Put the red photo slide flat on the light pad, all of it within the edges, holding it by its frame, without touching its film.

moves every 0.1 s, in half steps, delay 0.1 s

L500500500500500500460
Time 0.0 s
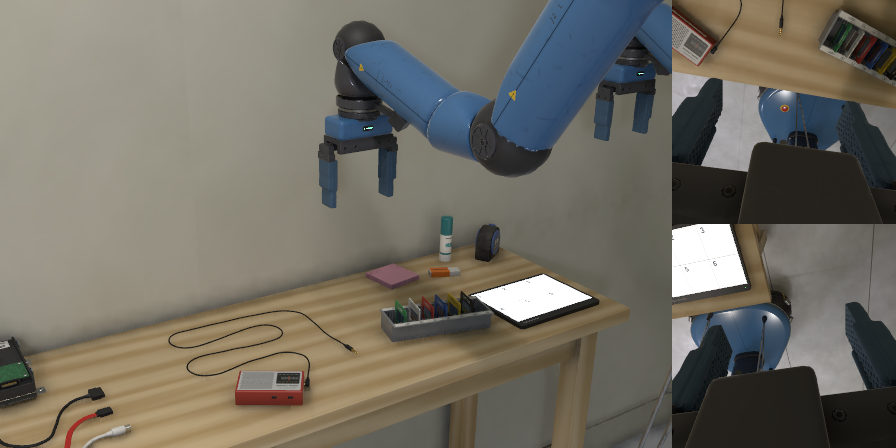C520 R637595617500600500585500552094e660560545 L513603547500600500585500552094e557561482

L514504507500502500460
L535510519500506500460
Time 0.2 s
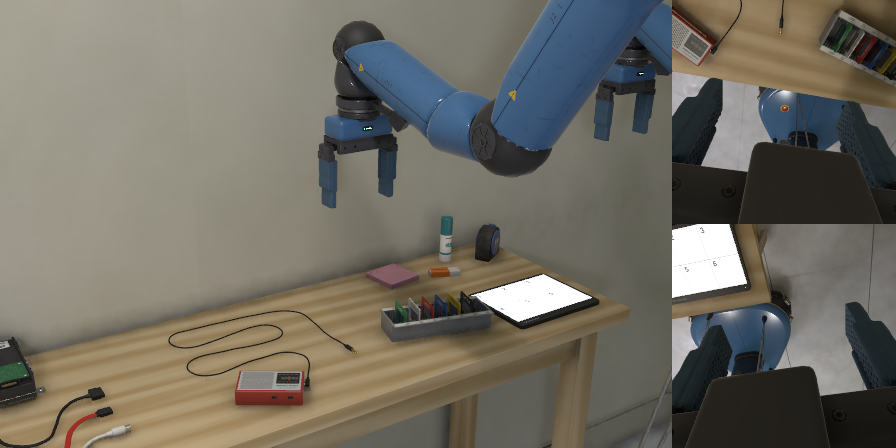C520 R637595617500600500585500552094e660560545 L514603548500600500585500552094e557561483

L557520534500512500500
L576528544500516500500
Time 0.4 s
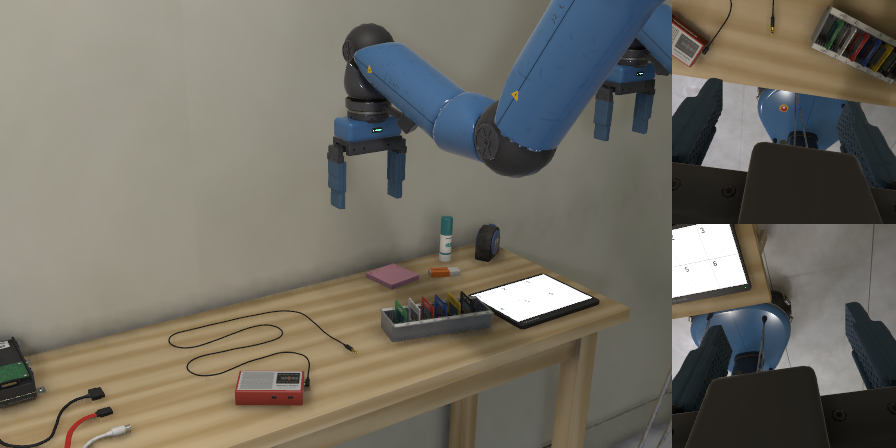C520 R637595617500600500585500552094e660560545 L520605552500600500588500548083e560561484

L586538548500518500460
L583544549500518500460
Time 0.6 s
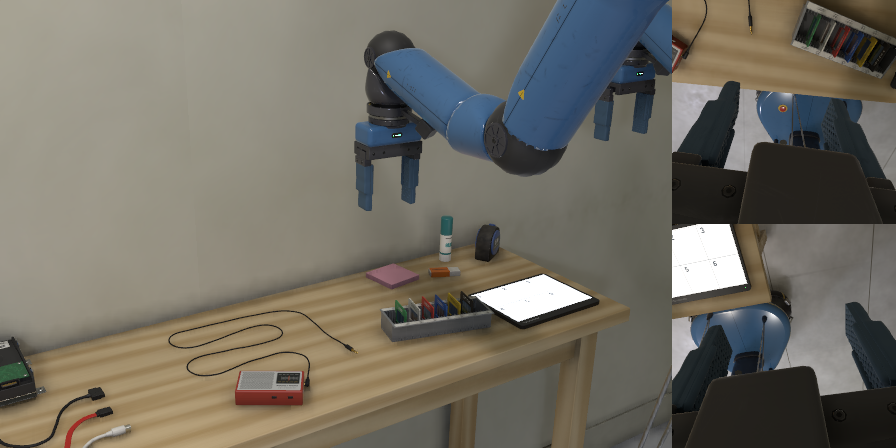C520 R637595617500600500585500552094e660560545 L530609557500600500591500542054e563561485

L572548544501516498461
L559548535501514498500
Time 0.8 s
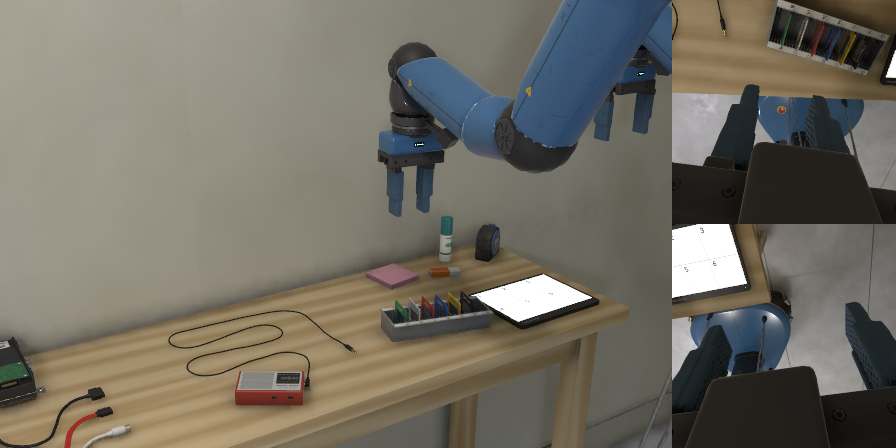C520 R637595618500600500585500552094e660560545 L538615562500600499593500536025e566560488

L540544522502512501500
L524536514502508501500
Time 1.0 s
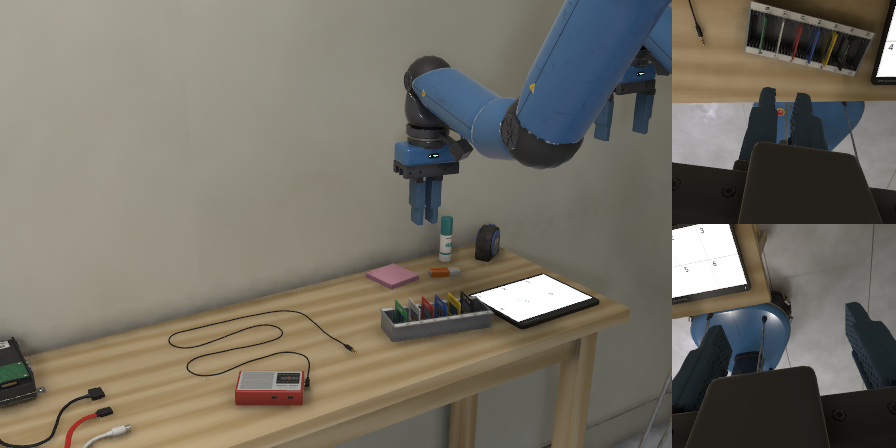C520 R637595618500600500585500553094e660560545 L543620565500600500595501532015e568560489

L514522507501504498500
hold
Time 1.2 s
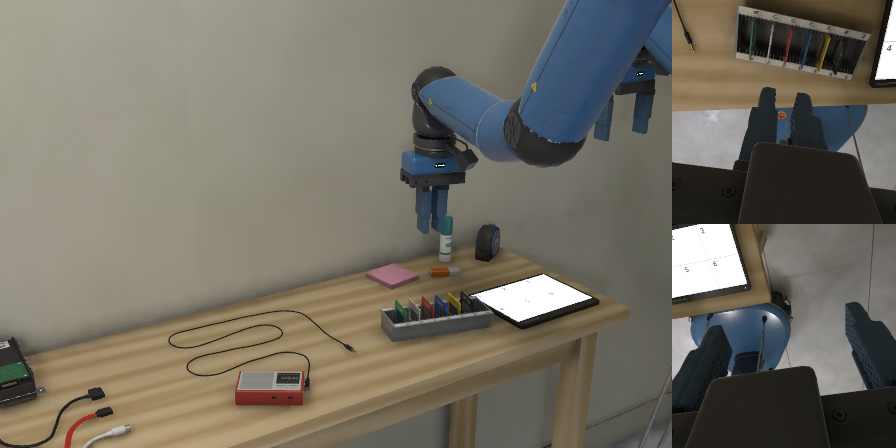C520 R637595617500600500585500553094e660560545 L545623566500600500595500530015e569560490

L500500500
hold
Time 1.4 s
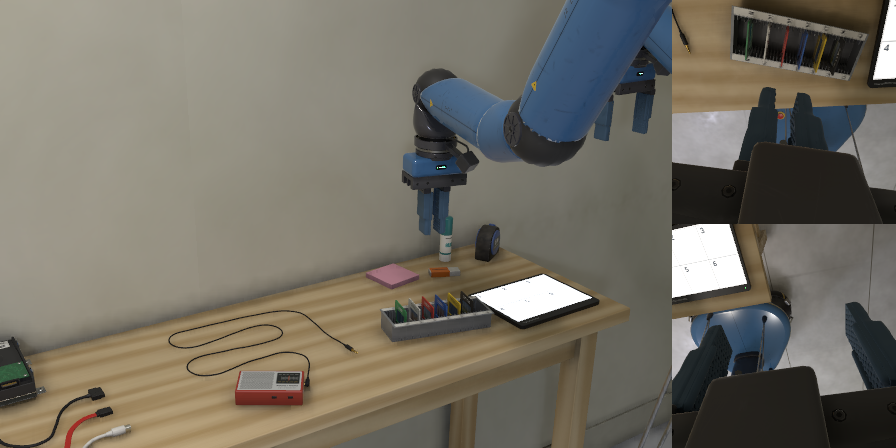C520 R637595617500600500585500552094e660560545 L545623566500600500595500530015e569560490

hold
R501504498 L500504500
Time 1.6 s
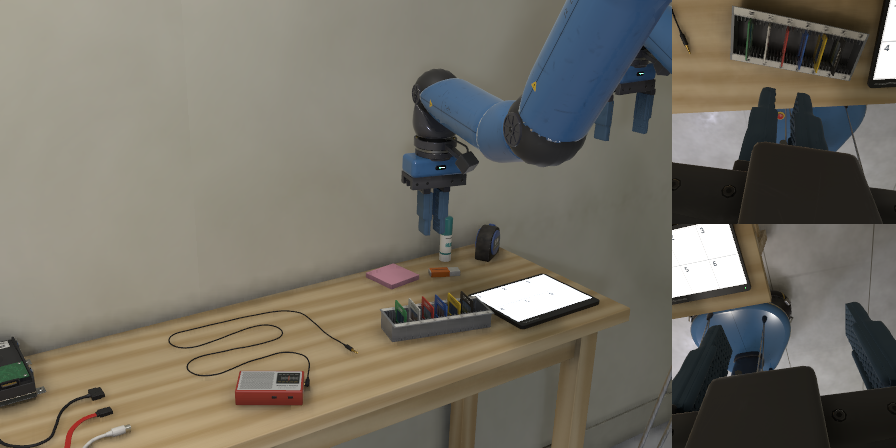C520 R637595617500600500585500552094e660560545 L545623566500600500595500530015e568560490

R501516498e500516500 L500516500e500516500
R500530500e500534500 L500530500e500534500
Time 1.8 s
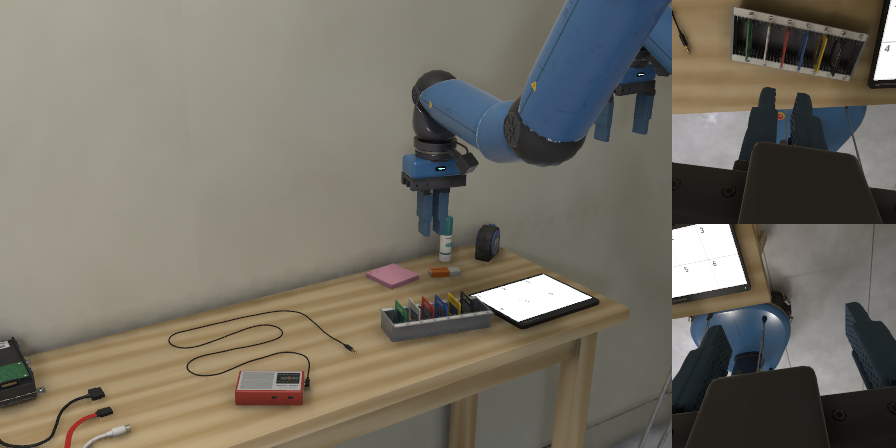C520 R637596617500600500585500552094e661562545 L545625566500600500595500530015e568561490

R500544500e500542500 L501544498e500544500
R499552502e501542498 L500552500e500542500
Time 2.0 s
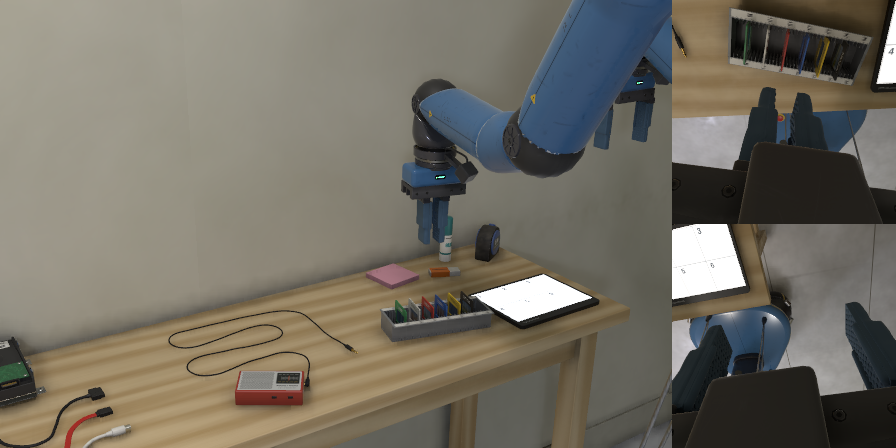C520 R637601617500600500585500552094e661567545 L545630566500600500595500530015e568566490

R500548500e501542498 L500548500e500540500
R500540500e500540500 L500540500e500540500
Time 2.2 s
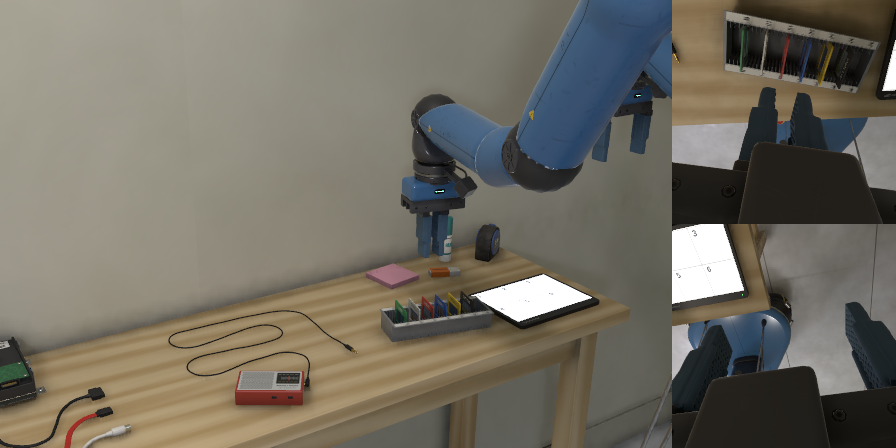C520 R637607618500600500585500552094e661571545 L545636566500600500595500530015e568570490

R501536498e500540500 L500536500e500540500
R501538498e500540500 L500538500e500540500
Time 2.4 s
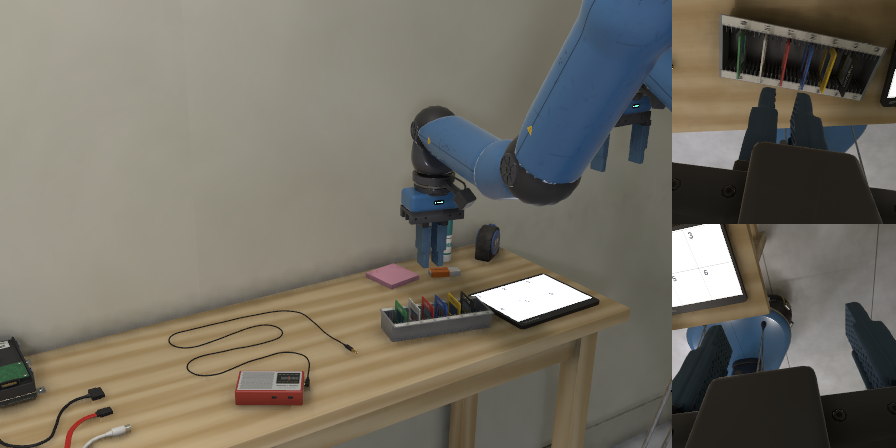C520 R637611617500600500585500552094e661576545 L545640566500600500595500530015e568574490

R500538500e500540500 L500538500e500540500
R500536500e500540500 L500536500e500540500
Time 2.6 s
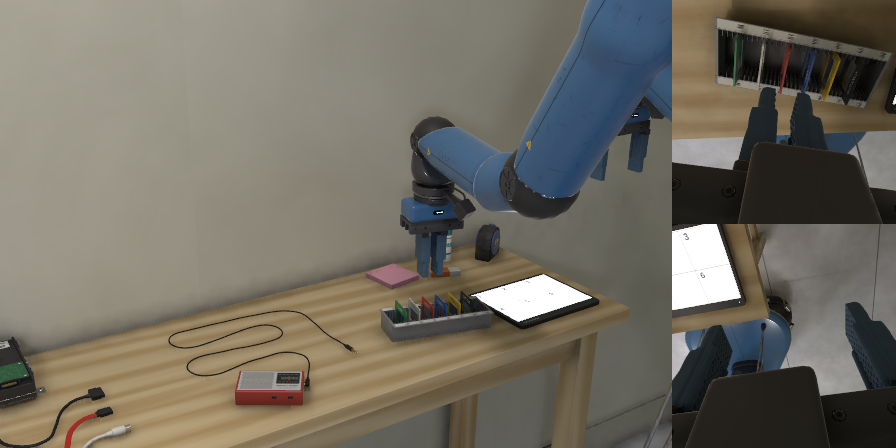C520 R637616617500600500585500552094e661580545 L545644566500600500595500530015e568579490

R500528500e499538502 L500528500e501542498
R500514500e499524502 L500514500e501528498
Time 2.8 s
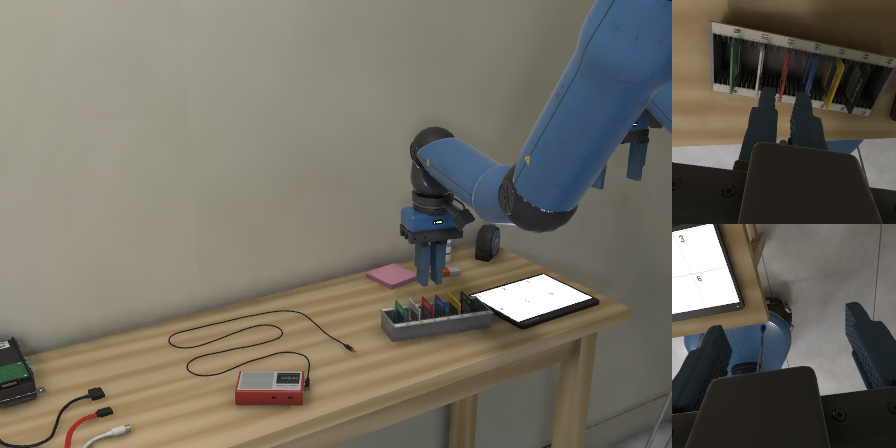C520 R637619617500600500585500552094e661585545 L545648566500600500595500530015e568584490

L501502498
hold
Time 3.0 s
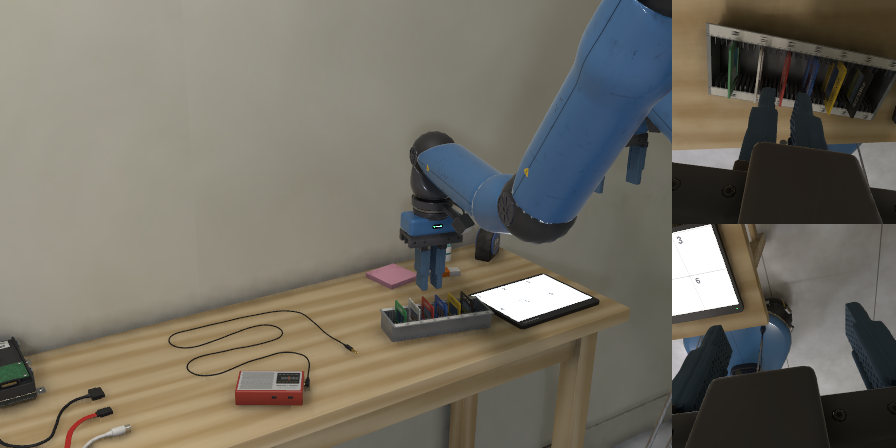C520 R637620618500600500585500552094e660586545 L545648566500600500595500530015e568585490

hold
hold
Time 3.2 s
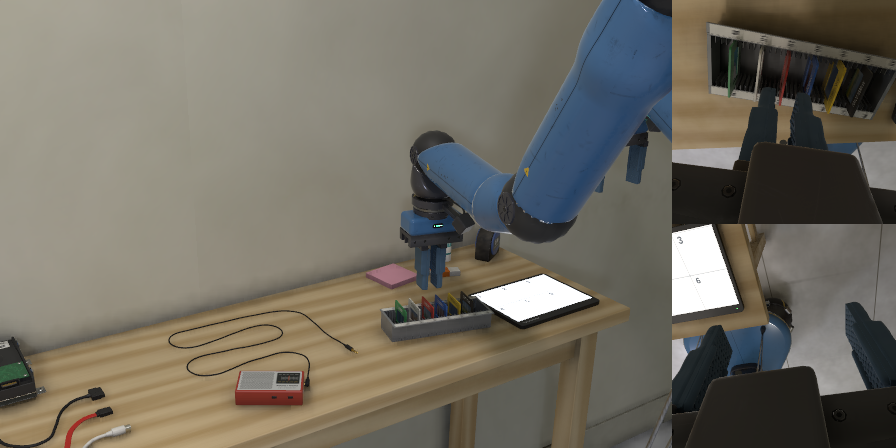C520 R637619617500600500585500552094e660585545 L545648566500600500595500530015e569585490

L499518502
L499534504
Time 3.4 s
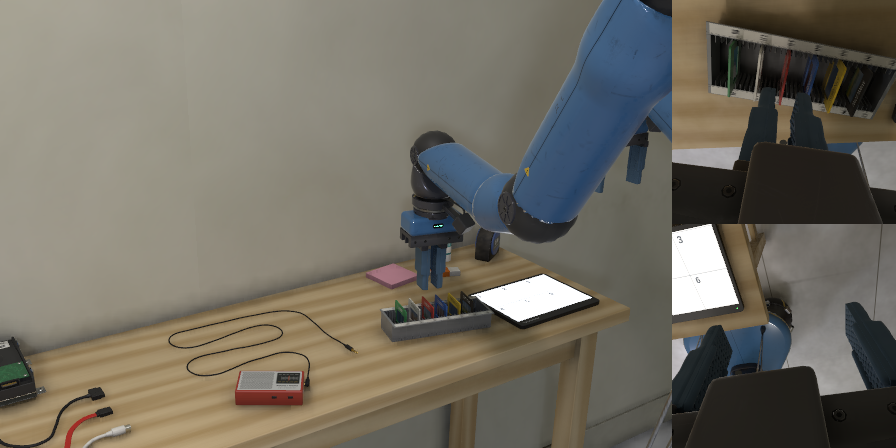C520 R637620617500600500585500552094e660585545 L545649566500600500595500530015e568584490

L498536503499502502500
L499532502
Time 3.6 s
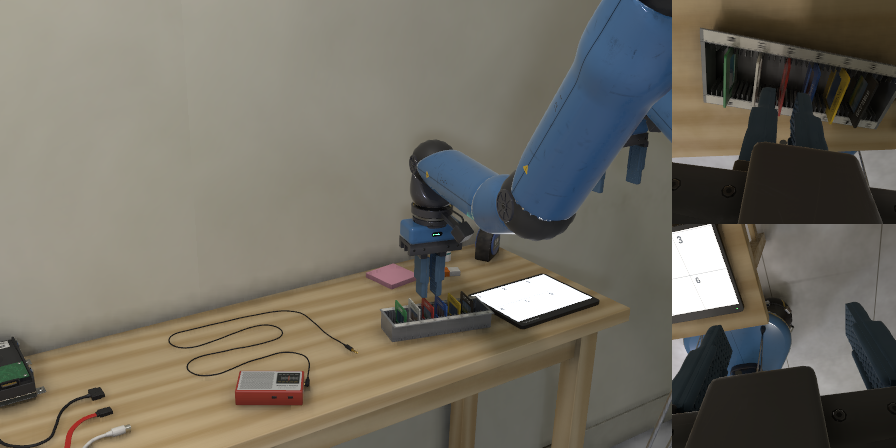C520 R637620618500600500585500552094e660585545 L544654567500600499596500529015e568584491

L500524500
L501514498
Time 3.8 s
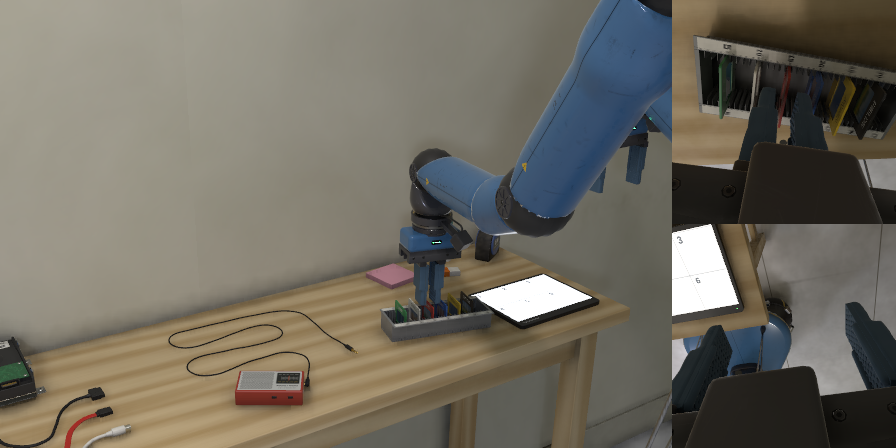C520 R637620618500600500585500552094e660585545 L544657567500600499596501529015e568583492

L500506500
hold
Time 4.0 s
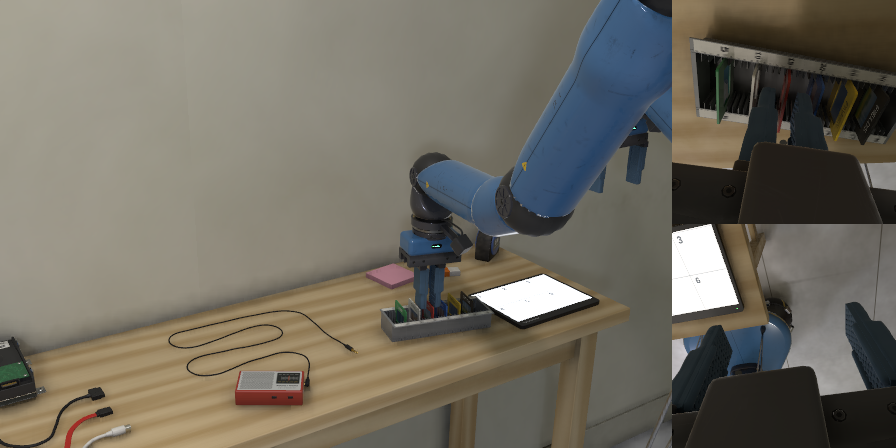C520 R637620617500600500585500552094e660585545 L545657567500600499596501529015e568583492

hold
L501500498500500500485
hold
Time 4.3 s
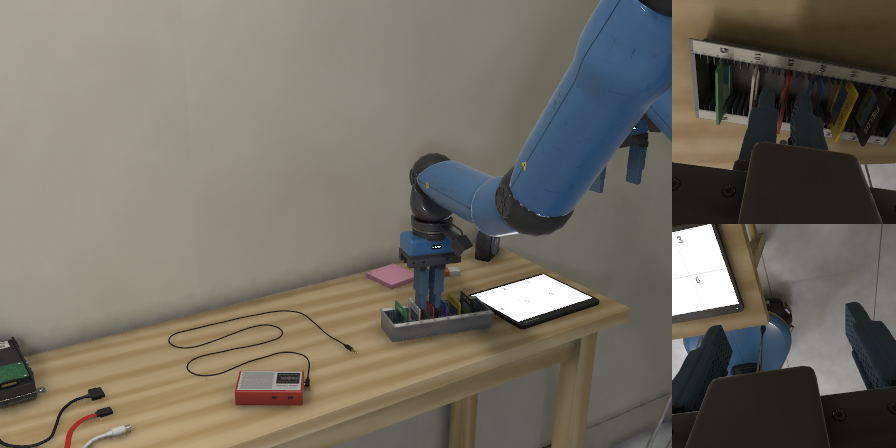C520 R637620617500600500585500552094e660585545 L544657567500600500596501529015e568583492

hold
hold
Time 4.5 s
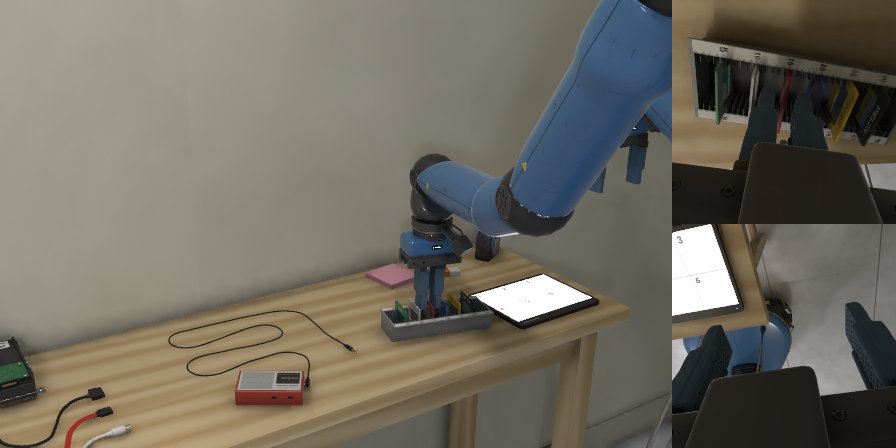C520 R637620617500600500585500552094e660585545 L545658567500600500596501529004e568583492

L500498500
L498488499
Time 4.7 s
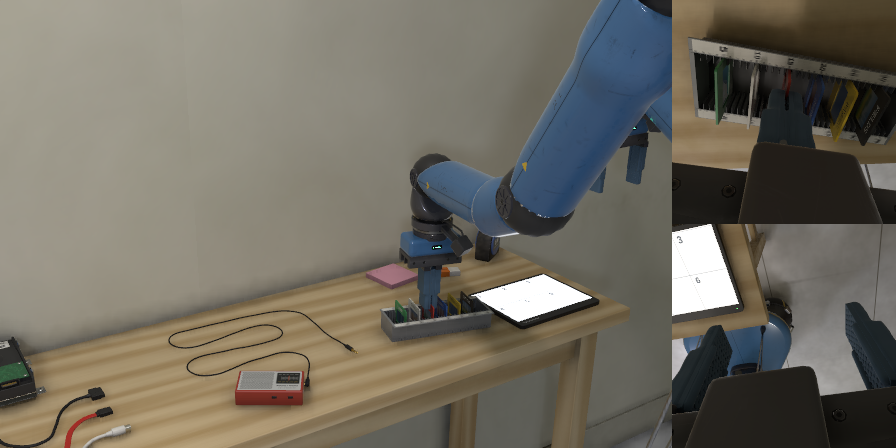C520 R637620617500600500585500552094e660585545 L545658567500600500596501529001e568583492

L498476499
L500460500
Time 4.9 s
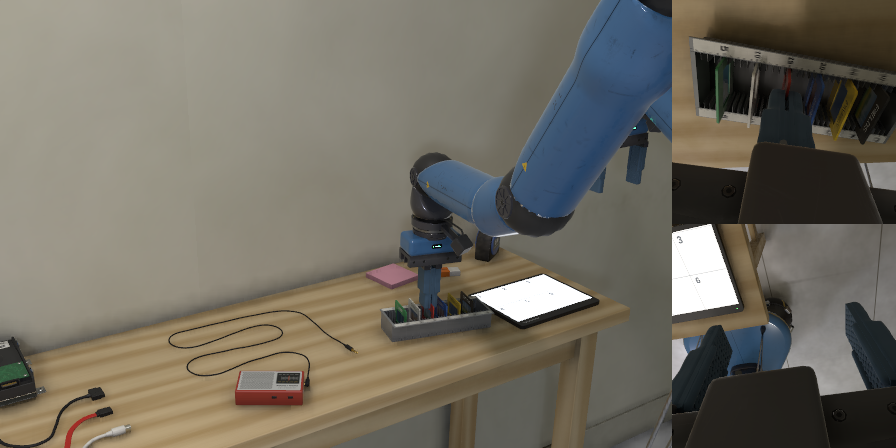C520 R637620618500600500585500552094e660585545 L544656567500600500596501529001e568584491

L500448500
L500446500
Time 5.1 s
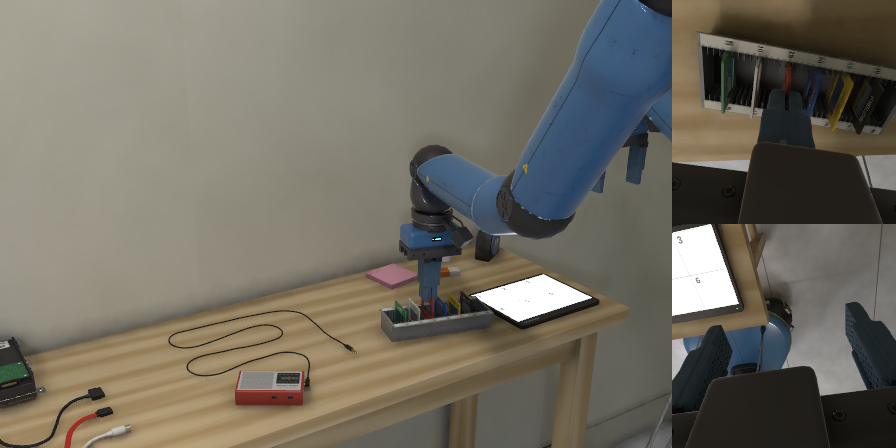C520 R637620617500600500585500552094e660585545 L544651567500600500596501529001e568584491

L500452500
L501472498
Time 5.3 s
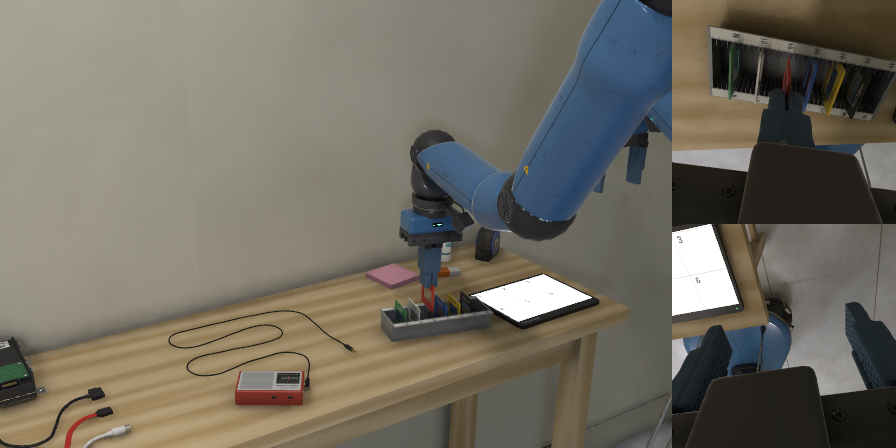C520 R637620617500600500585500552094e660585545 L544645567499600500596501529001e568584490

hold
L500500500
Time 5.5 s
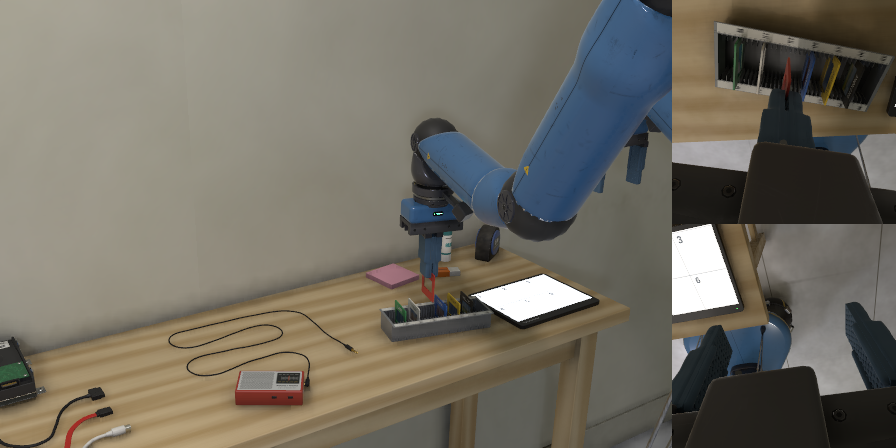C520 R637620617500600500585500552094e660585545 L544643566500600500596501529001e569584490

hold
hold
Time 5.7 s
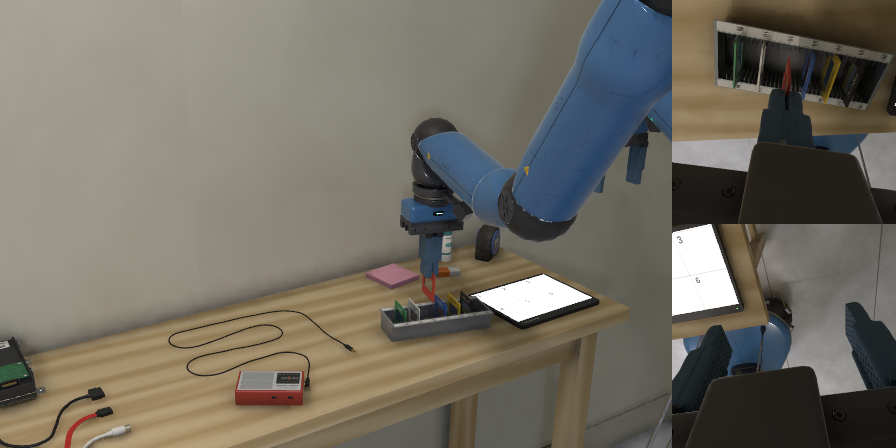C520 R637620617500600500585500552094e660585545 L544643567500600500596501529001e568584490

hold
L518496510504510505500
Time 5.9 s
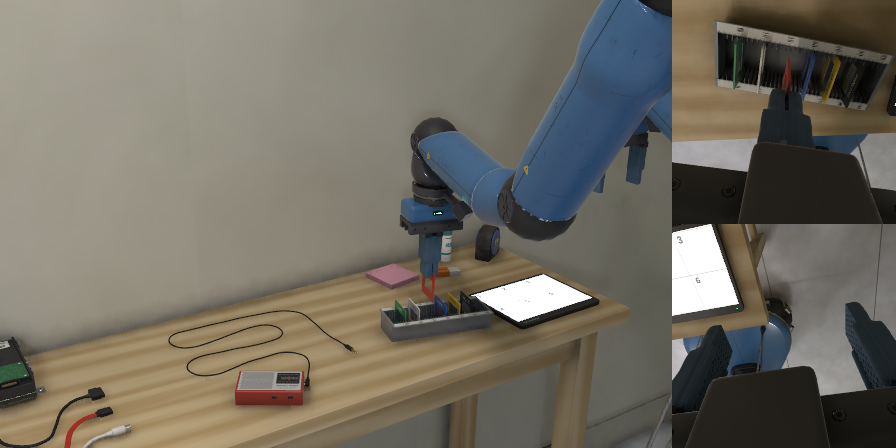C520 R637620617500600500585500552094e660585545 L544643567500600500596501529001e568584490

L538494518505524511500
L556494528506536516500
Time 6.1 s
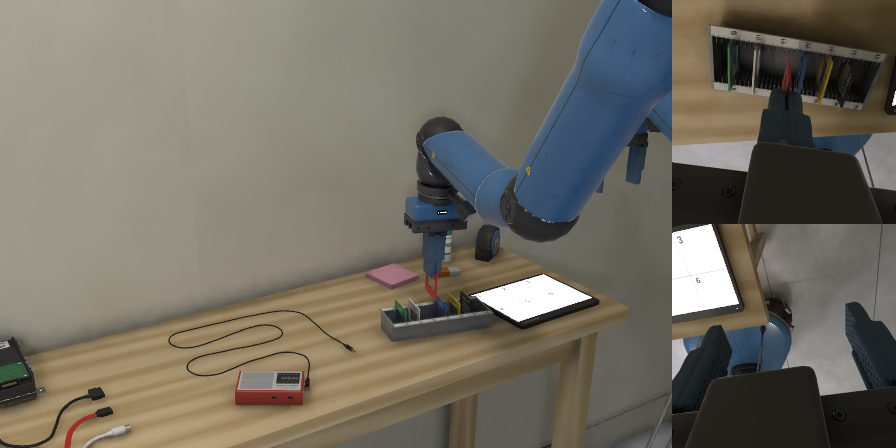C520 R637620617500600500585500552094e660585545 L548642569496600502598504521001e571585490

L567492536507544522500
L575494539509546523500
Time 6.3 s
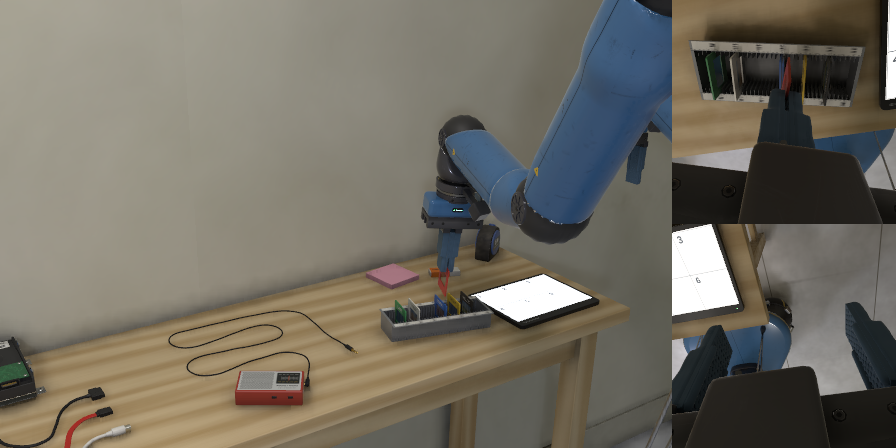C520 R637620617500600500585500552094e660585545 L556641573488599506599511504001e576585490

L575496539510546524500
L572500539510548524500
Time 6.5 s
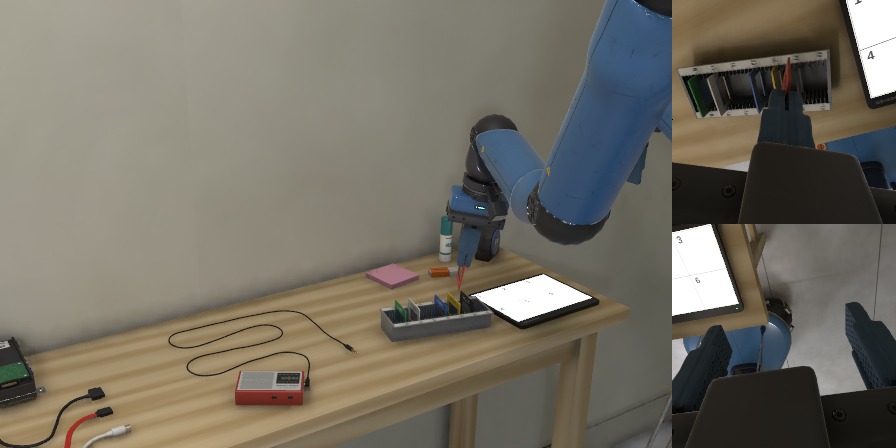C520 R637620618500600500585500552094e661585545 L564641577481597512597521487001e580586490

L574504540509548523500
L577506540510548521500
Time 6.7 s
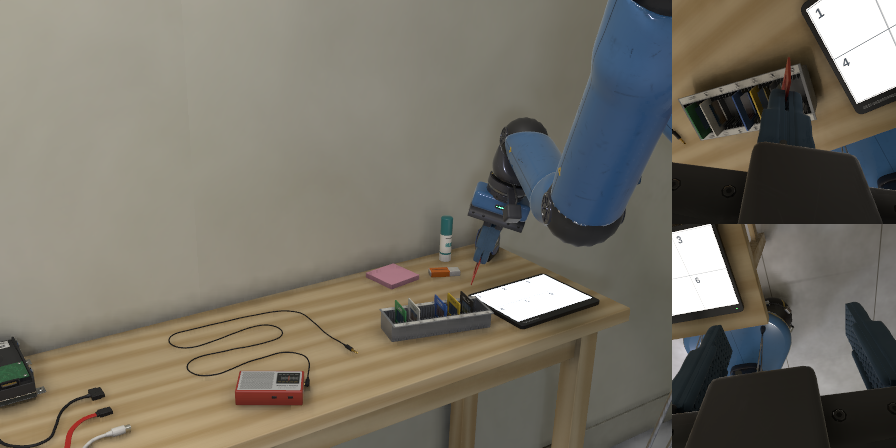C520 R637620617500600500585500553094e660585545 L572641582475595519591530471001e585586490

L575510539510548521500
L574516538509546523500
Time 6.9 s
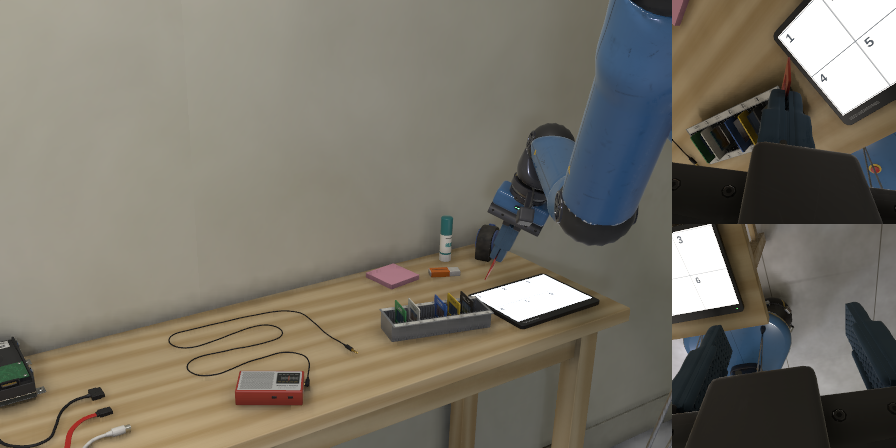C520 R637620617500600500585500553094e660585545 L581643586472592528581538456001e589586490

L572520539509546523500
L563528535508544520500
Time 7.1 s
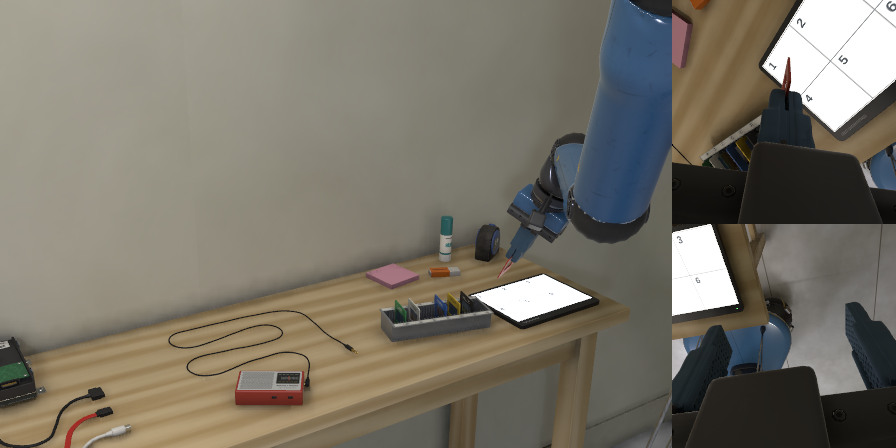C520 R637620617500600500585500552094e660585545 L589645590469588536568547444001e592585491

L553536529508540517500
L535540519507534514500
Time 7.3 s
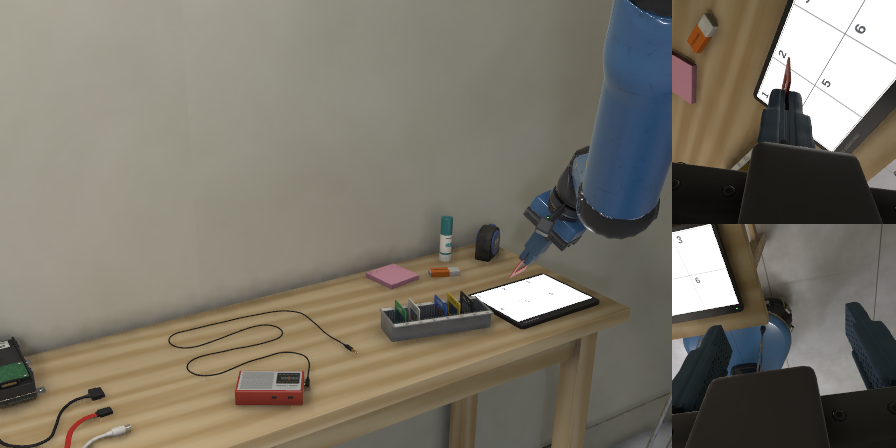C520 R637620617500600500585500552094e660585545 L595649594469585543555553435001e595584492

L519538511507526512500
L507532504503514507500
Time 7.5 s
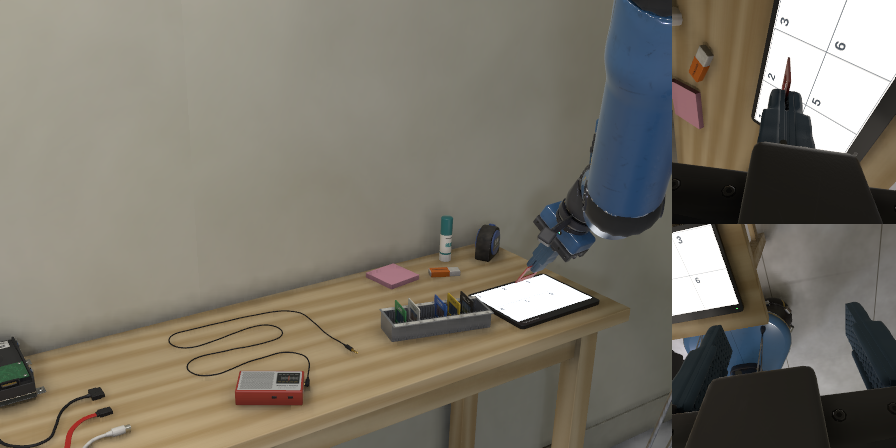C520 R637620618500600500585500552094e660585545 L597653595469582548545557431001e596583492

L500524500
L500514500
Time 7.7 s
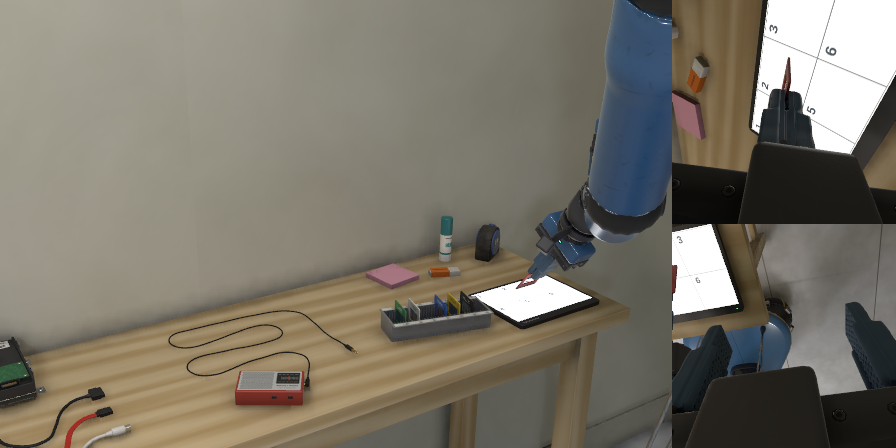C520 R637620617500600500585500552094e660585545 L598656595470582549543557430001e596583493

L498510499
L500504500
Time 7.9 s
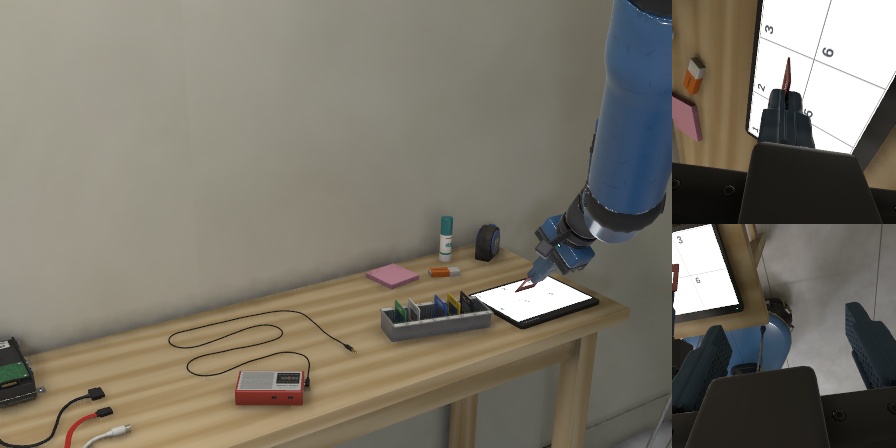C520 R637620618500600500585500552094e660585545 L598657595470582549543557430001e596582494

hold
hold
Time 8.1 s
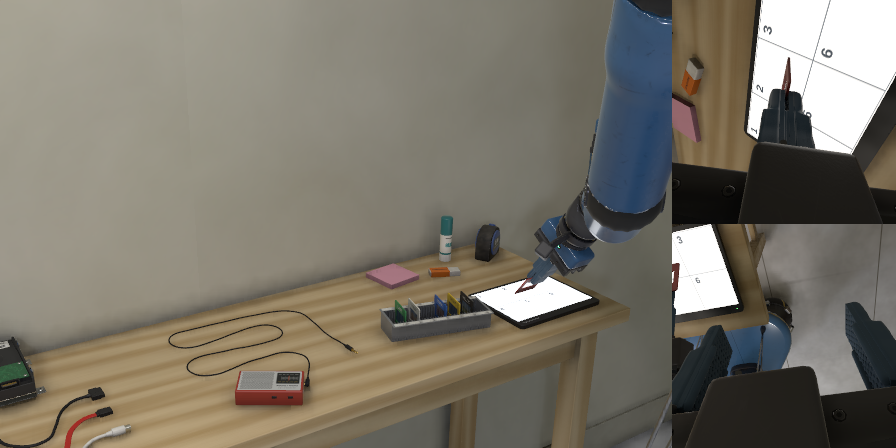C520 R637620617500600500585500552094e660585545 L598657595470582549543557430001e596582494

L500502500502502501500
L500504500502502501519
hold
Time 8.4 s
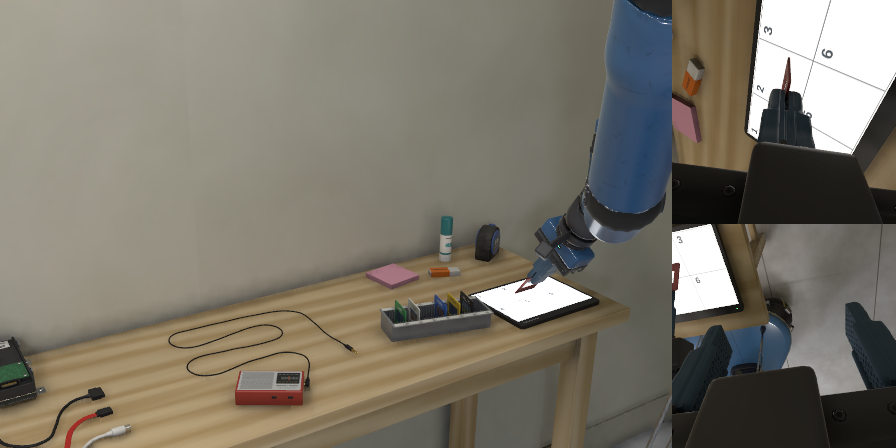C520 R637620617500600500585500552094e660585545 L598658595470582549543558430001e596582494

hold
hold
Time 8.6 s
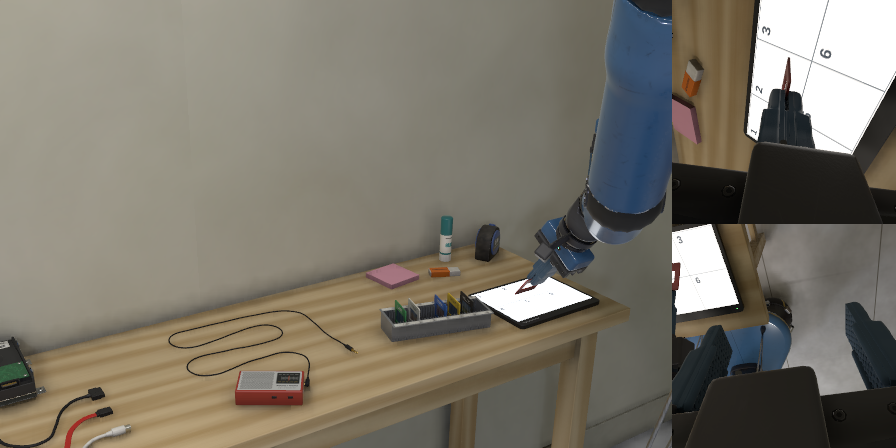C520 R637620617500600500585500552094e660585545 L598658595470582549543558430008e596582494

hold
hold
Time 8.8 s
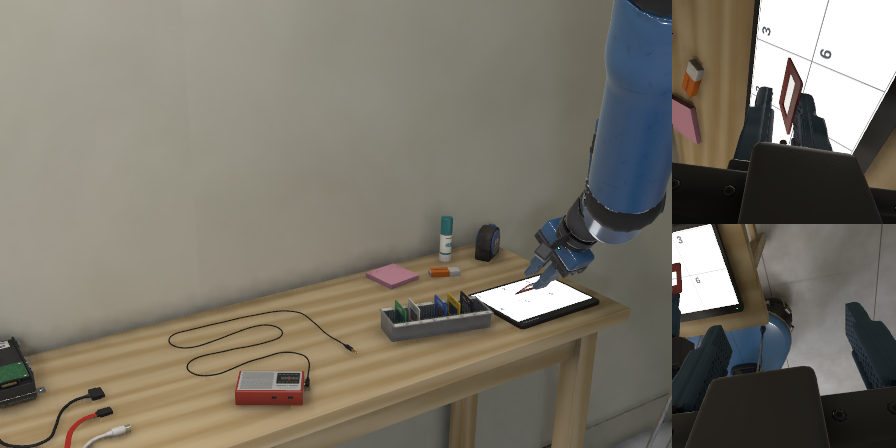C520 R637620617500600500585500552094e660585545 L598658595470582549543558430020e596582494

L501502498
L503510495
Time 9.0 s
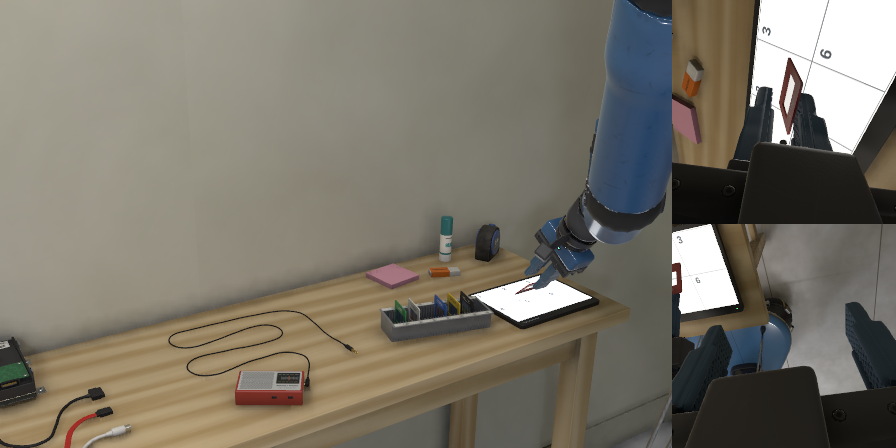C520 R637620617500600500585500552094e660585545 L598658595470582549543558431020e596582494

L504520493
L504524491
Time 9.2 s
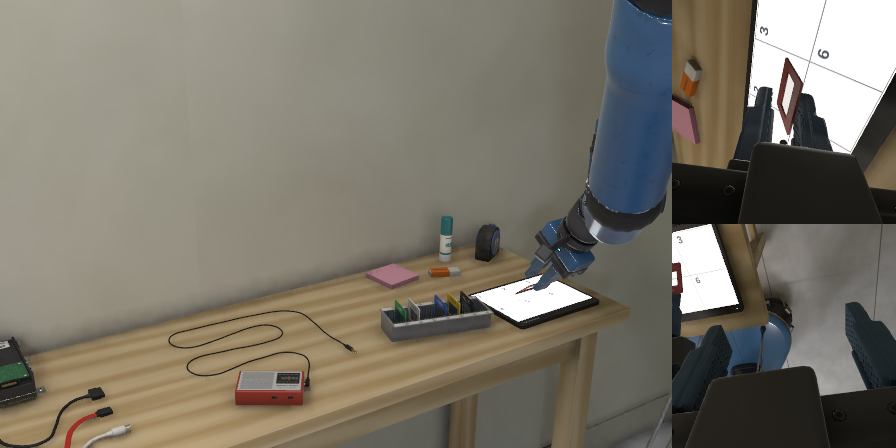C520 R637620617500600500585500552094e660585545 L598660595470582549543558430020e597582494

L506522492
L506512492
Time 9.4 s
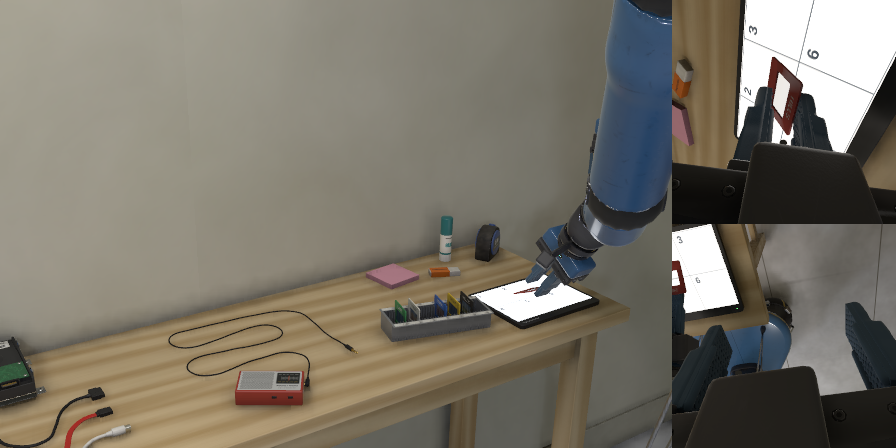C520 R637620617500600500585500552094e660585545 L599663594470582549543558430020e597582495

L505502489
L507498486
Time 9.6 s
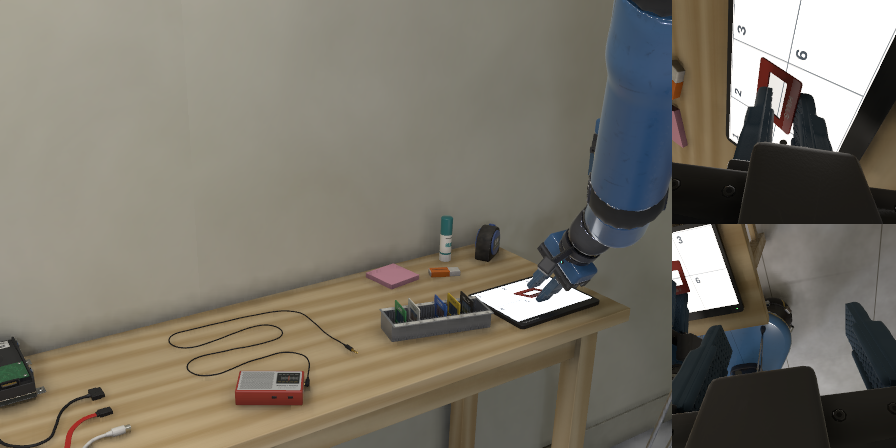C520 R637620618500600500585500552094e660585545 L599664593470582549543558431020e597582493

L510496482
L511480481
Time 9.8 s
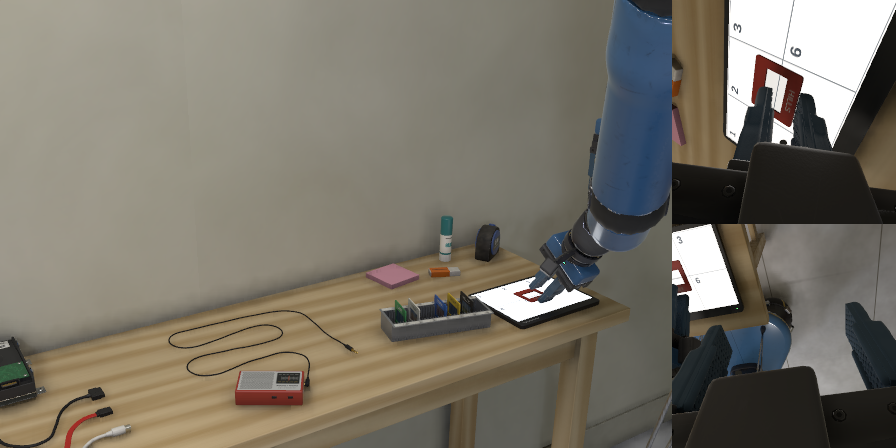C520 R637620617500600500585500552094e660585545 L600663591470582549543558430020e597584491

L512462482500500500540
L511438483
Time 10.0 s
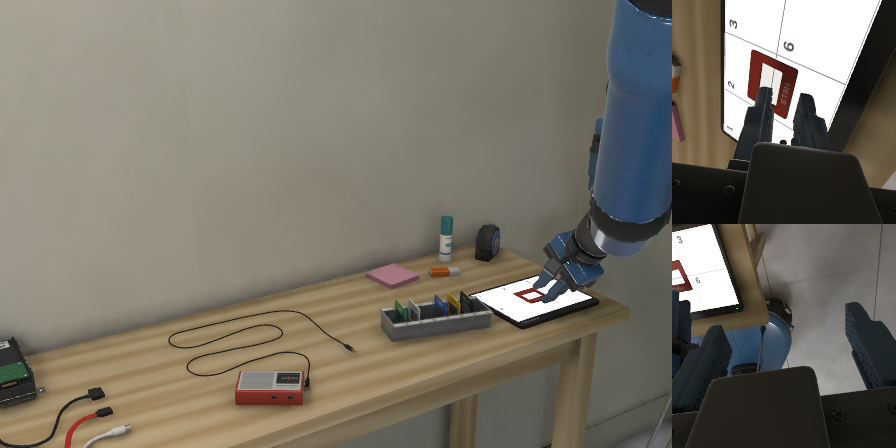C520 R637620617500600500585500552094e660585545 L601660589470582549543558430020e597587487

L507420486
L505420489
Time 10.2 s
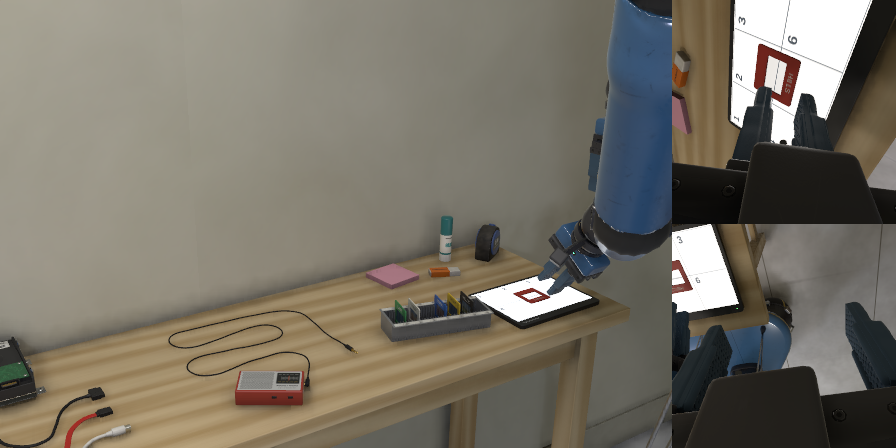C520 R637620617500600500585500552094e661585545 L603653587470582550543558430035e596589483

L504430491
L503458495
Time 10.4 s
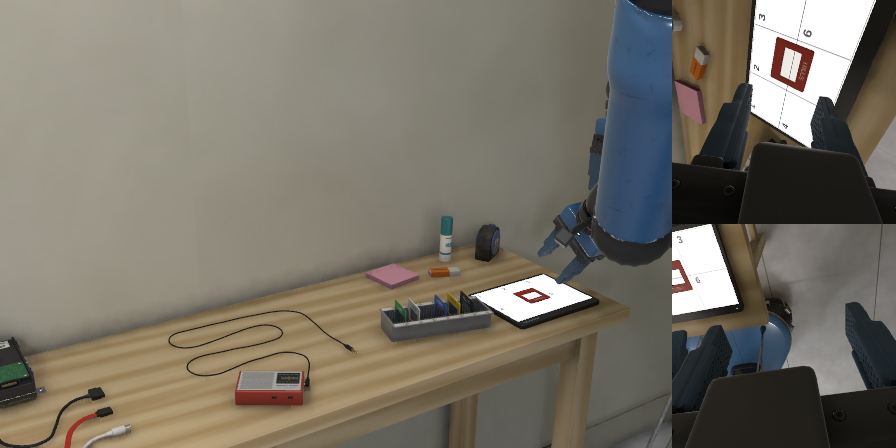C520 R637620617500600500585500552094e660585545 L603644586470582550543558431060e596590481

L500486500500500500500
hold
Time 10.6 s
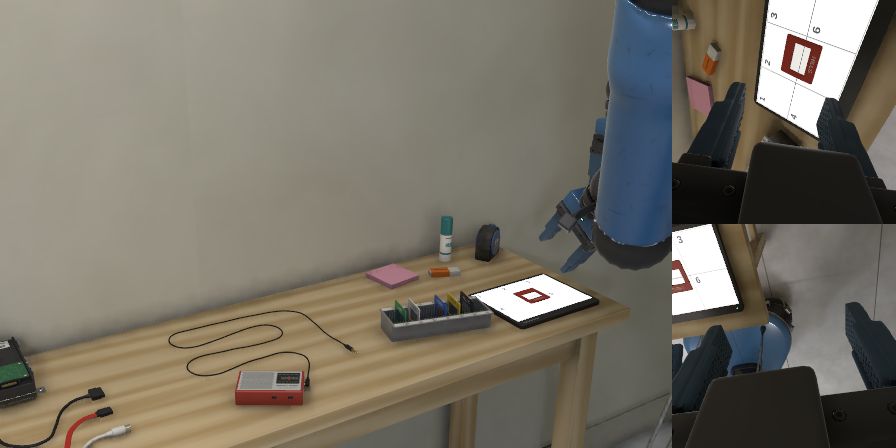C520 R637620617500600500585500552094e660585545 L603641586470582549543558430060e596590481

hold
hold
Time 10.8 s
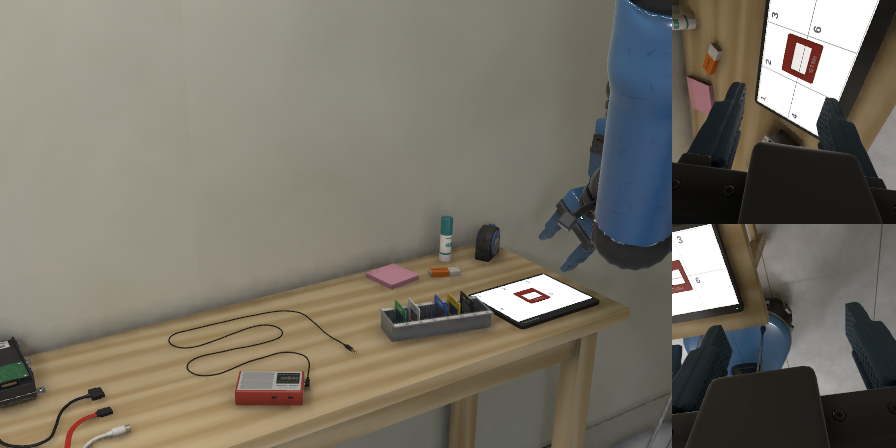C520 R637620618500600500585500552094e660585545 L603641586470582549543558430060e596590481

hold
hold
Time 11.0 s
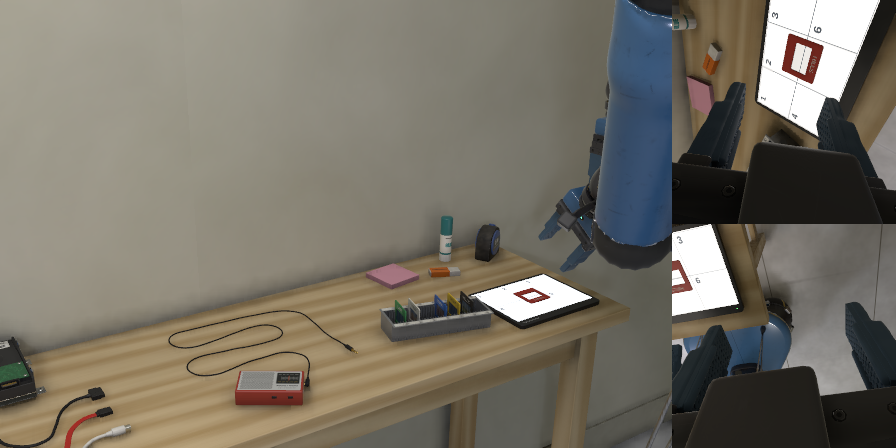C520 R637620618500600500585500552094e660585545 L603641586470582550543558430060e596590481

hold
hold
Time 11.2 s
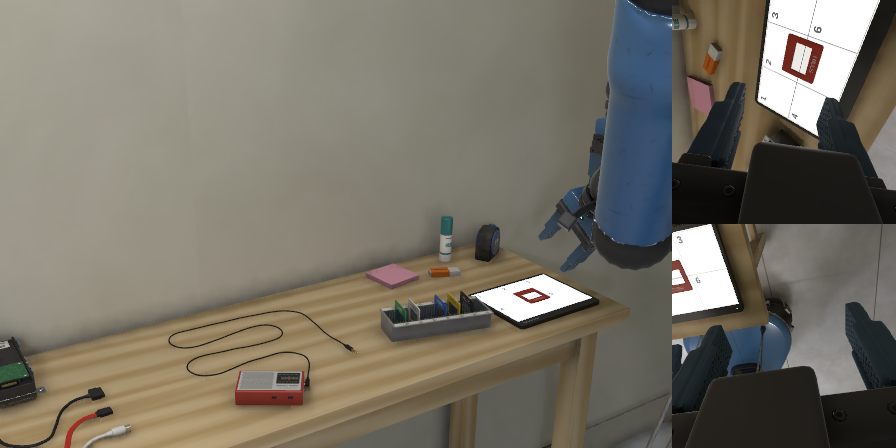C520 R637620617500600500585500552094e660585545 L603641586470582550543558430060e596590481

hold
hold
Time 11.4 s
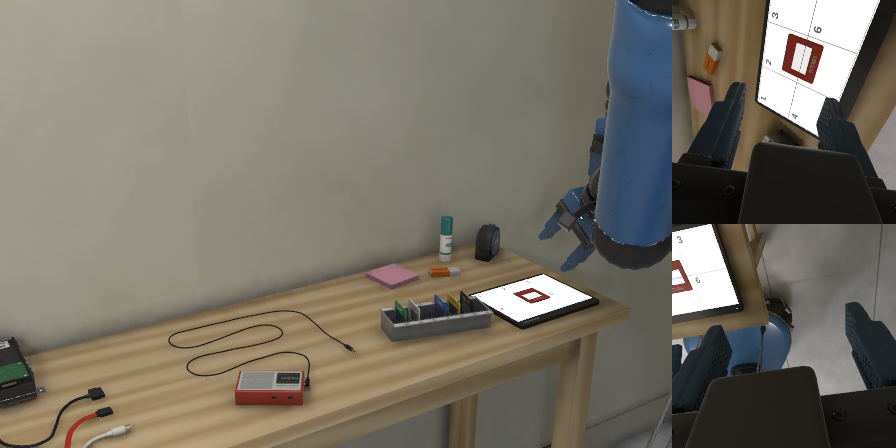C520 R637620617500600500585500552094e660585545 L603641586470582550543558430060e596590481

hold
hold
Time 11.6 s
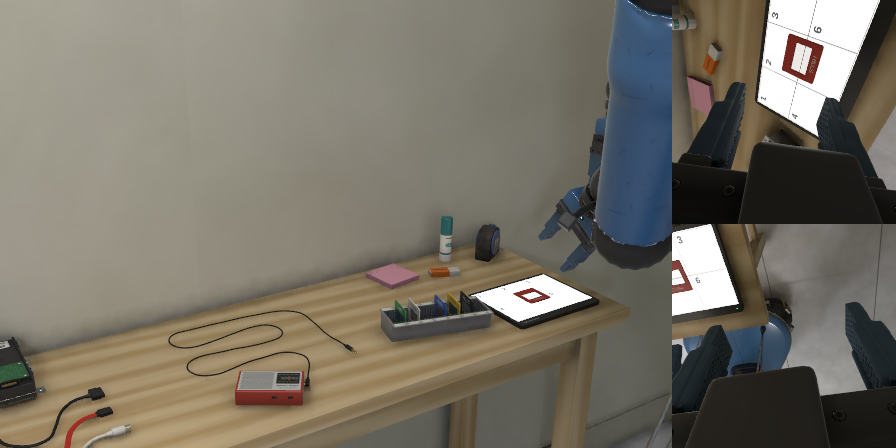C520 R637620617500600500585500552094e660585545 L603641586470582550543558430060e596590481

done
